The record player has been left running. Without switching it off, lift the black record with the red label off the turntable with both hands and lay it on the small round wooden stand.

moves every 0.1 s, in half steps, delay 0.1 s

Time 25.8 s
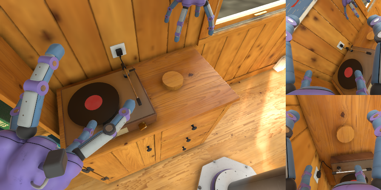C555 R544608422500600500445500417195t500390679i609500679m500609679r391500679 L461565295521513597598503479196t500610679i610500679m500390679r390500679

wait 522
R496504499499500502500t500511500i490500500m500490500r510500500
R489508499495500504500t500512500i488500500m500488500r512500500
R479516498488500510500t500511500i489500500m500489500r511500500
R467522495484500515500t500507499i490500499m500490499r510500499
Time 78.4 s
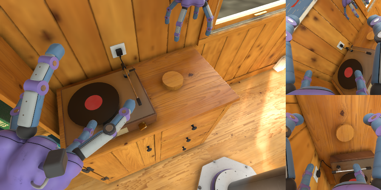C555 R543609422498600497445497417178t500401679i599500679m500599679r401500679 L461565295521513597598503479196t500610679i610500679m500390679r390500679

R458532493481500520500t500505500i489500500m500489500r511500500
R449538490478500523500t500505500i489500500m500489500r511500500
R446542487475502528500t500506500i488500500m500488500r512500500
R448544486475502530500t500508500i490500500m500490500r510500500
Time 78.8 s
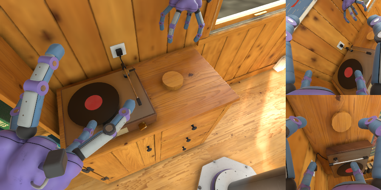C555 R533616419484597483447476419159t500408679i587500679m500587679r413500679 L461565295521513597598503479196t500610679i610500679m500390679r390500679

R452544487476504532500t500508500i496500500m500496500r504500500
R455542488479508533500t500508500i497500500m500497500r503500500
R459540489479510535500t500499500
R463538488481512535500t500505500i485500499m500485499r515500499
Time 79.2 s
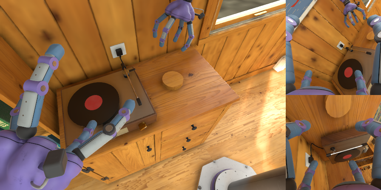C555 R522625416462587468452452427142t500418679i580500679m500580679r420500679 L461565295521513597598503479196t500610679i610500679m500390679r390500679

R468536489485514534500t500503500i499500500m500499500r501500500
R472532489487516533500t500507500i494500500m500494500r506500500
R478528490487518533500t500502500i506500500m500506500r494500500
R481524487488520531500
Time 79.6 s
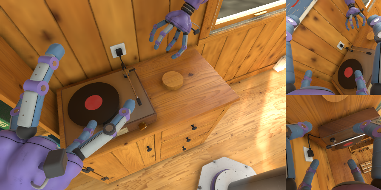C555 R515632413440572464458434438132t500422679i573500679m500573679r427500679 L461565295521513597598503479196t500610679i610500679m500390679r390500679

R485518486489522528500
R489514482491522528500
R490512480493526525500
R489508476492528523500
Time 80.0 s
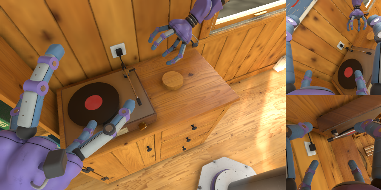C555 R512635411422556471464422449136t500422679i577500679m500577679r423500679 L461565295521513597598503479196t500610679i610500679m500390679r390500679

R491504476492526517500
R494502479496520509500
R497502482497516503500
R497500488496516501500
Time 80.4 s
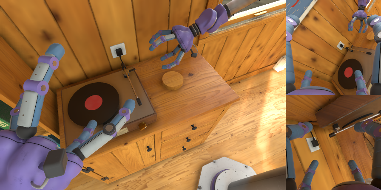C555 R509635407413547483463417458136t500422679i577500679m500577679r423500679 L461565295521513597598503479196t500610679i610500679m500390679r390500679

R495500491498516501500
R496504487498514499500
R495510485498512492500
R495516483495510485500
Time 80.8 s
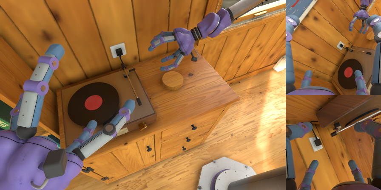C555 R509636405412547491459416464136t500422679i577500679m500577679r423500679 L461565295521513597598503479196t500610679i610500679m500390679r390500679

R492518479496508478500
R495526474492506471500
R502536464488500458500
R510538457483490451500
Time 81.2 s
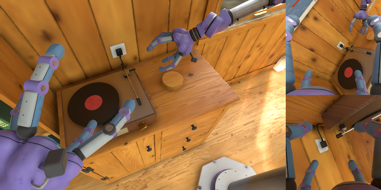C555 R509638406416555498448420469136t500422679i577500679m500577679r423500679 L461565296521513597598503479196t500610679i610500679m500390679r390500679

R518536461482484447500
R523528472482480451500
R526520488483480457500
R528516502485484465500
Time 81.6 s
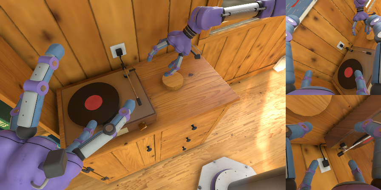C555 R513645401439577484428437470136t500422679i577500679m500577679r423500679 L461565295521513597598503479196t500610679i610500679m500390679r390500679

R528514511484484467500
R531514512483482470500
R533514513481482472500
R537518514481482472500
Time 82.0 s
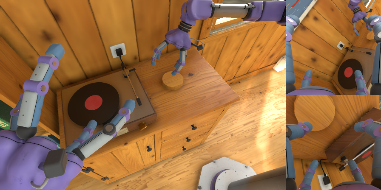C555 R519648401457585470420449468136t500422679i577500679m500577679r423500679 L461565295521513597598503479196t500610679i610500679m500390679r390500679

R537520514480482475500
R532522511479482479500
R529522508480486483500
R523520508486492487500
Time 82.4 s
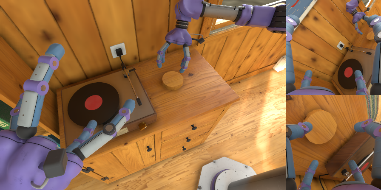C555 R527651402477585452418457463136t500422679i577500679m500577679r423500679 L461565295521513597598503479196t500610679i610500679m500390679r390500679

R516516506491496490500
R509510504
hold
hold
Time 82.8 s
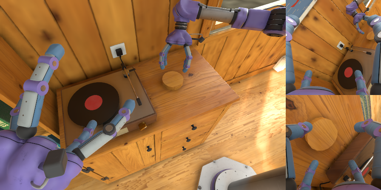C555 R531654403485582445417459463136t500422679i577500679m500577679r423500679 L461565295521513597598503479196t500610679i610500679m500390679r390500679

R500500500500498500500
hold
hold
hold
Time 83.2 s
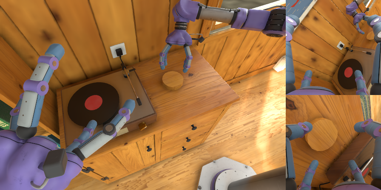C555 R531654403485582444417459462136t500422679i577500679m500577679r423500679 L461565295521513597598503479196t500610679i610500679m500390679r390500679

hold
hold
hold
hold
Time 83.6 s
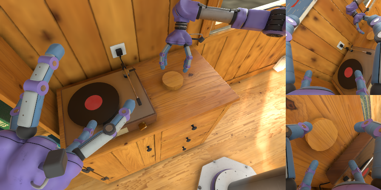C555 R531654403485582445417459462136t500422679i577500679m500577679r423500679 L461565295521513597598503479196t500610679i610500679m500390679r390500679

hold
hold
hold
hold
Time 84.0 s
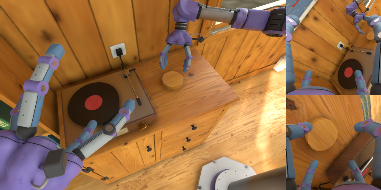C555 R531654403485582445417459462136t500422679i577500679m500577679r423500679 L461565295521513597598503479196t500610679i610500679m500390679r390500679

hold
hold
hold
hold
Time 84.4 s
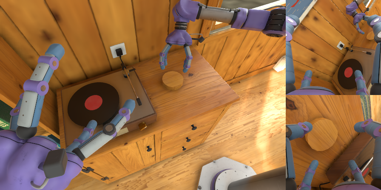C555 R531654403485582445417459462136t500422679i577500679m500577679r423500679 L461565295521513597598503479196t500610679i610500679m500390679r390500679

hold
hold
hold
hold
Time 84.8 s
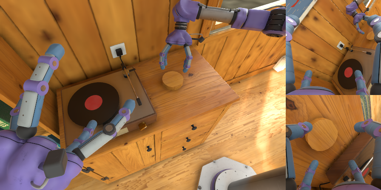C555 R531654403485582445417459462136t500422679i577500679m500577679r423500679 L461565295521513597598503479196t500610679i610500679m500390679r390500679

hold
hold
hold
hold
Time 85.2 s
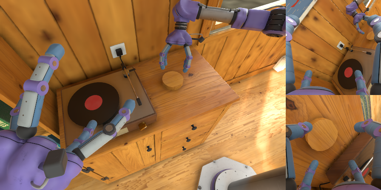C555 R531654403485582445417459462136t500422679i577500679m500577679r423500679 L461565295521513597598503479196t500610679i610500679m500390679r390500679

hold
hold
hold
hold
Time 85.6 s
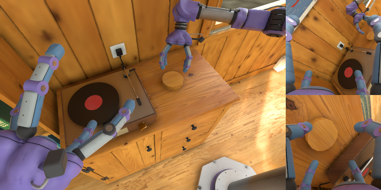C555 R531654403485582445417459462136t500422679i577500679m500577679r423500679 L461565295521513597598503479196t500610679i610500679m500390679r390500679

hold
hold
hold
hold
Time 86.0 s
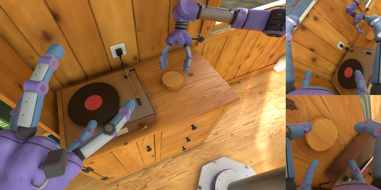C555 R531654403485582445417459462136t500422679i577500679m500577679r423500679 L461565295521513597598503479196t500610679i610500679m500390679r390500679

hold
hold
hold
hold
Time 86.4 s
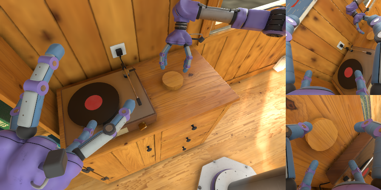C555 R531654403485582445417459462136t500422679i577500679m500577679r423500679 L461565295521513597598503479196t500610679i610500679m500390679r390500679

hold
hold
hold
hold
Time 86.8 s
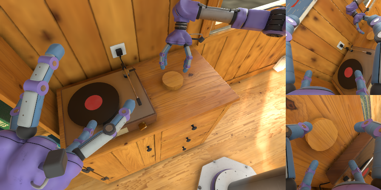C555 R531654403485582445417459462136t500422679i577500679m500577679r423500679 L461565295521513597598503479196t500610679i610500679m500390679r390500679

hold
hold
hold
hold
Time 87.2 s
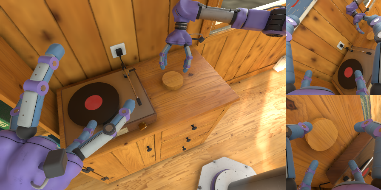C555 R531654403485582445417459462136t500422679i577500679m500577679r423500679 L461565295521513597598503479196t500610679i610500679m500390679r390500679

hold
hold
hold
hold
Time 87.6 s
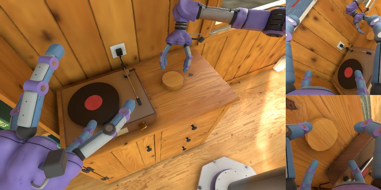C555 R531654403485582445417459462136t500422679i577500679m500577679r423500679 L461565295521513597598503479196t500610679i610500679m500390679r390500679

hold
hold
hold
hold
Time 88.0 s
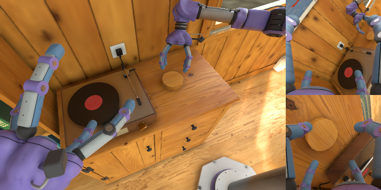C555 R531654403485582445417459462136t500422679i577500679m500577679r423500679 L461565295521513597598503479196t500610679i610500679m500390679r390500679

R500502500
R500510500
R501522498
R501538496
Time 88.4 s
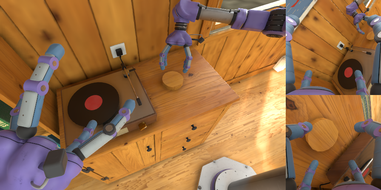C555 R531656403485582445417459462136t500422679i577500679m500577679r423500679 L461565295521513597598503479196t500610679i610500679m500390679r390500679

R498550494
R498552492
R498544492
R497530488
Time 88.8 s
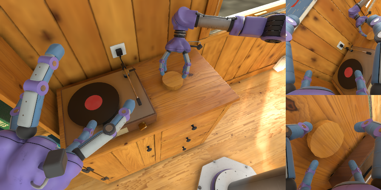C555 R531665402485582444417459462136t500422679i577500679m500577679r423500679 L461565295521513597598503479196t500610679i610500679m500390679r390500679

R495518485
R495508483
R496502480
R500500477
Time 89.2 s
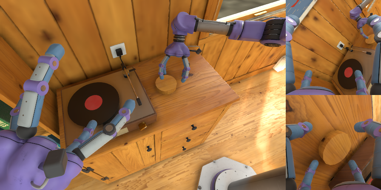C555 R530669398485582445417459462136t500422679i577500679m500577679r423500679 L461565295521513597598503479196t500610679i610500679m500390679r390500679

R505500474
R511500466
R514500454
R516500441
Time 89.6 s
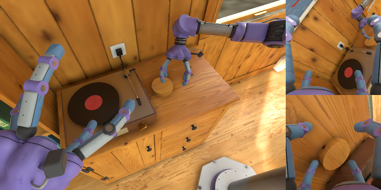C555 R531669392485582445417459462136t500422679i577500679m500577679r423500679 L461565295521513597598503479196t500610679i610500679m500390679r390500679

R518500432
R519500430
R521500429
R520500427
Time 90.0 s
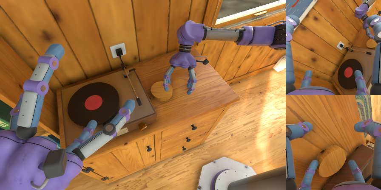C555 R535669378485582445417459462136t500422679i577500679m500577679r422500679 L461565295521513597598503479196t500610679i610500679m500390679r390500679

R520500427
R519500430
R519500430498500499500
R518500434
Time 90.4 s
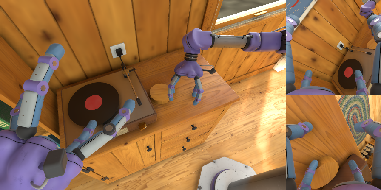C555 R539669362485582445417459462136t500422679i577500679m500577679r422500679 L461565295521513597598503479196t500610679i610500679m500390679r390500679

R516500441
R513500452
R512500461
R509498472
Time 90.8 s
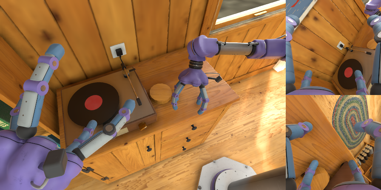C555 R542669351485582445417459462136t500422679i577500679m500577679r422500679 L461565295521513597598503479196t500610679i610500679m500390679r390500679

R506500486
R504498501
R504492513
R503474518
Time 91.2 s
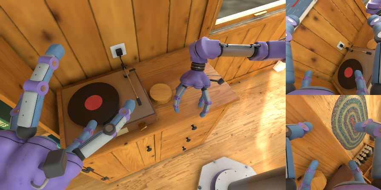C555 R544669348485582444417459462136t500422679i577500679m500577679r422500679 L461565295521513597598503479196t500610679i610500679m500390679r390500679

R504456513
R502444508
R501444504
R501464502
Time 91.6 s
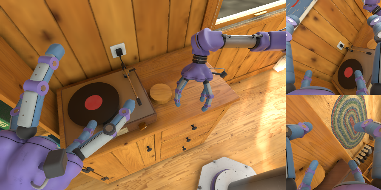C555 R544659351485582445417460462136t500422679i577500679m500577679r422500679 L461565295521513597598503479196t500610679i610500679m500390679r390500679

R500486500
hold
hold
hold
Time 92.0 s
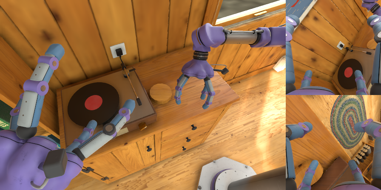C555 R544656351485582444417460462136t500422679i577500679m500577679r422500679 L461565295521513597598503479196t500610679i610500679m500390679r390500679

hold
hold
hold
hold
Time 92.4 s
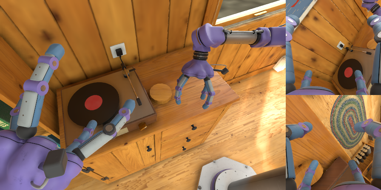C555 R544656351485582444417459462136t500422679i577500679m500577679r422500679 L461565295521513597598503479196t500610679i610500679m500390679r390500679

hold
hold
hold
hold
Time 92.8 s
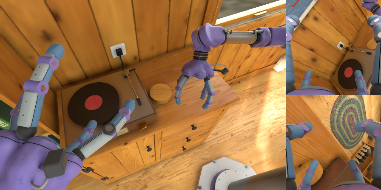C555 R544656351485582444417459462136t500422679i577500679m500577679r422500679 L461565295521513597598503479196t500610679i610500679m500390679r390500679

hold
hold
hold
hold
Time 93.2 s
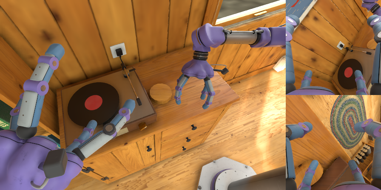C555 R544656351485582444417459462136t500422679i577500679m500577679r422500679 L461565295521513597598503479196t500610679i610500679m500390679r390500679

hold
hold
hold
hold
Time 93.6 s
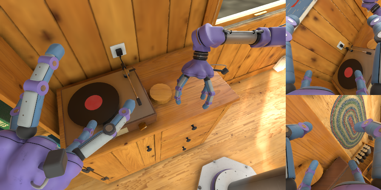C555 R544656351485582444417459462136t500422679i577500679m500577679r422500679 L461565295521513597598503479196t500610679i610500679m500390679r390500679

hold
hold
hold
hold
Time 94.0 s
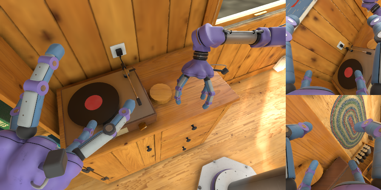C555 R544656351485582444417459462136t500422679i577500679m500577679r422500679 L461565295521513597598503479196t500610679i610500679m500390679r390500679

hold
hold
hold
hold
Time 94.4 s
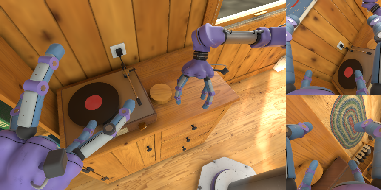C555 R544656351485582444417459462136t500422679i577500679m500577679r422500679 L461565295521513597598503479196t500610679i610500679m500390679r390500679

hold
hold
hold
hold
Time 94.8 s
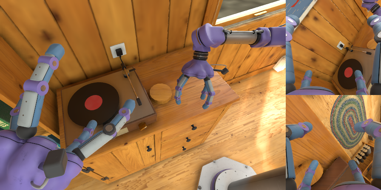C555 R544656351485582444417459462136t500422679i577500679m500577679r422500679 L461565295521513597598503479196t500610679i610500679m500390679r390500679

hold
hold
hold
hold
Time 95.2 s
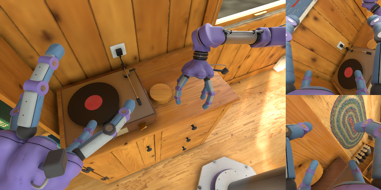C555 R544656351485582444417459462136t500422679i577500679m500577679r422500679 L461565295521513597598503479196t500610679i610500679m500390679r390500679

hold
hold
hold
hold
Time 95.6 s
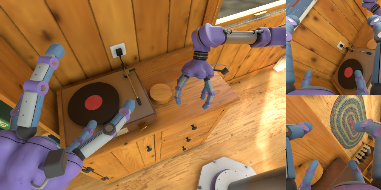C555 R544656351485582444417459462136t500422679i577500679m500577679r422500679 L461565295521513597598503479196t500610679i610500679m500390679r390500679

hold
hold
hold
hold
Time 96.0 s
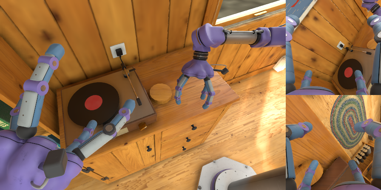C555 R544656351485582444417459462136t500422679i577500679m500577679r422500679 L461565295521513597598503479196t500610679i610500679m500390679r390500679

hold
hold
hold
hold
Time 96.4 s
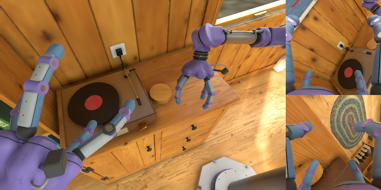C555 R544656351485582444417459462136t500422679i577500679m500577679r422500679 L461565295521513597598503479196t500610679i610500679m500390679r390500679

hold
hold
hold
hold
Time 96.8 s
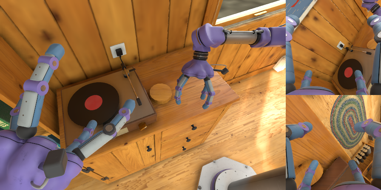C555 R544656351485582444417459462136t500422679i577500679m500577679r422500679 L461565295521513597598503479196t500610679i610500679m500390679r390500679

hold
hold
hold
hold
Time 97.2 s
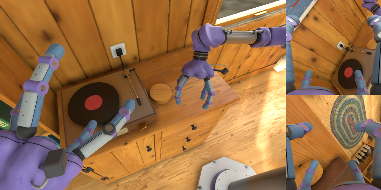C555 R544656351485582444417459462136t500422679i577500679m500577679r422500679 L461565295521513597598503479196t500610679i610500679m500390679r390500679

hold
hold
hold
hold
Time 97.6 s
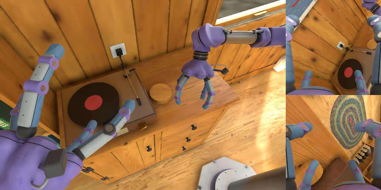C555 R544656351485582444417459462136t500422679i577500679m500577679r422500679 L461565295521513597598503479196t500610679i610500679m500390679r390500679

hold
hold
hold
hold
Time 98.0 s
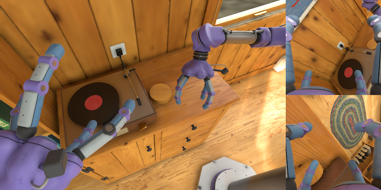C555 R544656351485582444417459462136t500422679i577500679m500577679r422500679 L461565295521513597598503479196t500610679i610500679m500390679r390500679

hold
hold
hold
hold
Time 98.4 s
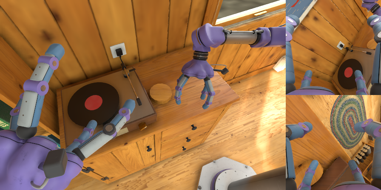C555 R544656351485582444417459462136t500422679i577500679m500577679r422500679 L461565295521513597598503479196t500610679i610500679m500390679r390500679

hold
hold
hold
hold
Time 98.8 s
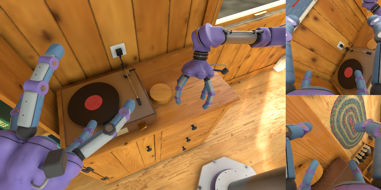C555 R544656351485582444417459462136t500422679i577500679m500577679r422500679 L461565295521513597598503479196t500610679i610500679m500390679r390500679

hold
hold
hold
hold
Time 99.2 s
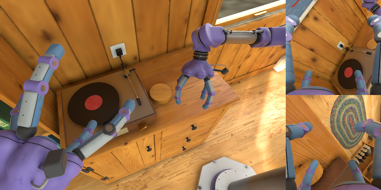C555 R544656351485582444417459462136t500422679i577500679m500577679r422500679 L461565295521513597598503479196t500610679i610500679m500390679r390500679

hold
hold
hold
hold
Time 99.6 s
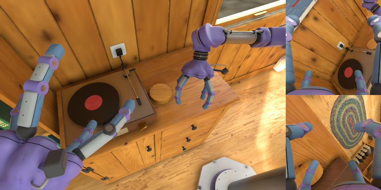C555 R544656351485582444417459462136t500422679i577500679m500577679r422500679 L461565295521513597598503479196t500610679i610500679m500390679r390500679

hold
hold
hold
hold
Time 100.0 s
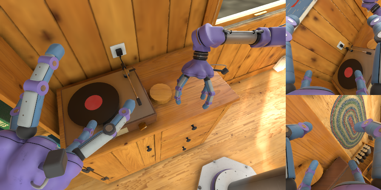C555 R544656351485582444417459462136t500422679i577500679m500577679r422500679 L461565295521513597598503479196t500610679i610500679m500390679r390500679

hold
hold
hold
hold
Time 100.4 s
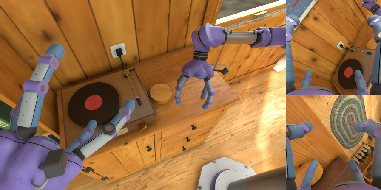C555 R544656351485582444417459462136t500422679i577500679m500577679r422500679 L461565295521513597598503479196t500610679i610500679m500390679r390500679

hold
hold
hold
hold
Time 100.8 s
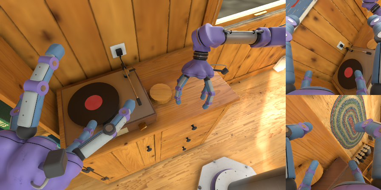C555 R544656351485582444417459462136t500422679i577500679m500577679r422500679 L461565295521513597598503479196t500610679i610500679m500390679r390500679

R495502504502504499500
R490502507503508497500
R479502514507514494500
R471502521510520493500
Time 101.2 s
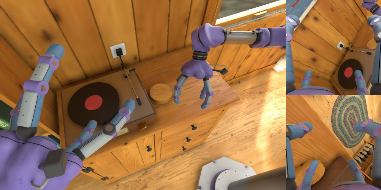C555 R543657352485583446415461465136t500422679i577500679m500577679r422500679 L461565295521513597598503479196t500610679i610500679m500390679r390500679

R462504528514526490500
R458504529514528490500
R457504531516530489500
R460504533516532489500
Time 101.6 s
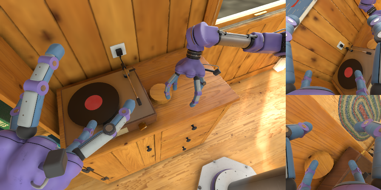C555 R535657358482588457407470479136t500422679i577500679m500577679r422500679 L461565295521513597598503479196t500610679i610500679m500390679r390500679

R461506530516532489500
R460506528516532491500
R460506528516532491500
R462508528514532490500
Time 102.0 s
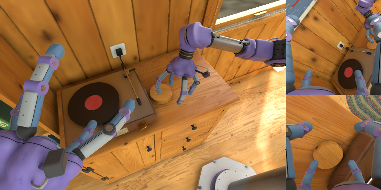C555 R527659365481593469402478496136t500422679i577500679m500577679r422500679 L461565295521513597598503479196t500610679i610500679m500390679r390500679

R464510527513532488500
R464512527514532490500
R463512523514532490500
R464514521513532488500
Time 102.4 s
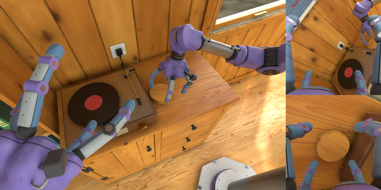C555 R519661372483597484403487520136t500422679i577500679m500577679r422500679 L461565295521513597598503479196t500610679i610500679m500390679r390500679

R468514518511528488500
R473512514511524488500
R482510509508516493500
R487506506505510496500
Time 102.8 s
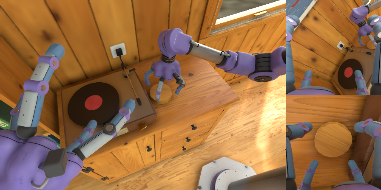C555 R512664376490599493408493538136t500422679i577500679m500577679r422500679 L461565296521513597598503479196t500610679i610500679m500390679r390500679

hold
R498500501502502499500
hold
hold
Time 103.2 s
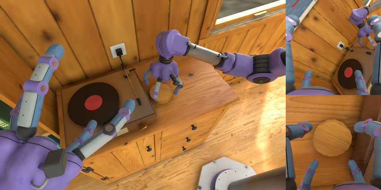C555 R511665376491599495409493541136t500422679i577500679m500577679r422500679 L461565295521513597598503479196t500610679i610500679m500390679r390500679

R500500500
hold
hold
hold
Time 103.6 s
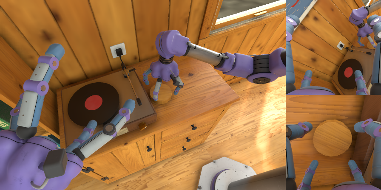C555 R512665376491599496409493541136t500422679i577500679m500577679r422500679 L461565295521513597598503479196t500610679i610500679m500390679r390500679

hold
hold
hold
hold
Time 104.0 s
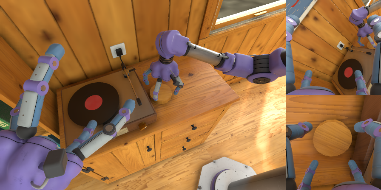C555 R512665376491599496409493541136t500422679i577500679m500577679r422500679 L461565295521513597598503479196t500610679i610500679m500390679r390500679

hold
hold
hold
hold
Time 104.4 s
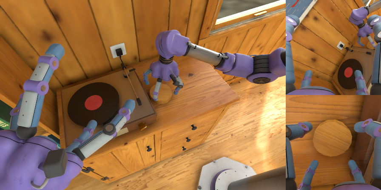C555 R512665376491599495409493541136t500422679i577500679m500577679r422500679 L461565295521513597598503479196t500610679i610500679m500390679r390500679

hold
hold
hold
hold
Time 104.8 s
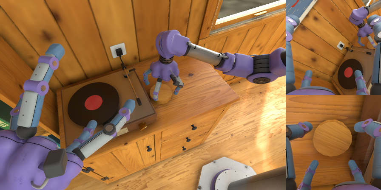C555 R512665376491599495409493541136t500422679i577500679m500577679r422500679 L461565295521513597598503479196t500610679i610500679m500390679r390500679

hold
hold
hold
hold
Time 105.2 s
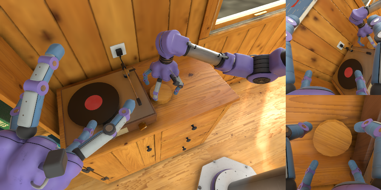C555 R512665376491599496409493541136t500422679i577500679m500577679r422500679 L461565295521513597598503479196t500610679i610500679m500390679r390500679

hold
hold
hold
hold
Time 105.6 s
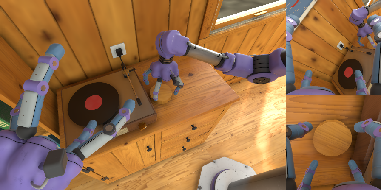C555 R512665376491599496409493541136t500422679i577500679m500577679r422500679 L461565295521513597598503479196t500610679i610500679m500390679r390500679

hold
hold
hold
hold
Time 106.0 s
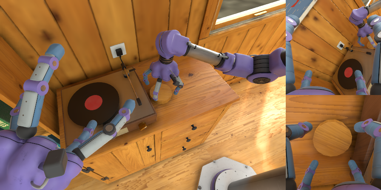C555 R512665376491599496409493541136t500422679i577500679m500577679r422500679 L461565295521513597598503479196t500610679i610500679m500390679r390500679

hold
hold
hold
hold
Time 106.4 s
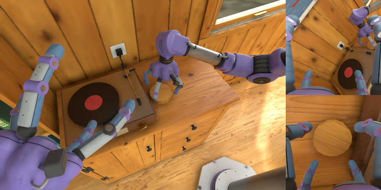C555 R512665376491599496409493541136t500422679i577500679m500577679r422500679 L461565295521513597598503479196t500610679i610500679m500390679r390500679

hold
hold
hold
hold
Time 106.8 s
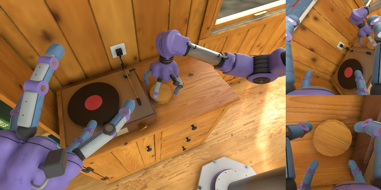C555 R512665376491599496409493541136t500422679i577500679m500577679r422500679 L461565295521513597598503479196t500610679i610500679m500390679r390500679

hold
hold
hold
hold
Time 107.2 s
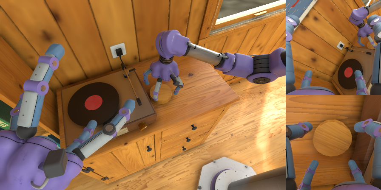C555 R512665376491599496409493541136t500422679i577500679m500577679r422500679 L461565295521513597598503479196t500610679i610500679m500390679r390500679

hold
hold
hold
hold
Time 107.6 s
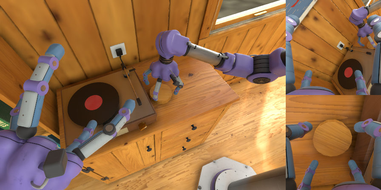C555 R512665376491599496409493541136t500422679i577500679m500577679r422500679 L461565295521513597598503479196t500610679i610500679m500390679r390500679

hold
hold
hold
hold
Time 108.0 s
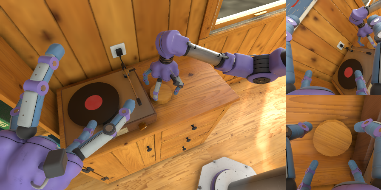C555 R512665376491599496409493541136t500422679i577500679m500577679r422500679 L461565295521513597598503479196t500610679i610500679m500390679r390500679

hold
R500502500
R500508500
R499516498
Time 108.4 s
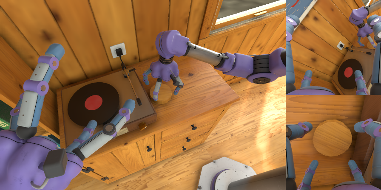C555 R511665376491599496409493541136t500422679i577500679m500577679r422500679 L461565295521513597598503479196t500610679i610500679m500390679r390500679

R499530498
R499540498
R499542498
R498536499t500505500i495500500m500495500r505500500
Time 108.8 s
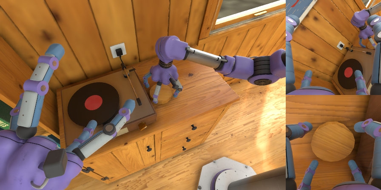C555 R511672376491599495409494541136t500422679i577500679m500577679r422500679 L461565295521513597598503479196t500610679i610500679m500390679r390500679

R498524499
R498514501t500505500i495500500m500495500r505500500
Ri496500500m500496500r504500500
Rt500506500i491500500m500491500r509500500
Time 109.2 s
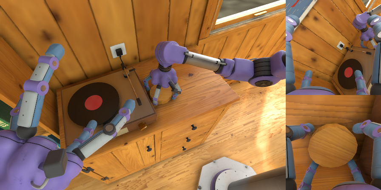C555 R511676376491599495409494541126t500427679i573500679m500573679r427500679 L461565295521513597598503479196t500610679i610500679m500390679r390500679

Rt500502500i496500500m500496500r504500500
R500500500t500506499i492500499m500492499r508500499
Rt500505500i500500501m500499500r500500501
Ri500500501m500500501r499500500
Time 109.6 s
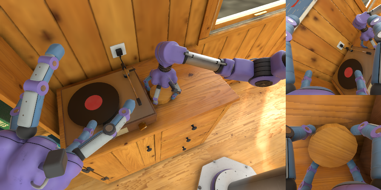C555 R511676376491599496409493541116t500432679i567500678m500567678r432500678 L461565295521513597598503479196t500610679i610500679m500390679r390500679

Rt500502500i495500500m500495500r505500500
Rt500506499i488500498m500488498r513500498
Rt500510498i483500497m500481497r518500497
hold
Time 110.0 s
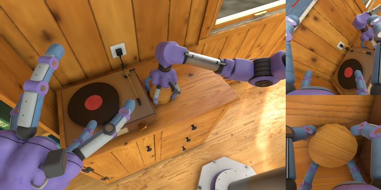C555 R511676376491599496409493541114t500433679i566500679m500567679r433500679 L461565295521513597598503479196t500610679i610500679m500390679r390500679

Rr516501498
R503496497500498500500
R508490493500496500500i484501498
R518490484500494500500
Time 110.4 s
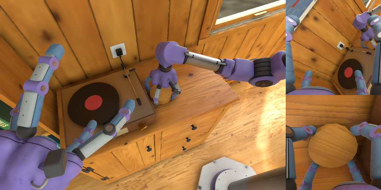C555 R511676375491599495409493540113t500434679i566500679m500566679r433500679 L461565295521513597598503479196t500610679i610500679m500390679r390500679

R528494475500488500500
R542496465500482500500
R555498453500478500500
R563500446498474501500
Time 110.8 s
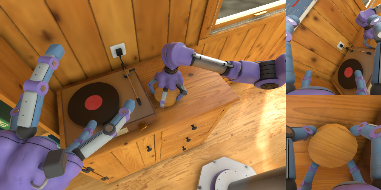C555 R518675369491599495405493530113t500434679i566500679m500566679r433500679 L461565295521513597598503479196t500610679i610500679m500390679r390500679

R565500444498472499500
R565500445499472498500
R565500444499474498500
R560502447499476498500
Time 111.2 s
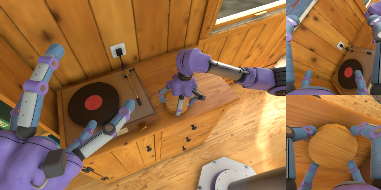C555 R532675357491599493401492511113t500434679i566500679m500566679r433500679 L461565295521513597598503479196t500610679i610500679m500390679r390500679

R552506456499478498500i485502498r516502498
R539508468499484498500
R527508478498490499500
R515506487498494499500t500505499i492501499m500491499r508501499
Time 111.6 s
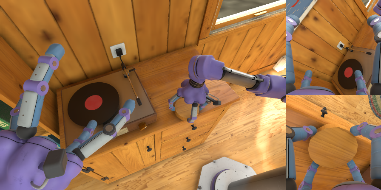C555 R542676349493599493400492497113t500434679i566500679m500566679r433500679 L461565295521513597598503479196t500610679i610500679m500390679r390500679

R507504494t500499500i500499500m500499500r500499500
Rt500498500i502500500m500502500r498500500
Rt500496500i504500500m500504500r496500500
Rt500490500i511500500m500510500r490500500
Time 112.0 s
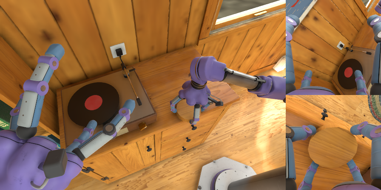C555 R544676348493599492400493495117t500432679i568499679m500568679r431499679 L461565295521513597598503479196t500610679i610500679m500390679r390500679

Rt500485500i515500500m500515500r485500500
Rt500489500i512500500m500511500r489500500
Rt500495500i506500500
Rr499500500
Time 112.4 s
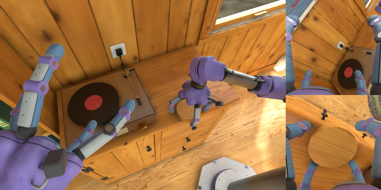C555 R544676348493599491400493495142t500418679i580500679m500580679r419500679 L461565295521513597598503479196t500610679i610500679m500390679r390500679

hold
hold
hold
R500496500
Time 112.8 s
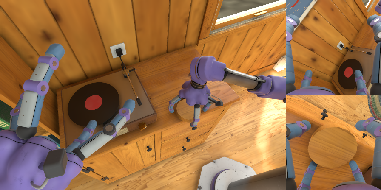C555 R544676348493599491400493495144t500418679i582500679m500581679r418500679 L461565295521513597598503479196t500610679i610500679m500390679r390500679

R500486500
R500474500
R500460500
R500464500
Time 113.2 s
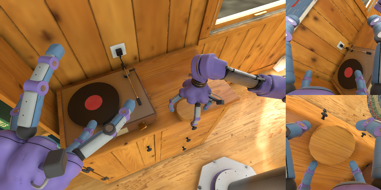C555 R544672348493599491400493495144t500418679i582500679m500581679r418500679 L461565295521513597598503479196t500610679i610500679m500390679r390500679

R498480501
hold
hold
hold
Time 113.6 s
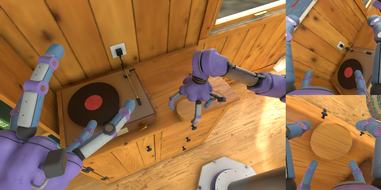C555 R543669348493599491400493495144t500418679i582500679m500581679r418500679 L461565295521513597598503479196t500610679i610500679m500390679r390500679

hold
hold
hold
hold
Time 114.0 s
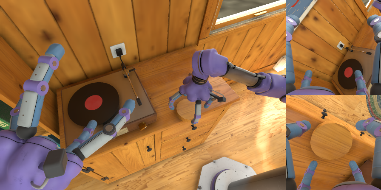C555 R543669348493599491400493495144t500418679i582500679m500581679r418500679 L461565295521513597598503479196t500610679i610500679m500390679r390500679

hold
hold
hold
hold
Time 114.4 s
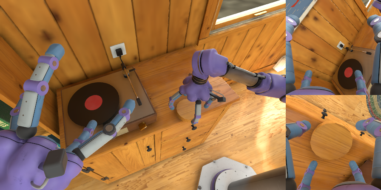C555 R543669348493599491400493495144t500418679i582500679m500581679r418500679 L461565295521513597598503479196t500610679i610500679m500390679r390500679

hold
hold
hold
hold
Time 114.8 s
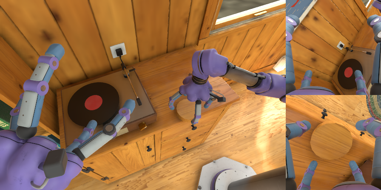C555 R543669348493599491400493495144t500418679i582500679m500581679r418500679 L461565295521513597598503479196t500610679i610500679m500390679r390500679

hold
hold
hold
hold
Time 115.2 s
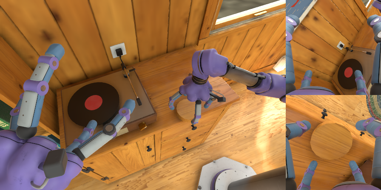C555 R543669348493599491400493495144t500418679i582500679m500581679r418500679 L461565295521513597598503479196t500610679i610500679m500390679r390500679

hold
hold
hold
hold
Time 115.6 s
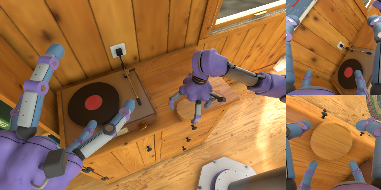C555 R543669348493599491400493495144t500418679i582500679m500581679r418500679 L461565295521513597598503479196t500610679i610500679m500390679r390500679

hold
hold
hold
hold
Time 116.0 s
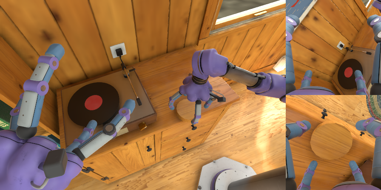C555 R543669348493599491400493495144t500418679i582500679m500581679r418500679 L461565295521513597598503479196t500610679i610500679m500390679r390500679

hold
hold
hold
hold
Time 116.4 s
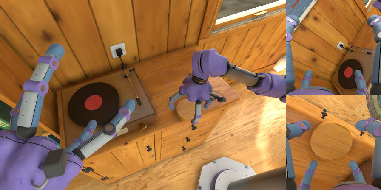C555 R543669348493599491400493495144t500418679i582500679m500581679r418500679 L461565295521513597598503479196t500610679i610500679m500390679r390500679

hold
hold
hold
hold
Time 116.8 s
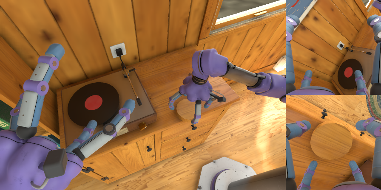C555 R543669348493599491400493495144t500418679i582500679m500581679r418500679 L461565295521513597598503479196t500610679i610500679m500390679r390500679

hold
hold
hold
hold
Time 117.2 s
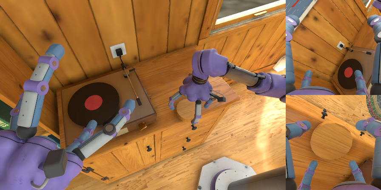C555 R543669348493599491400493495144t500418679i582500679m500581679r418500679 L461565295521513597598503479196t500610679i610500679m500390679r390500679

hold
hold
hold
hold
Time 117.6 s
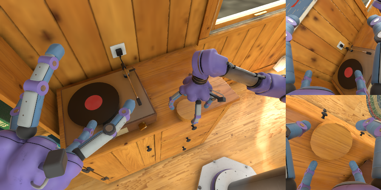C555 R543669348493599491400493495144t500418679i582500679m500581679r418500679 L461565295521513597598503479196t500610679i610500679m500390679r390500679

hold
hold
hold
hold
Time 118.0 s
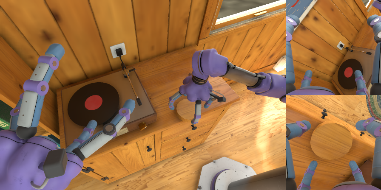C555 R543669348493599491400493495144t500418679i582500679m500581679r418500679 L461565295521513597598503479196t500610679i610500679m500390679r390500679

hold
hold
hold
hold
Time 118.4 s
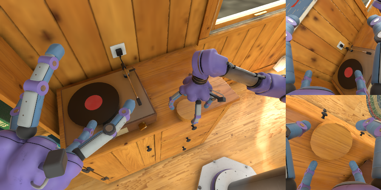C555 R543669348493599491400493495144t500418679i582500679m500581679r418500679 L461565295521513597598503479196t500610679i610500679m500390679r390500679

hold
hold
hold
hold
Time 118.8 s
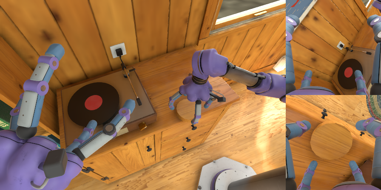C555 R543669348493599491400493495144t500418679i582500679m500581679r418500679 L461565295521513597598503479196t500610679i610500679m500390679r390500679

hold
R496494501501500502500t500494500i507500500m500507500r493500500 L498502501t500495500i495500500m500505500r505500500
R490488503499502504500t500487500i514500500m500514500r486500500 L499506502501498498500
R481476506498504509500t500488500 L495512506503496495500t500499500i499500500m500501500r501500500
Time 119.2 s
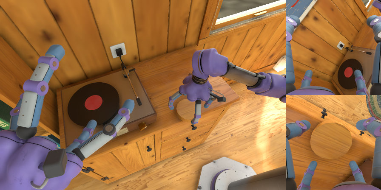C555 R543668348493599492400492495151t500415679i585500679m500585679r415500679 L461566296521513597598503479194t500607679i607500679m500393679r393500679

R469464509497504511500 L495520510502496493500t500493502i488500503m500512503r512500503
R455452511494504516500 L491526513504494491500t500499500i499500500m500501500r501500500
R443444512493504519500 L490532515505492488500t500494502i489500503m500511503r511500503
R431438514491506519500 L488536516504490486500t500503499i504500499m500496499r496500499
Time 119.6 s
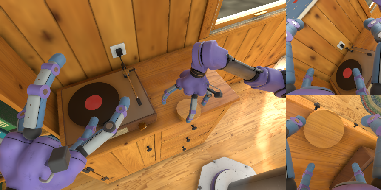C555 R537661350485598490401484499170t500405679i595500679m500595679r405500679 L460569297518510598598498482182t500602680i600500681m500400681r400500681

R422436517489506518500 L486538517504490486500t500502499i504500498m500496498r496500498
R416438520486506517500 L487540519504488486500i506500498m500494498r494500498
R414440521486506515500 L489538518506488486500
R414440521486506515500 L489538518506488484500
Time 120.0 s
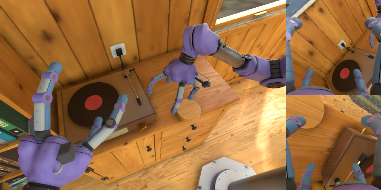C555 R520648353472595483404472504171t500405679i596500679m500595679r404500679 L457577301512505599599489489188t500604679i603500679m500397679r397500679

R414442521486508515500 L487540519506488484500
R414444521484510515500 L487540520506488486500
R413446521484510515500 L489542520506488486500
R410450520484512517500 L487544520504488484500
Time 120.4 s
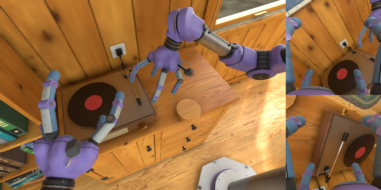C555 R499634358461588474408464515171t500405679i596500679m500595679r404500679 L453586306503499600597476497189t500604679i604500679m500396679r396500679

R408456519483516520500 L487544520506486484500
R405462517483518522500 L487544520506486484500
R403468516483518522500 L488548522506484484500
R400476515485518521500 L488548522506484484500
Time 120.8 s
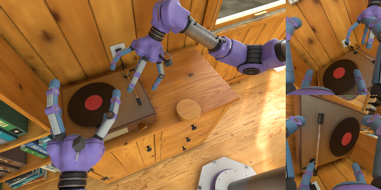C555 R479624361447579468415456529171t500405679i596500679m500595679r404500679 L450595310493496600594465505189t500604679i604500679m500396679r396500679

R399482517485518521500 L488548522505484482500
R397492518485518521500 L488546522505484482500
R396500516485516521500 L488548522505484482500
R398508513485514519500 L488550522505484482500
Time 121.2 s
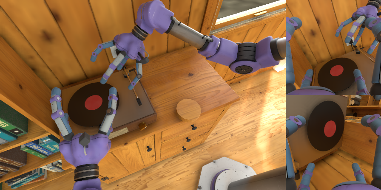C555 R456620365434567466426449544171t500405679i596500679m500595679r404500679 L447605315481493598587453513189t500604679i604500679m500396679r396500679

R398514513484514517500 L488548524505482482500
R398520513482516518500 L490550524505482482500
R397524511484518515500 L492552521505482482500
R405528509486520515500 L492550517505482482500
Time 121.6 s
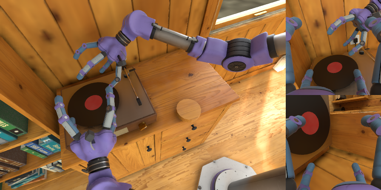C555 R434622368424554465437448558171t500405679i596500679m500595679r404500679 L444616320469492595578441521189t500604679i604500679m500396679r396500679

R414526506489522512500 L494548514503484482500
R432524503493522510500 L496538509504486486500
R446518501496520507500 L498530507503490489500
R466516499499516504500 L499522502502492493500
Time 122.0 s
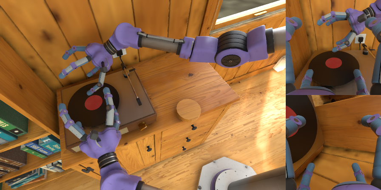C555 R417626370415545472449449570171t500405679i596500679m500595679r404500679 L443625322458494591568431527189t500604679i604500679m500396679r396500679

R481508499501510504500 L499512502501496496500
R493506498 L501508502499498498500
R497504497500502500500
R499504498
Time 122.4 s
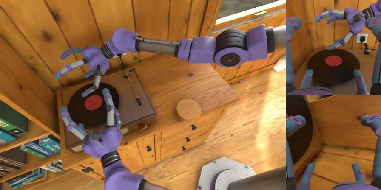C555 R413627370413543476455448573171t500405679i596500679m500595679r404500679 L443628323455494589565430528189t500604679i604500679m500396679r396500679

hold
hold
hold
hold
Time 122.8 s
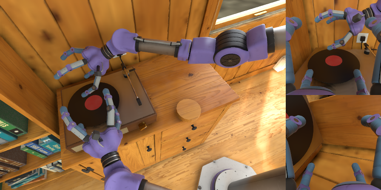C555 R413628370413543477455449573171t500405679i596500679m500595679r404500679 L443628323455494589565430528189t500604679i604500679m500396679r396500679

hold
hold
hold
hold
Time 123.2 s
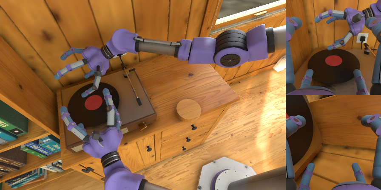C555 R413628370413543477455449573171t500405679i596500679m500595679r404500679 L443628323455494589565430528189t500604679i604500679m500396679r396500679

hold
hold
hold
hold
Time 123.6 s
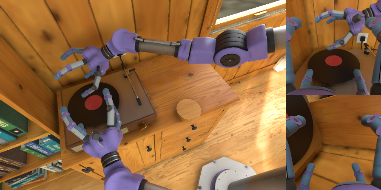C555 R413628370413543477455449573171t500405679i596500679m500595679r404500679 L443628323455494589565430528189t500604679i604500679m500396679r396500679

hold
hold
hold
hold
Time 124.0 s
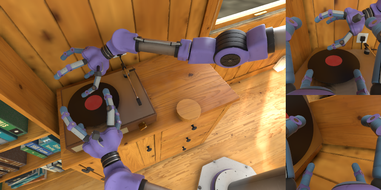C555 R413628370413543477455449573171t500405679i596500679m500595679r404500679 L443628323455494589565430528189t500604679i604500679m500396679r396500679

hold
hold
hold
hold
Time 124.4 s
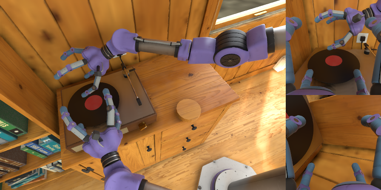C555 R413628370413543477455449573171t500405679i596500679m500595679r404500679 L443628323455494589565430528189t500604679i604500679m500396679r396500679

hold
hold
hold
hold
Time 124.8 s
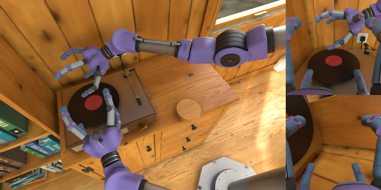C555 R413628370413543477455449573171t500405679i596500679m500595679r404500679 L443628323455494589565430528189t500604679i604500679m500396679r396500679

hold
hold
hold
hold
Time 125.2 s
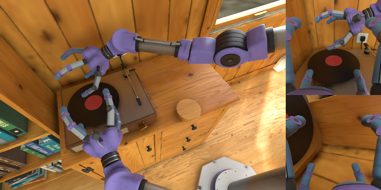C555 R413628370413543477455449573171t500405679i596500679m500595679r404500679 L443628323455494589565430528189t500604679i604500679m500396679r396500679

hold
hold
hold
hold
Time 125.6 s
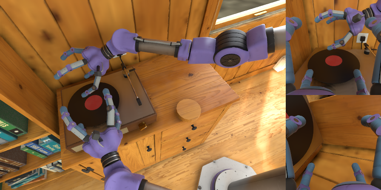C555 R413628370413543477455449573171t500405679i596500679m500595679r404500679 L443628323455494589565430528189t500604679i604500679m500396679r396500679

hold
hold
hold
hold
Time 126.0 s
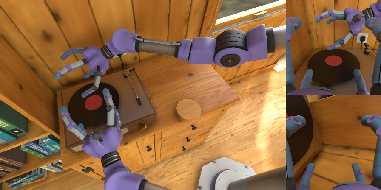C555 R413628370413543477455449573171t500405679i596500679m500595679r404500679 L443628323455494589565430528189t500604679i604500679m500396679r396500679

hold
hold
hold
hold
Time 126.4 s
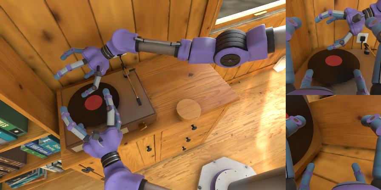C555 R413628370413543477455449573171t500405679i596500679m500595679r404500679 L443628323455494589565430528189t500604679i604500679m500396679r396500679

hold
hold
hold
hold
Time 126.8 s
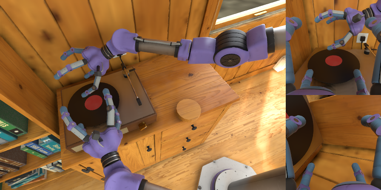C555 R413628370413543477455449573171t500405679i596500679m500595679r404500679 L443628323455494589565430528189t500604679i604500679m500396679r396500679

hold
hold
hold
hold
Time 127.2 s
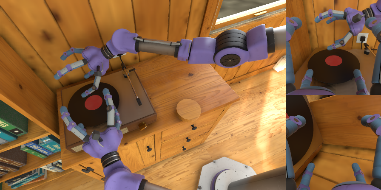C555 R413628370413543477455449573171t500405679i596500679m500595679r404500679 L443628323455494589565430528189t500604679i604500679m500396679r396500679

hold
hold
hold
hold
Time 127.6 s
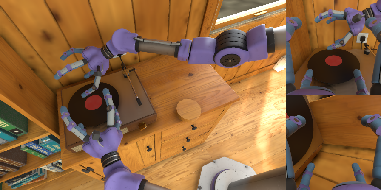C555 R413628370413543477455449573171t500405679i596500679m500595679r404500679 L443628323455494589565430528189t500604679i604500679m500396679r396500679

hold
hold
hold
hold
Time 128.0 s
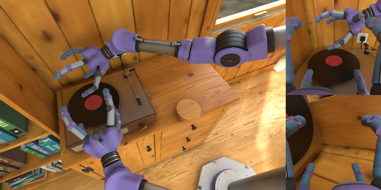C555 R413628370413543477455449573171t500405679i596500679m500595679r404500679 L443628323455494589565430528189t500604679i604500679m500396679r396500679

hold
hold
hold
hold
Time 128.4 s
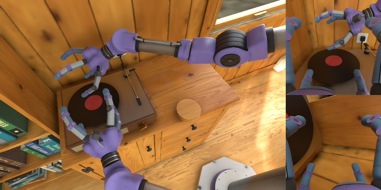C555 R413628370413543477455449573171t500405679i596500679m500595679r404500679 L443628323455494589565430528189t500604679i604500679m500396679r396500679

hold
hold
hold
hold
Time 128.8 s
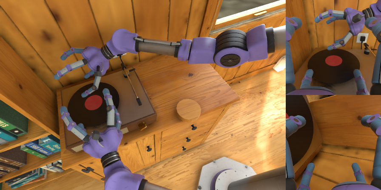C555 R413628370413543477455449573171t500405679i596500679m500595679r404500679 L443628323455494589565430528189t500604679i604500679m500396679r396500679

hold
hold
hold
hold
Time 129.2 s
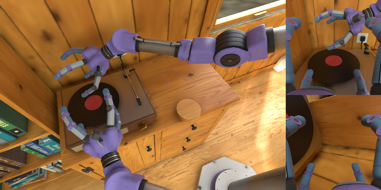C555 R413628370413543477455449573171t500405679i596500679m500595679r404500679 L443628323455494589565430528189t500604679i604500679m500396679r396500679

hold
hold
hold
hold
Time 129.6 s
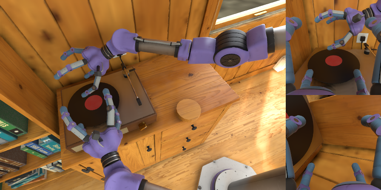C555 R413628370413543477455449573171t500405679i596500679m500595679r404500679 L443628323455494589565430528189t500604679i604500679m500396679r396500679

hold
hold
hold
hold
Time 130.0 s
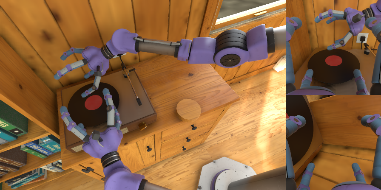C555 R413628370413543477455449573171t500405679i596500679m500595679r404500679 L443628323455494589565430528189t500604679i604500679m500396679r396500679

hold
hold
hold
hold
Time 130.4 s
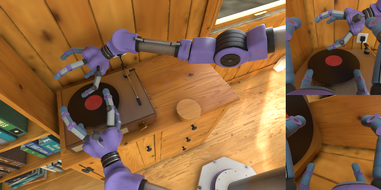C555 R413628370413543477455449573171t500405679i596500679m500595679r404500679 L443628323455494589565430528189t500604679i604500679m500396679r396500679

hold
hold
hold
hold
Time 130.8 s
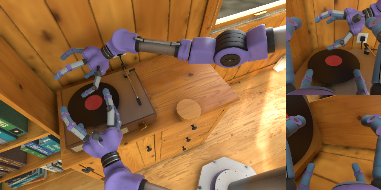C555 R413628370413543477455449573171t500405679i596500679m500595679r404500679 L443628323455494589565430528189t500604679i604500679m500396679r396500679

hold
hold
hold
hold
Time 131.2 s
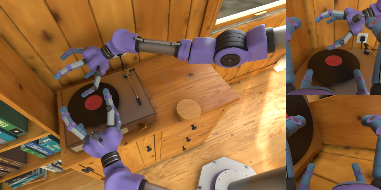C555 R413628370413543477455449573171t500405679i596500679m500595679r404500679 L443628323455494589565430528189t500604679i604500679m500396679r396500679

hold
hold
hold
hold
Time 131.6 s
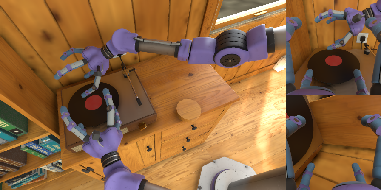C555 R413628370413543477455449573171t500405679i596500679m500595679r404500679 L443628323455494589565430528189t500604679i604500679m500396679r396500679

hold
hold
hold
hold
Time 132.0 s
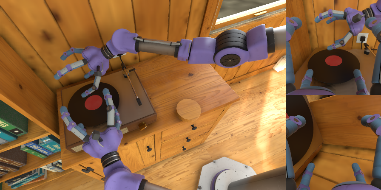C555 R413628370413543477455449573171t500405679i596500679m500595679r404500679 L443628323455494589565430528189t500604679i604500679m500396679r396500679

hold
hold
hold
hold
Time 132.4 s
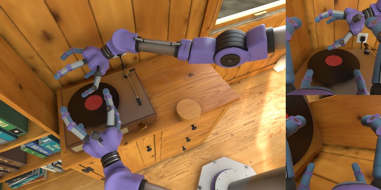C555 R413628370413543477455449573171t500405679i596500679m500595679r404500679 L443628323455494589565430528189t500604679i604500679m500396679r396500679

hold
hold
hold
hold
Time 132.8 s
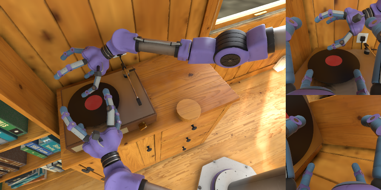C555 R413628370413543477455449573171t500405679i596500679m500595679r404500679 L443628323455494589565430528189t500604679i604500679m500396679r396500679

hold
hold
hold
hold
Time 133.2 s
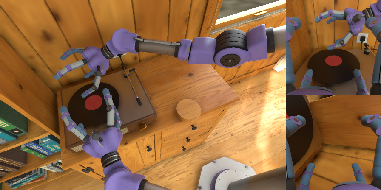C555 R413628370413543477455449573171t500405679i596500679m500595679r404500679 L443628323455494589565430528189t500604679i604500679m500396679r396500679

hold
hold
hold
hold
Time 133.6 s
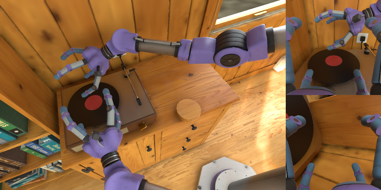C555 R413628370413543477455449573171t500405679i596500679m500595679r404500679 L443628323455494589565430528189t500604679i604500679m500396679r396500679

hold
hold
hold
hold
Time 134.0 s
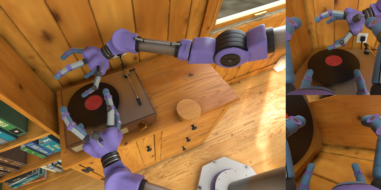C555 R413628370413543477455449573171t500405679i596500679m500595679r404500679 L443628323455494589565430528189t500604679i604500679m500396679r396500679

hold
hold
hold
hold
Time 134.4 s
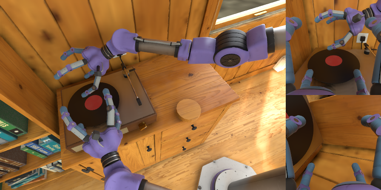C555 R413628370413543477455449573171t500405679i596500679m500595679r404500679 L443628323455494589565430528189t500604679i604500679m500396679r396500679

hold
hold
hold
hold
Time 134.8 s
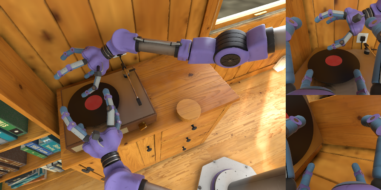C555 R413628370413543477455449573171t500405679i596500679m500595679r404500679 L443628323455494589565430528189t500604679i604500679m500396679r396500679

hold
hold
hold
hold
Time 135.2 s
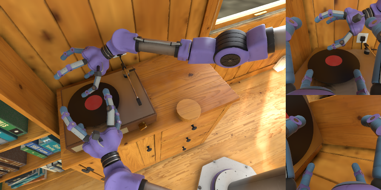C555 R413628370413543477455449573171t500405679i596500679m500595679r404500679 L443628323455494589565430528189t500604679i604500679m500396679r396500679

hold
hold
hold
hold
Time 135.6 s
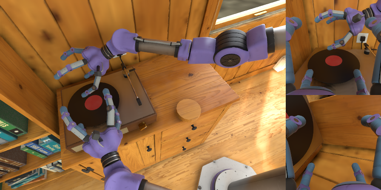C555 R413628370413543477455449573171t500405679i596500679m500595679r404500679 L443628323455494589565430528189t500604679i604500679m500396679r396500679

hold
hold
hold
hold
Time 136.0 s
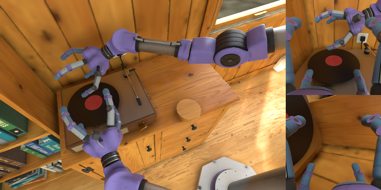C555 R413628370413543477455449573171t500405679i596500679m500595679r404500679 L443628323455494589565430528189t500604679i604500679m500396679r396500679

hold
hold
hold
hold
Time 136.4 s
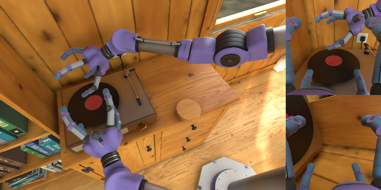C555 R413628370413543477455449573171t500405679i596500679m500595679r404500679 L443628323455494589565430528189t500604679i604500679m500396679r396500679

hold
hold
hold
hold
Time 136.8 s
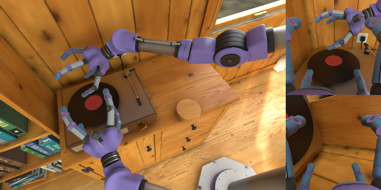C555 R413628370413543477455449573171t500405679i596500679m500595679r404500679 L443628323455494589565430528189t500604679i604500679m500396679r396500679

hold
hold
hold
hold
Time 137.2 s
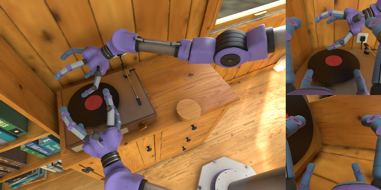C555 R413628370413543477455449573171t500405679i596500679m500595679r404500679 L443628323455494589565430528189t500604679i604500679m500396679r396500679

hold
hold
hold
hold
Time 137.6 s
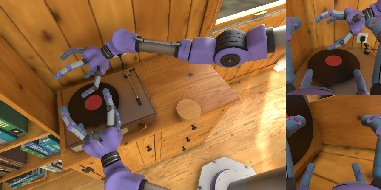C555 R413628370413543477455449573171t500405679i596500679m500595679r404500679 L443628323455494589565430528189t500604679i604500679m500396679r396500679

hold
hold
hold
R502508499 L501508498
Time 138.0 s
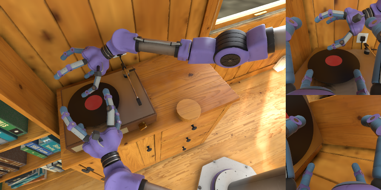C555 R413628370413543477455449573171t500405679i596500679m500595679r404500679 L443628323455494589565430528189t500604679i604500679m500396679r396500679

R502518499500498500500 L501520498
R502532501 L501534498
R501538502 L499538498
R500540500 L499536498
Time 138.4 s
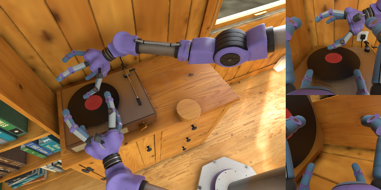C555 R414632370413543476454449572171t500405679i596500679m500595679r404500679 L443633323455494589565430528189t500604679i604500679m500396679r396500679

R499532498 L500530500
R499520498 L499522502
R501512496 L497512505
R502504493 L494504508
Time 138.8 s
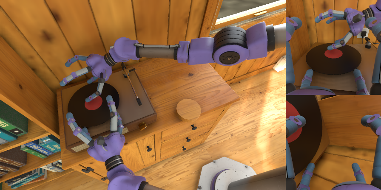C555 R413638370413543476454449573171t500405679i596500679m500595679r404500679 L443638323455494589565430528189t500604679i604500679m500396679r396500679

R505502490 L495504512
R505500488 L495500512
R504500486 L495500510
R505500488r501500500 L496500507
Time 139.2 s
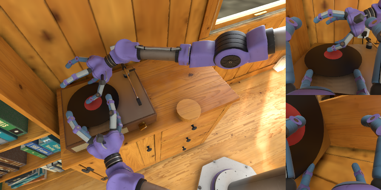C555 R414639368413544476454449572171t500405679i596500679m500595679r403501679 L442639325455494589565430528190t500604679i604500679m500395679r395500679

R503500489499500498500 L498498507499502498500
R502496493r504497501 L500494506
R503490495r506495501 L501488504
R505480496r507494502 L505478503m498502500r501499500
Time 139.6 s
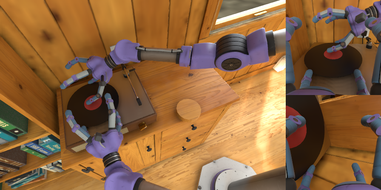C555 R415638366413544476454448572171t500405679i596500679m500595679r400504678 L441638325456496590565429528191t500604679i604500679m501394679r395500679

R510470497498504499500r508493502 L507468502502502501500
R518464499497506497500r508492502 L513462500502506501500
R529464500497508497500r508492502 L521460500503508503500m499504501r503500501
R544466502496510495500r508492501 L531462499505512503500r504500501
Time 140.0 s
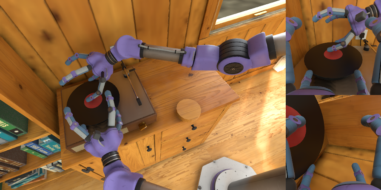C555 R418632367413545479455448573171t500405679i596500679m500595679r402503679 L443632325458496591565429527192t500605679i604500679m500393678r393500678

R557470502496514493500r508492501 L539464497505516503500
R570474503496518493500 L546470495505518503500m500505502
R578478502495518491500r508491501 L551474496507520502500r504499502
R584482502493520492500 L555480496507522502500m500505502
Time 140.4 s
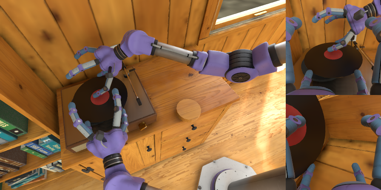C555 R431626368414549487461450577171t500405679i596500679m500595679r404501679 L452626323468495595568430520191t500605679i604500679m500394678r394500678

R587484504493520492500 L558482498507524502500r505499502
R592488502493522490500 L560482497507526502500m499505502r506499502
R595488503493522490500r508491501 L562484498506526500500
R596488501491522490500 L564484498508526500500m499506502
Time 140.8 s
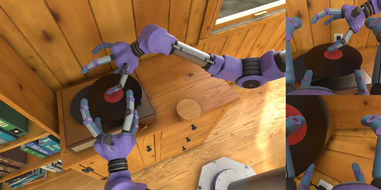C555 R450623370416554499469454583171t500405679i596500679m500595679r404501679 L464623322484494599571430507191t500605679i604500679m501394678r394500679

R601488502491522492500 L565484500509526502500r506499502
R602488499491524492500 L565486502509526502500
R604490499491524490500 L567488501506526500500m498506502
R605494496491524490500 L569490501506526500500m498506502
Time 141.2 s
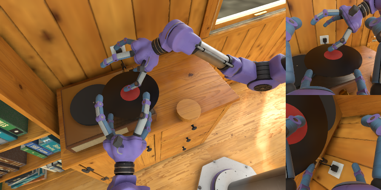C555 R471620372419558510481458589171t500405679i596500679m500595679r404500679 L478620320501491600571430493190t500605679i604500679m501395679r395501679

R607498494490524493500 L569494501508528500500r505498501
R608504491490526493500 L568502499508528500500m497506502
R607510489490526493500r508491501 L568506497508528498500
R606518486490526493500 L566514497506530498500r505497501
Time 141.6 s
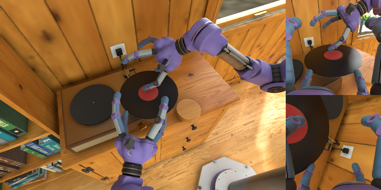C555 R494620372425563521494462592171t500405679i596500679m500595679r404500679 L492620319519490598568430480190t500604679i604500679m501395679r396501679

R606524484490528493500 L564522498506530498500m497507502
R603532482490528495500 L562530498508530498500
R599538481490528495500r508492501 L562536497508528498500r504497502
R594544481488526495500 L558542500506528498500
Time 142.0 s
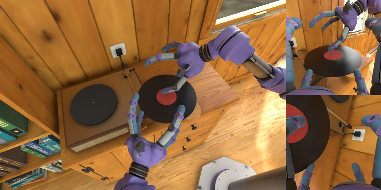C555 R517626369432567531509466594171t500405679i596500679m500595679r404500679 L506625317537488592562430465190t500604679i604500679m501395679r396500679

R588550480488524495500 L556548500505526496500m496508503
R583560486489522497500 L554556505505524496500
R576566490491520496500 L552562508505520496500
R562570497491514498500 L550568513505516496500m496508502
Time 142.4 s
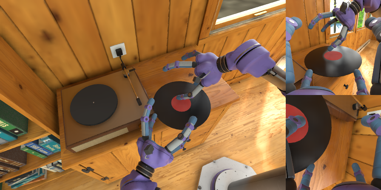C555 R536638367440571537522470593171t500405679i596500679m500595679r404500679 L517636316551486585555430455190t500604679i604500679m501395679r395500679

R547570503491510498500 L546570514503510497500m496508502
R528566511491504498500r509492501 L537564518
R515560514492500500500 L528556519503500497500
R503548516494496500500 L522546519503496497500
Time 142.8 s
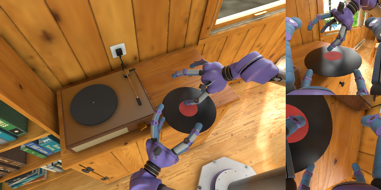C555 R545652369444574537525473593171t500405679i596500679m500595679r404500679 L524650318555485582553430451190t500604679i604500679m501395679r395500679

R498538515494496500500 L518536518
R495524510496496501500r505496501 L512524511502498499500
R494516508 L507514510502498499500m497507501
R497506505r504497502 L506508505
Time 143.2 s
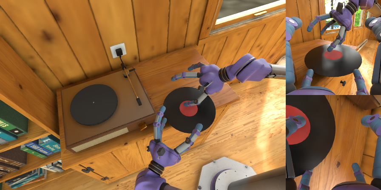C555 R545659372443575533521474594171t500405679i596500679m500595679r407497679 L526657320553484583554431452189t500604679i604500679m499396679r396499679

R502504508r504498502 L502502499501500498500m497506501
R507502510r503499501 L498500494r503499500
R510500512r502500500 L497498488
R511500516r500501500 L491498484m500502501r500500499
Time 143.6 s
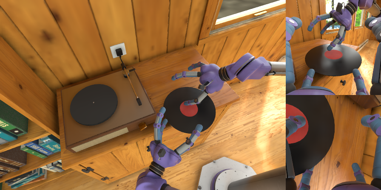C555 R546659373442575533521475594171t500405679i596500679m500595679r409496680 L526658319552483584554431452184t500604679i604500679m497401680r399498680

R513498515r498502500 L491500482m502496500r497501500
R507498510r496503499 L492500488m503494499r496501500
R503500503r496503499 Lr497501500
hold
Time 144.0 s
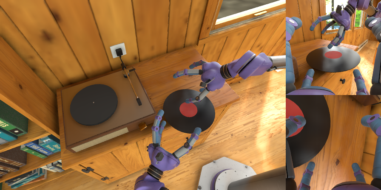C555 R548659376442575533522475594171t500405679i596500679m500595679r407498680 L524657316552483584554431452187t500604679i604500679m499398680r396499679

Rr498501499
hold
hold
hold
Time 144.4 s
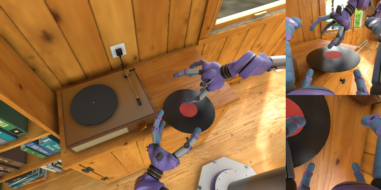C555 R548659376442575533522475594171t500405679i596500679m500595679r405500679 L524657316552483584554431452189t500604679i604500679m500396679r396499679

hold
hold
hold
hold
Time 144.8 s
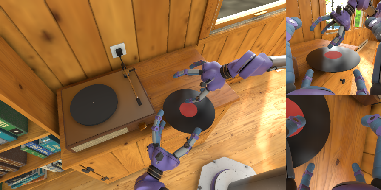C555 R548659376442575533522475594171t500405679i596500679m500595679r405500679 L524657316552483583554431452189t500604679i604500679m500396679r396499679

hold
hold
hold
hold
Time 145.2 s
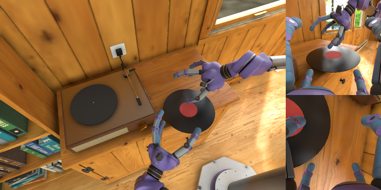C555 R548659376442575533522475594171t500405679i596500679m500595679r405500679 L524657316552483583554431452189t500604679i604500679m500396679r396499679

hold
hold
hold
hold
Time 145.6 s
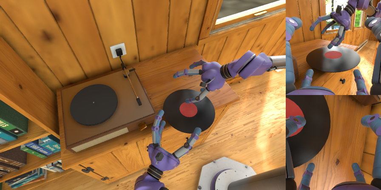C555 R548659376442575533522475594171t500405679i596500679m500595679r405500679 L524657316552483583554431452189t500604679i604500679m500396679r396499679

hold
hold
hold
hold
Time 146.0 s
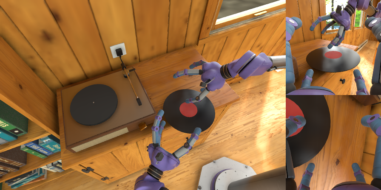C555 R548659376442575533522475594171t500405679i596500679m500595679r405500679 L524657316552483583554431452189t500604679i604500679m500396679r396499679

hold
hold
hold
hold
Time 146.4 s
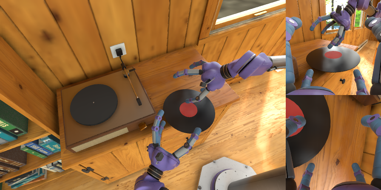C555 R548659376442575533522475594171t500405679i596500679m500595679r405500679 L524657316552483583554431452189t500604679i604500679m500396679r396499679

hold
hold
hold
hold
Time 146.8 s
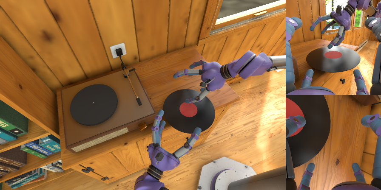C555 R548659376442575533522475594171t500405679i596500679m500595679r405500679 L524657316552483583554431452189t500604679i604500679m500396679r396499679

hold
hold
hold
hold
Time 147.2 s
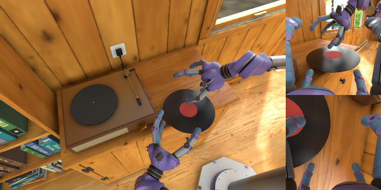C555 R548659376442575533522475594171t500405679i596500679m500595679r405500679 L524657316552483583554431452189t500604679i604500679m500396679r396499679

hold
hold
hold
hold
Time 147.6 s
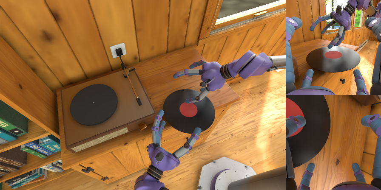C555 R548659376442575533522475594171t500405679i596500679m500595679r405500679 L524657316552483583554431452189t500604679i604500679m500396679r396499679

hold
hold
hold
hold
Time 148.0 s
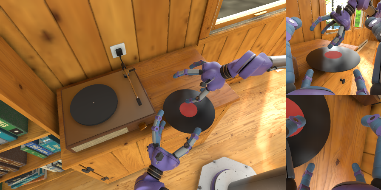C555 R548659376442575533522475594171t500405679i596500679m500595679r405500679 L524657316552483583554431452189t500604679i604500679m500396679r396499679

hold
hold
hold
hold
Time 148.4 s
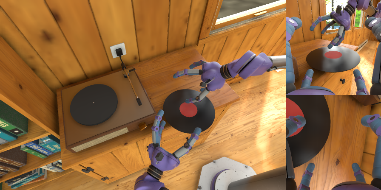C555 R548659376442575533522475594171t500405679i596500679m500595679r405500679 L524657316552483583554431452189t500604679i604500679m500396679r396499679

hold
hold
hold
hold
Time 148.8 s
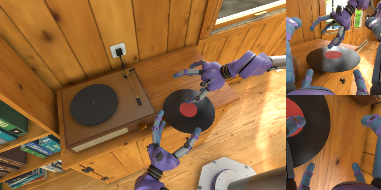C555 R548659376442575533522475594171t500405679i596500679m500595679r405500679 L524657316552483583554431452189t500604679i604500679m500396679r396499679

hold
hold
hold
hold
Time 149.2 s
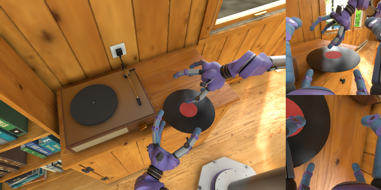C555 R548659376442575533522475594171t500405679i596500679m500595679r405500679 L524657316552483583554431452189t500604679i604500679m500396679r396499679

hold
hold
hold
hold
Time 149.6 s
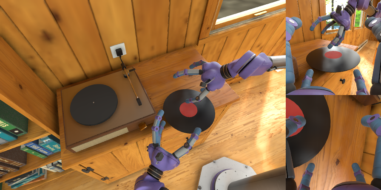C555 R548659376442575533522475594171t500405679i596500679m500595679r405500679 L524657316552483583554431452189t500604679i604500679m500396679r396499679

hold
hold
hold
hold
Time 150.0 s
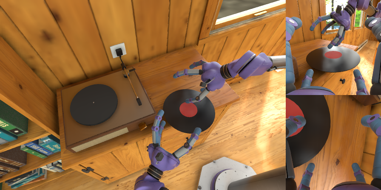C555 R548659376442575533522475594171t500405679i596500679m500595679r405500679 L524657316552483583554431452189t500604679i604500679m500396679r396499679

hold
hold
hold
hold
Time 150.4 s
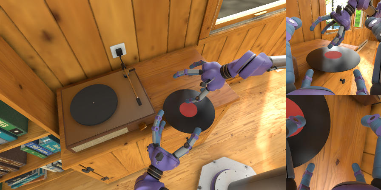C555 R548659376442575533522475594171t500405679i596500679m500595679r405500679 L524657316552483583554431452189t500604679i604500679m500396679r396499679

hold
hold
hold
hold
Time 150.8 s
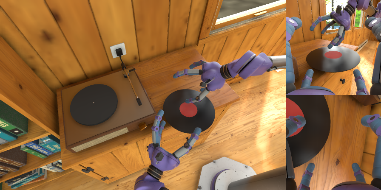C555 R548659376442575533522475594171t500405679i596500679m500595679r405500679 L524657316552483583554431452189t500604679i604500679m500396679r396499679

hold
hold
hold
hold
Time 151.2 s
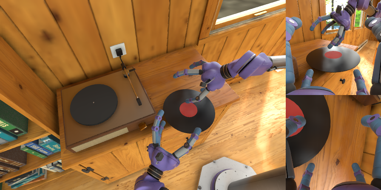C555 R548659376442575533522475594171t500405679i596500679m500595679r405500679 L524657316552483583554431452189t500604679i604500679m500396679r396499679

hold
hold
hold
hold
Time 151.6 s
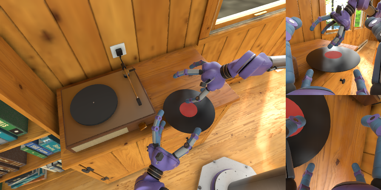C555 R548659376442575533522475594171t500405679i596500679m500595679r405500679 L524657316552483583554431452189t500604679i604500679m500396679r396499679

hold
hold
hold
hold
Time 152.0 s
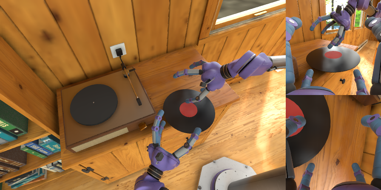C555 R548659376442575533522475594171t500405679i596500679m500595679r405500679 L524657316552483583554431452189t500604679i604500679m500396679r396499679

hold
hold
hold
hold
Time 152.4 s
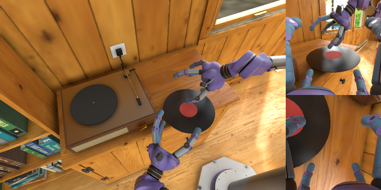C555 R548659376442575533522475594171t500405679i596500679m500595679r405500679 L524657316552483583554431452189t500604679i604500679m500396679r396499679

hold
hold
R501498498502498501500t500497500i503500500m500504500r497500500 L495498491498498501500
R505496494504496501500t500495500i504500500m500505500r496500500 L491496482496496499500
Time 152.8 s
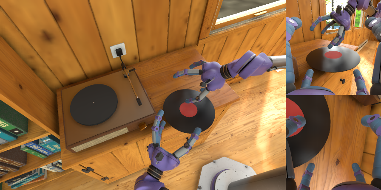C555 R548659376442575533522475594171t500405679i596500679m500595679r405500679 L524657316552483584554430452189t500604679i604500679m500396679r396499679

R509490489509494504500t500496500m500504500r496500500 L487496470494494502500
R512486484512490507500 L485494463492490502500
R517482474518486511500 L483492455488486503500
R520476467521484515500 L482490453485482506500
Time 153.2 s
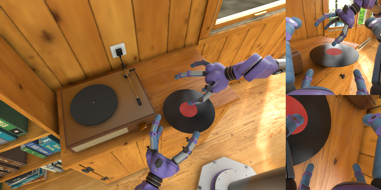C555 R550657373438570534517469594180t500400679i599500679m500600679r401500679 L521656310547489587557429460189t500604679i604500679m500396679r396499679

R520476461522482517500 L483484449483478507500
R519476459520482519500 L486482446483476507500
R518480455520480519500 L490480445483476505500
R517484451518478520500 L492478444481476506500
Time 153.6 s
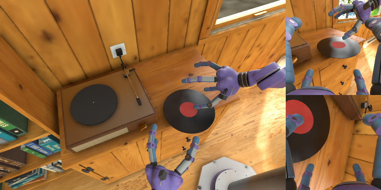C555 R554651365426557535509456590180t500400679i599500679m500600679r401500679 L517654299533503594566428479189t500604679i604500679m500396679r396499679

R514490450517478522500 L494476445481476506500
R514494448515478523500 L497476449483476507500
R516496447516480525500 L497478455485480506500
R519498453516482527500 L500482465487484506500
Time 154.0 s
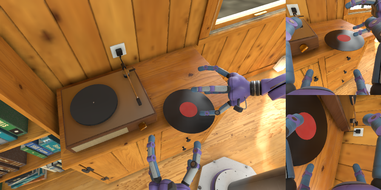C555 R556648354413541529503446584180t500400679i599500679m500600679r401500679 L515649288515518597571430502189t500604679i604500679m500396679r396499679

R523502458514486527500 L499486475492488502500
R529504462514488527500 L499492484496492501500
R538506466516488527500 L500496492498496501500
R548512471519490528500
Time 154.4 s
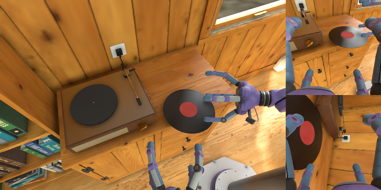C555 R561648346405520525507437577180t500400679i599500679m500600679r401500679 L515647283507524597572431512189t500604679i604500679m500396679r396499679

R558520477518492526500
R560528478516492525500
R555536488513492523500
R546542499510496520500
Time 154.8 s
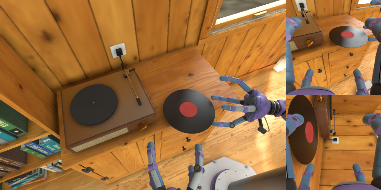C555 R573651341402500520514430570180t500400679i599500679m500600679r401500679 L515647283507524597572431512189t500604679i604500679m500396679r396499679

R531542506506500515500
R515538510503502512500
R505528511
R500518508501502504500
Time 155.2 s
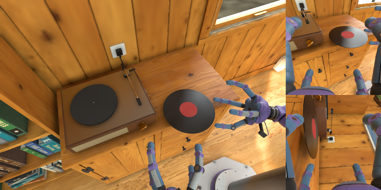C555 R579659342403489520521428566180t500400679i599500679m500600679r400500679 L515647283507524597572431512189t500604679i604500679m500396679r396499679

hold
R500504500
hold
R500500500
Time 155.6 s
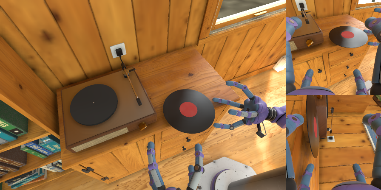C555 R579660343403488520523428566180t500400679i599500679m500600679r401500679 L515647283507524597572431512189t500604679i604500679m500396679r396499679

hold
hold
hold
hold
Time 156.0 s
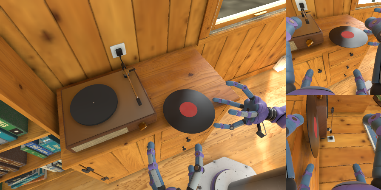C555 R579660343403488520523428566180t500400679i599500679m500600679r401500679 L515647283507524597572431512189t500604679i604500679m500396679r396499679

hold
hold
hold
hold
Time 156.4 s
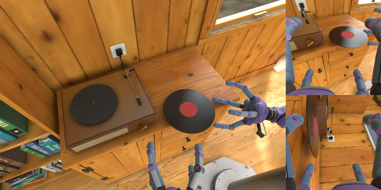C555 R579660343403488520523428566180t500400679i599500679m500600679r401500679 L515647283507524597572431512189t500604679i604500679m500396679r396499679

hold
hold
hold
hold
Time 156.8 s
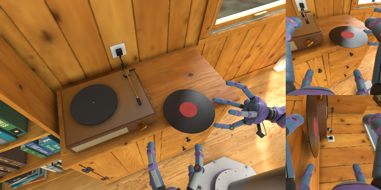C555 R579660343403488520523428566180t500400679i599500679m500600679r401500679 L515647283507524597572431512189t500604679i604500679m500396679r396499679

hold
hold
hold
hold
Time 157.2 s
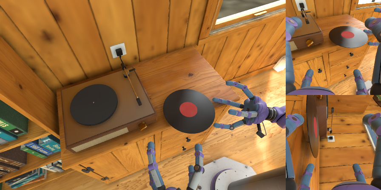C555 R579660343403488520523428566180t500400679i599500679m500600679r401500679 L515647283507524597572431512189t500604679i604500679m500396679r396499679

hold
hold
hold
hold
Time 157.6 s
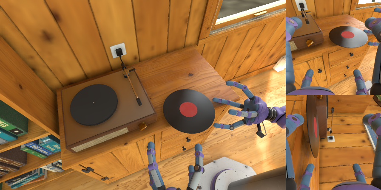C555 R579660343403488520523428566180t500400679i599500679m500600679r401500679 L515647283507524597572431512189t500604679i604500679m500396679r396499679

hold
hold
hold
hold
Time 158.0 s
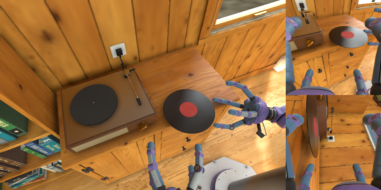C555 R579660343403488520523428566180t500400679i599500679m500600679r401500679 L515647283507524597572431512189t500604679i604500679m500396679r396499679

hold
hold
hold
hold
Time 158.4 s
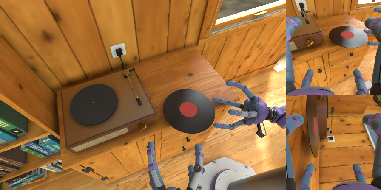C555 R579660343403488520523428566180t500400679i599500679m500600679r401500679 L515647283507524597572431512189t500604679i604500679m500396679r396499679

hold
hold
hold
hold
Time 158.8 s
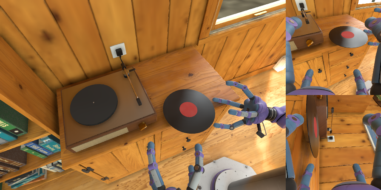C555 R579660343403488520523428566180t500400679i599500679m500600679r401500679 L515647283507524597572431512189t500604679i604500679m500396679r396499679

hold
hold
hold
hold
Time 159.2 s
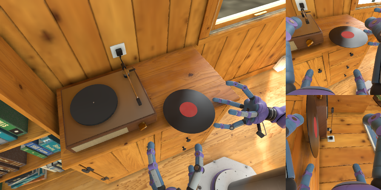C555 R579660343403488520523428566180t500400679i599500679m500600679r401500679 L515647283507524597572431512189t500604679i604500679m500396679r396499679

hold
hold
hold
hold
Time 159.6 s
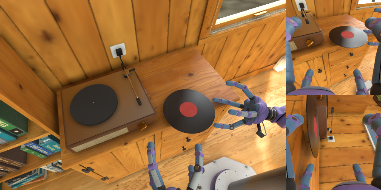C555 R579660343403488520523428566180t500400679i599500679m500600679r401500679 L515647283507524597572431512189t500604679i604500679m500396679r396499679

hold
hold
hold
hold
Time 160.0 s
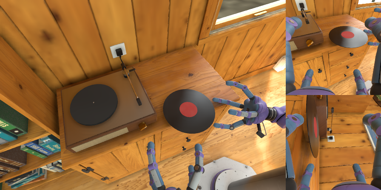C555 R579660343403488520523428566180t500400679i599500679m500600679r401500679 L515647283507524597572431512189t500604679i604500679m500396679r396499679

hold
hold
hold
hold
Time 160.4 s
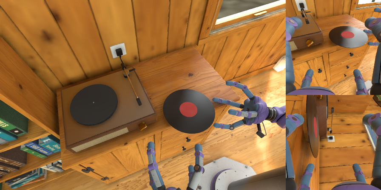C555 R579660343403488520523428566180t500400679i599500679m500600679r401500679 L515647283507524597572431512189t500604679i604500679m500396679r396499679

hold
hold
hold
hold
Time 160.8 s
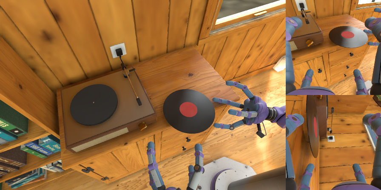C555 R579660343403488520523428566180t500400679i599500679m500600679r401500679 L515647283507524597572431512189t500604679i604500679m500396679r396499679

hold
hold
hold
hold
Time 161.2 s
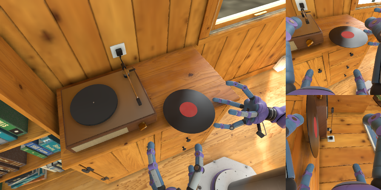C555 R579660343403488520523428566180t500400679i599500679m500600679r401500679 L515647283507524597572431512189t500604679i604500679m500396679r396499679

hold
hold
hold
hold
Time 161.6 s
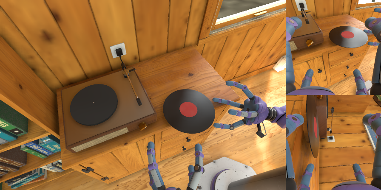C555 R579660343403488520523428566180t500400679i599500679m500600679r401500679 L515647283507524597572431512189t500604679i604500679m500396679r396499679

R496504501500502500500
R490506501
R480506502501504502500
R468504503501504502500
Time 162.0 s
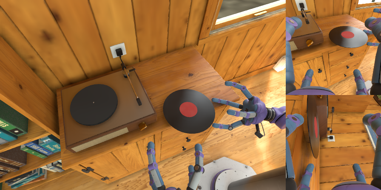C555 R578661343403488521523428566180t500400679i599500679m500600679r401500679 L515647283507524597572431512189t500604679i604500679m500396679r396499679

R456502505500506500500
R448500507499506498500
R450500506499506498500
R456500507500506500500
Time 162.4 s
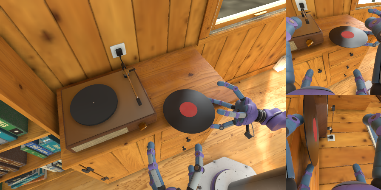C555 R568661344404487526527428564180t500400679i599500679m500600679r401500679 L515647283507524597572431512189t500604679i604500679m500396679r396499679

R466500506
R474498503498504501500
R483500505
R488500510499502498500
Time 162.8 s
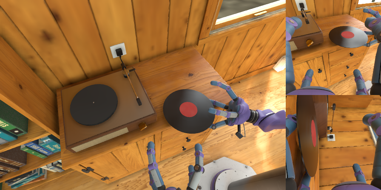C555 R561661345405487529530429564180t500400679i599500679m500600679r401500679 L515647283507524597572431512189t500604679i604500679m500396679r396499679

R492502515499504498500
R493500519499508498500
R491500526499512498500
R489500532499516498500
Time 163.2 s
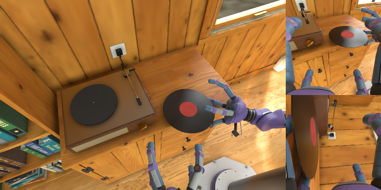C555 R560662349406488533531429563180t500400679i599500679m500600679r401500679 L515647283507524597572431512189t500604679i604500679m500396679r396499679

R486498537500518500500
R485498540498520501500
R483500542498520499500
R483500541497520497500t500501500
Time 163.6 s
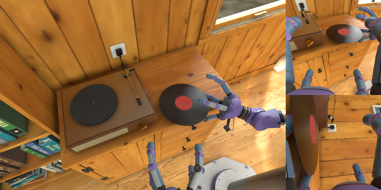C555 R557661356410488542538429559181t500400679i599500679m500600679r401500679 L515647283507524597572431512189t500604679i604500679m500396679r396499679

R484500538497520497500
R486500531499518498500
R490500524499512498500
R492500517499508498500
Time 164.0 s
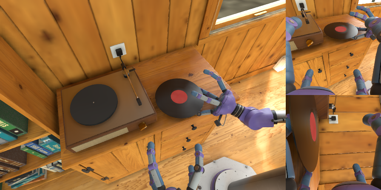C555 R554661365417490555544429555180t500400679i599500679m500600679r401500679 L515647283507524597572431512189t500604679i604500679m500396679r396499679

hold
R499500502500504500500
R500500500
hold
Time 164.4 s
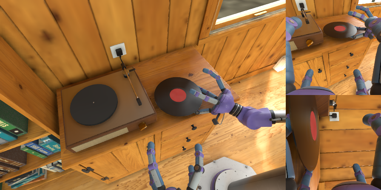C555 R553661367418491557545429554180t500400679i599500679m500600679r401500679 L515647283507524597572431512189t500604679i604500679m500396679r396499679

hold
hold
hold
hold
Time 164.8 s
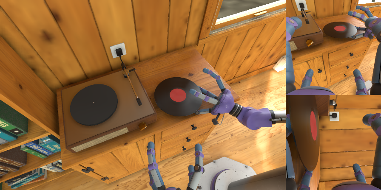C555 R553661367419491557545429554180t500400679i599500679m500600679r401500679 L515647283507524597572431512189t500604679i604500679m500396679r396499679

Rt500500501
hold
hold
Rt500501500
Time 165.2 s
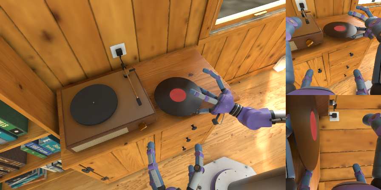C555 R553661367419491557545429554180t500400679i599500679m500600679r401500679 L515647283507524597572431512189t500604679i604500679m500396679r396499679

hold
hold
hold
hold
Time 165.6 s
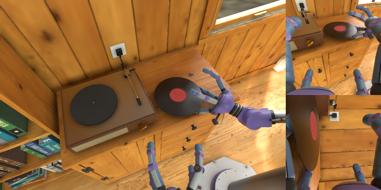C555 R553661367419491557545429554180t500400679i599500679m500600679r401500679 L515647283507524597572431512189t500604679i604500679m500396679r396499679

hold
hold
hold
hold
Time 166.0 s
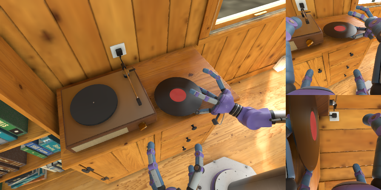C555 R553661367419491557545429554180t500400679i599500679m500600679r401500679 L515647283507524597572431512189t500604679i604500679m500396679r396499679

hold
hold
hold
hold
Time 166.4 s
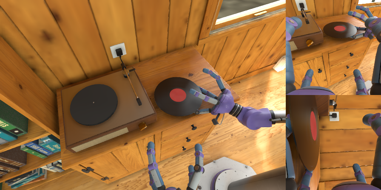C555 R553661367419491557545429554180t500400679i599500679m500600679r401500679 L515647283507524597572431512189t500604679i604500679m500396679r396499679

Rt500500499
hold
hold
hold
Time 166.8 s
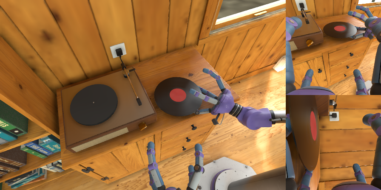C555 R553661367419491557546429554180t500400678i599500679m500600679r401500679 L515647283507524597572431512189t500604679i604500679m500396679r396499679

hold
Rt500500501
hold
hold
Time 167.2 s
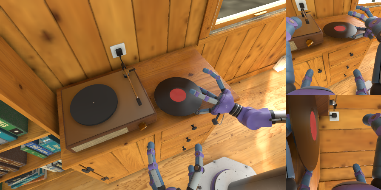C555 R553661367419491557546429554180t500400678i599500679m500600679r401500679 L515647283507524597572431512189t500604679i604500679m500396679r396499679

hold
hold
hold
hold
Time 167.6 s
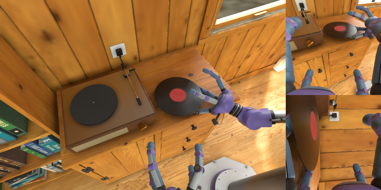C555 R553661367419491557545429554180t500400679i599500679m500600679r401500679 L515647283507524597572431512189t500604679i604500679m500396679r396499679

hold
hold
hold
hold
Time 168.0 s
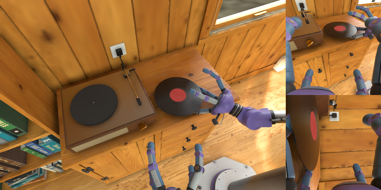C555 R553661367419491557545429554180t500400679i599500679m500600679r401500679 L515647283507524597572431512189t500604679i604500679m500396679r396499679

hold
hold
hold
hold
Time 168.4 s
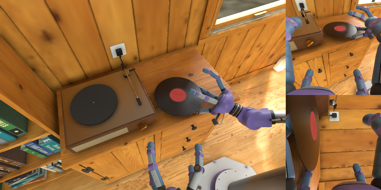C555 R553661367419491557545429554180t500400679i599500679m500600679r401500679 L515647283507524597572431512189t500604679i604500679m500396679r396499679

hold
Rt500500499
hold
hold
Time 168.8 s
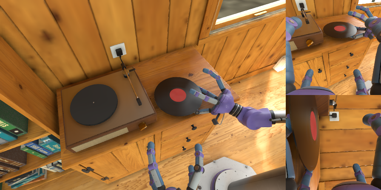C555 R553661367419491557545429554180t500400679i599500679m500600679r401500679 L515647283507524597572431512189t500604679i604500679m500396679r396499679

hold
Rt500500501
hold
hold
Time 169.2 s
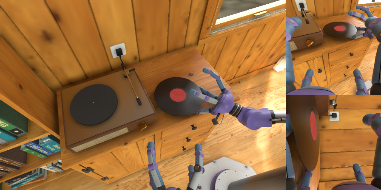C555 R553661367419491557546429554180t500400678i599500679m500600679r401500679 L515647283507524597572431512189t500604679i604500679m500396679r396499679

hold
hold
hold
hold
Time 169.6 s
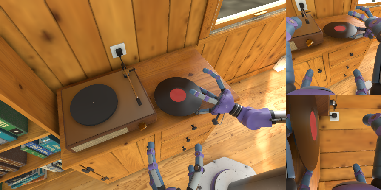C555 R553661367419491557545429554180t500400679i599500679m500600679r401500679 L515647283507524597572431512189t500604679i604500679m500396679r396499679

hold
hold
hold
hold
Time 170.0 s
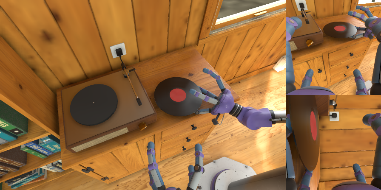C555 R553661367419491557545429554180t500400679i599500679m500600679r401500679 L515647283507524597572431512189t500604679i604500679m500396679r396499679

hold
hold
Rt500501499
hold
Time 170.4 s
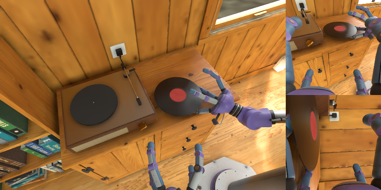C555 R553661367419491557545429554180t500400679i599500679m500600679r401500679 L515647283507524597572431512189t500604679i604500679m500396679r396499679

hold
hold
hold
Rt500499501
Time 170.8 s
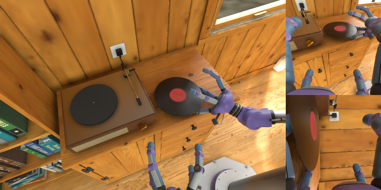C555 R553661367419491557546429554179t500401678i599500679m500600679r401500679 L515647283507524597572431512189t500604679i604500679m500396679r396499679

hold
R499500504
R496500509500504500500
R491498517501508498500
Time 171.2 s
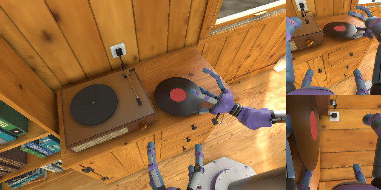C555 R553661368419491558546429554181t500400679i599500679m500600679r401500679 L515647283507524597572431512189t500604679i604500679m500396679r396499679

R486498525501512498500
R484498532499516496500
R482500539499518496500t500501500
R479498544499516496500
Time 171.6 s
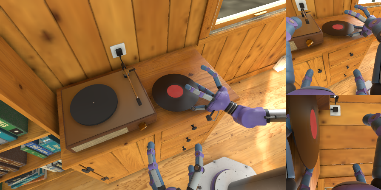C555 R550661374424493565549428549181t500400679i599500679m500600679r401500679 L515647283507524597572431512189t500604679i604500679m500396679r396499679

R479498548499512498500
R478500546500508500500t500501500
R479500544
R482500539
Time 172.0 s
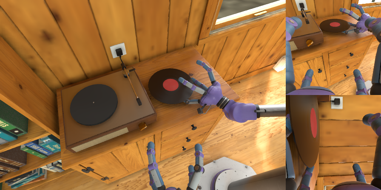C555 R546661384429493570552428546180t500400679i599500679m500600679r401500679 L515647283507524597572431512189t500604679i604500679m500396679r396499679

R488500531500502500500
R491500519
R495500512
hold
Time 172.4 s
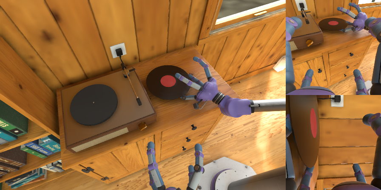C555 R543661389429493570552428545180t500400679i599500679m500600679r401500679 L515647283507524597572431512189t500604679i604500679m500396679r396499679

R499500502500502500500
R500500500
hold
hold
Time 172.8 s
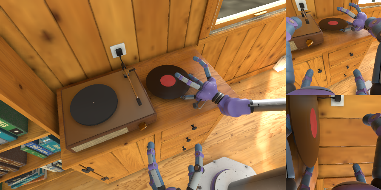C555 R543661390430493571552428545180t500400679i599500679m500600679r401500679 L515647283507524597572431512189t500604679i604500679m500396679r396499679

hold
hold
hold
hold
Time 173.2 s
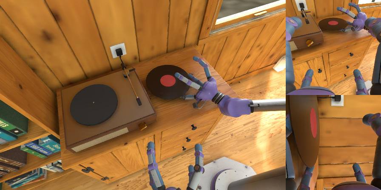C555 R543661390430493571552428545180t500400679i599500679m500600679r401500679 L515647283507524597572431512189t500604679i604500679m500396679r396499679

hold
hold
hold
hold
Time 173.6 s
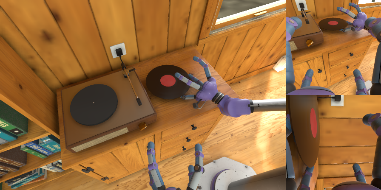C555 R543661390430493571552428545180t500400679i599500679m500600679r401500679 L515647283507524597572431512189t500604679i604500679m500396679r396499679

hold
hold
hold
hold
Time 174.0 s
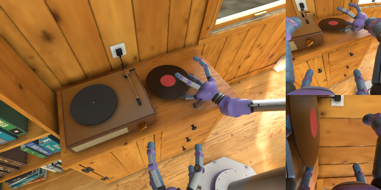C555 R543661390430493571552428545180t500400679i599500679m500600679r401500679 L515647283507524597572431512189t500604679i604500679m500396679r396499679

hold
hold
hold
hold
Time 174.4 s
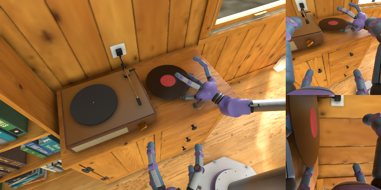C555 R543661390430493571552428545180t500400679i599500679m500600679r401500679 L515647283507524597572431512189t500604679i604500679m500396679r396499679

hold
hold
hold
hold
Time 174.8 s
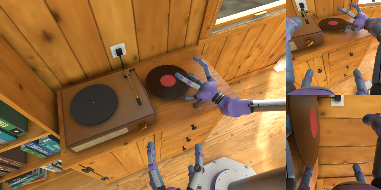C555 R543661390430493571552428545180t500400679i599500679m500600679r401500679 L515647283507524597572431512189t500604679i604500679m500396679r396499679

hold
hold
hold
hold
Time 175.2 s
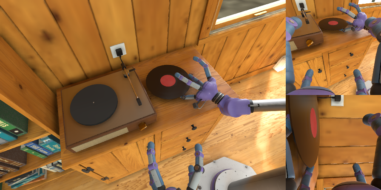C555 R543661390430493571552428545180t500400679i599500679m500600679r401500679 L515647283507524597572431512189t500604679i604500679m500396679r396499679

hold
hold
hold
hold
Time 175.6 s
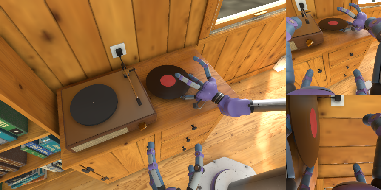C555 R543661390430493571552428545180t500400679i599500679m500600679r401500679 L515647283507524597572431512189t500604679i604500679m500396679r396499679

hold
hold
hold
hold
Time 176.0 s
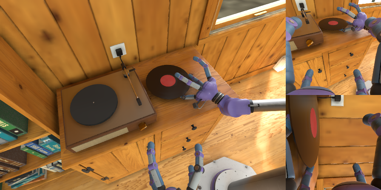C555 R543661390430493571552428545180t500400679i599500679m500600679r401500679 L515647283507524597572431512189t500604679i604500679m500396679r396499679

hold
hold
hold
hold
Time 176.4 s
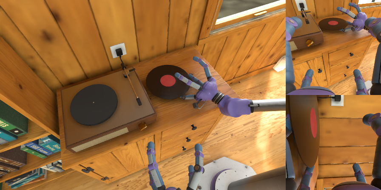C555 R543661390430493571552428545180t500400679i599500679m500600679r401500679 L515647283507524597572431512189t500604679i604500679m500396679r396499679

hold
R503500497
R509500495
R522500489
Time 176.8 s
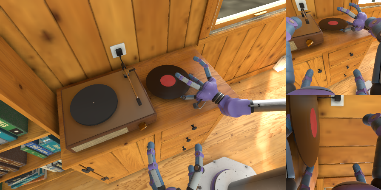C555 R544661389430493571552428545180t500401679i599500679m500600679r401500679 L515647283507524597572431512189t500604679i604500679m500396679r396499679

R535500484
R547500476
R554498472500500500500
R560498470
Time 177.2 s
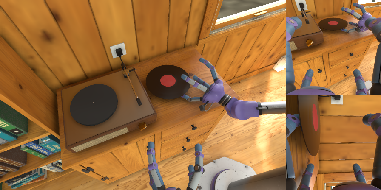C555 R550661386430494571552428545180t500401679i599500679m500600679r401500679 L515647283507524597572431512189t500604679i604500679m500396679r396499679

R562496469
R555488474500498500500
R546476480498496499500
R532456489496496495500
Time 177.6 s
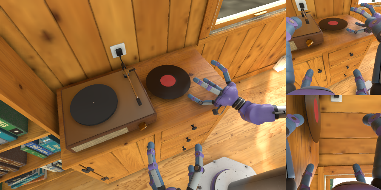C555 R564659379429495571551428546180t500401679i599500679m500600679r401500679 L515647283507524597572431512189t500604679i604500679m500396679r396499679

R523442493496494493500
R512432499494494495500
R505432503494494495500
R497438505494494495500
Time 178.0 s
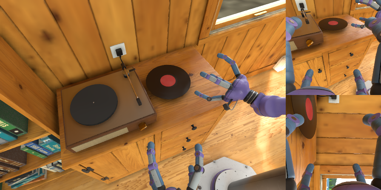C555 R568647378426501568546428551180t500401679i599500679m500600679r401500679 L515647283507524597572431512189t500604679i604500679m500396679r396499679

R495448506496494495500
R497464503497496497500
R496480501499498498500
R498490501
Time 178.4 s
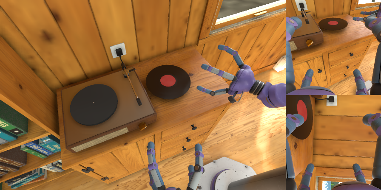C555 R568637379424506565542428555180t500401679i599500679m500600679r401500679 L515647283507524597572431512189t500604679i604500679m500396679r396499679

R499496502500500500500
hold
hold
hold
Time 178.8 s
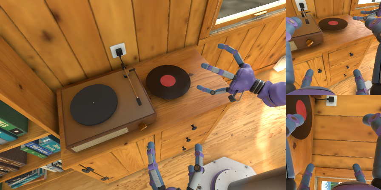C555 R567637379424506565541428555180t500401679i599500679m500600679r401500679 L515647283507524597572431512189t500604679i604500679m500396679r396499679

hold
hold
hold
hold
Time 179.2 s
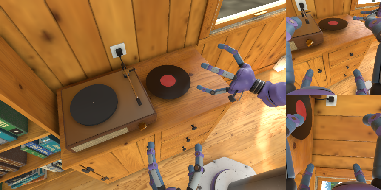C555 R567637379424506565541428555180t500401679i599500679m500600679r401500679 L515647283507524597572431512189t500604679i604500679m500396679r396499679

hold
hold
hold
hold
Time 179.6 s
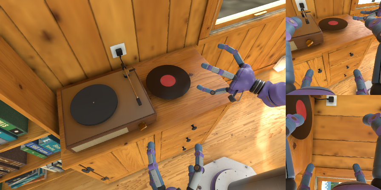C555 R567637379424506565541428555180t500401679i599500679m500600679r401500679 L515647283507524597572431512189t500604679i604500679m500396679r396499679

hold
hold
hold
hold
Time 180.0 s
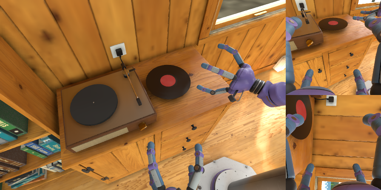C555 R567637379424506565541428555180t500401679i599500679m500600679r401500679 L515647283507524597572431512189t500604679i604500679m500396679r396499679

hold
hold
hold
hold
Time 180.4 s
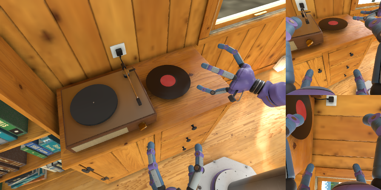C555 R567637379424506565541428555180t500401679i599500679m500600679r401500679 L515647283507524597572431512189t500604679i604500679m500396679r396499679

hold
hold
hold
hold
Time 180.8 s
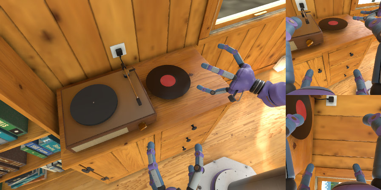C555 R567637379424506565541428555180t500401679i599500679m500600679r401500679 L515647283507524597572431512189t500604679i604500679m500396679r396499679

hold
hold
hold
hold
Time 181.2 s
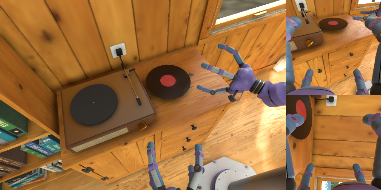C555 R567637379424506565541428555180t500401679i599500679m500600679r401500679 L515647283507524597572431512189t500604679i604500679m500396679r396499679

hold
hold
hold
hold
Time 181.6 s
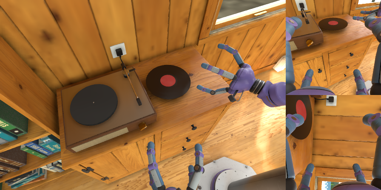C555 R567637379424506565541428555180t500401679i599500679m500600679r401500679 L515647283507524597572431512189t500604679i604500679m500396679r396499679

hold
hold
hold
hold
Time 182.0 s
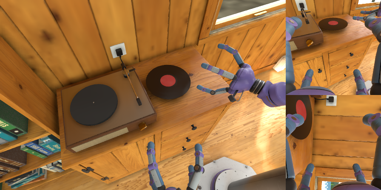C555 R567637379424506565541428555180t500401679i599500679m500600679r401500679 L515647283507524597572431512189t500604679i604500679m500396679r396499679

done
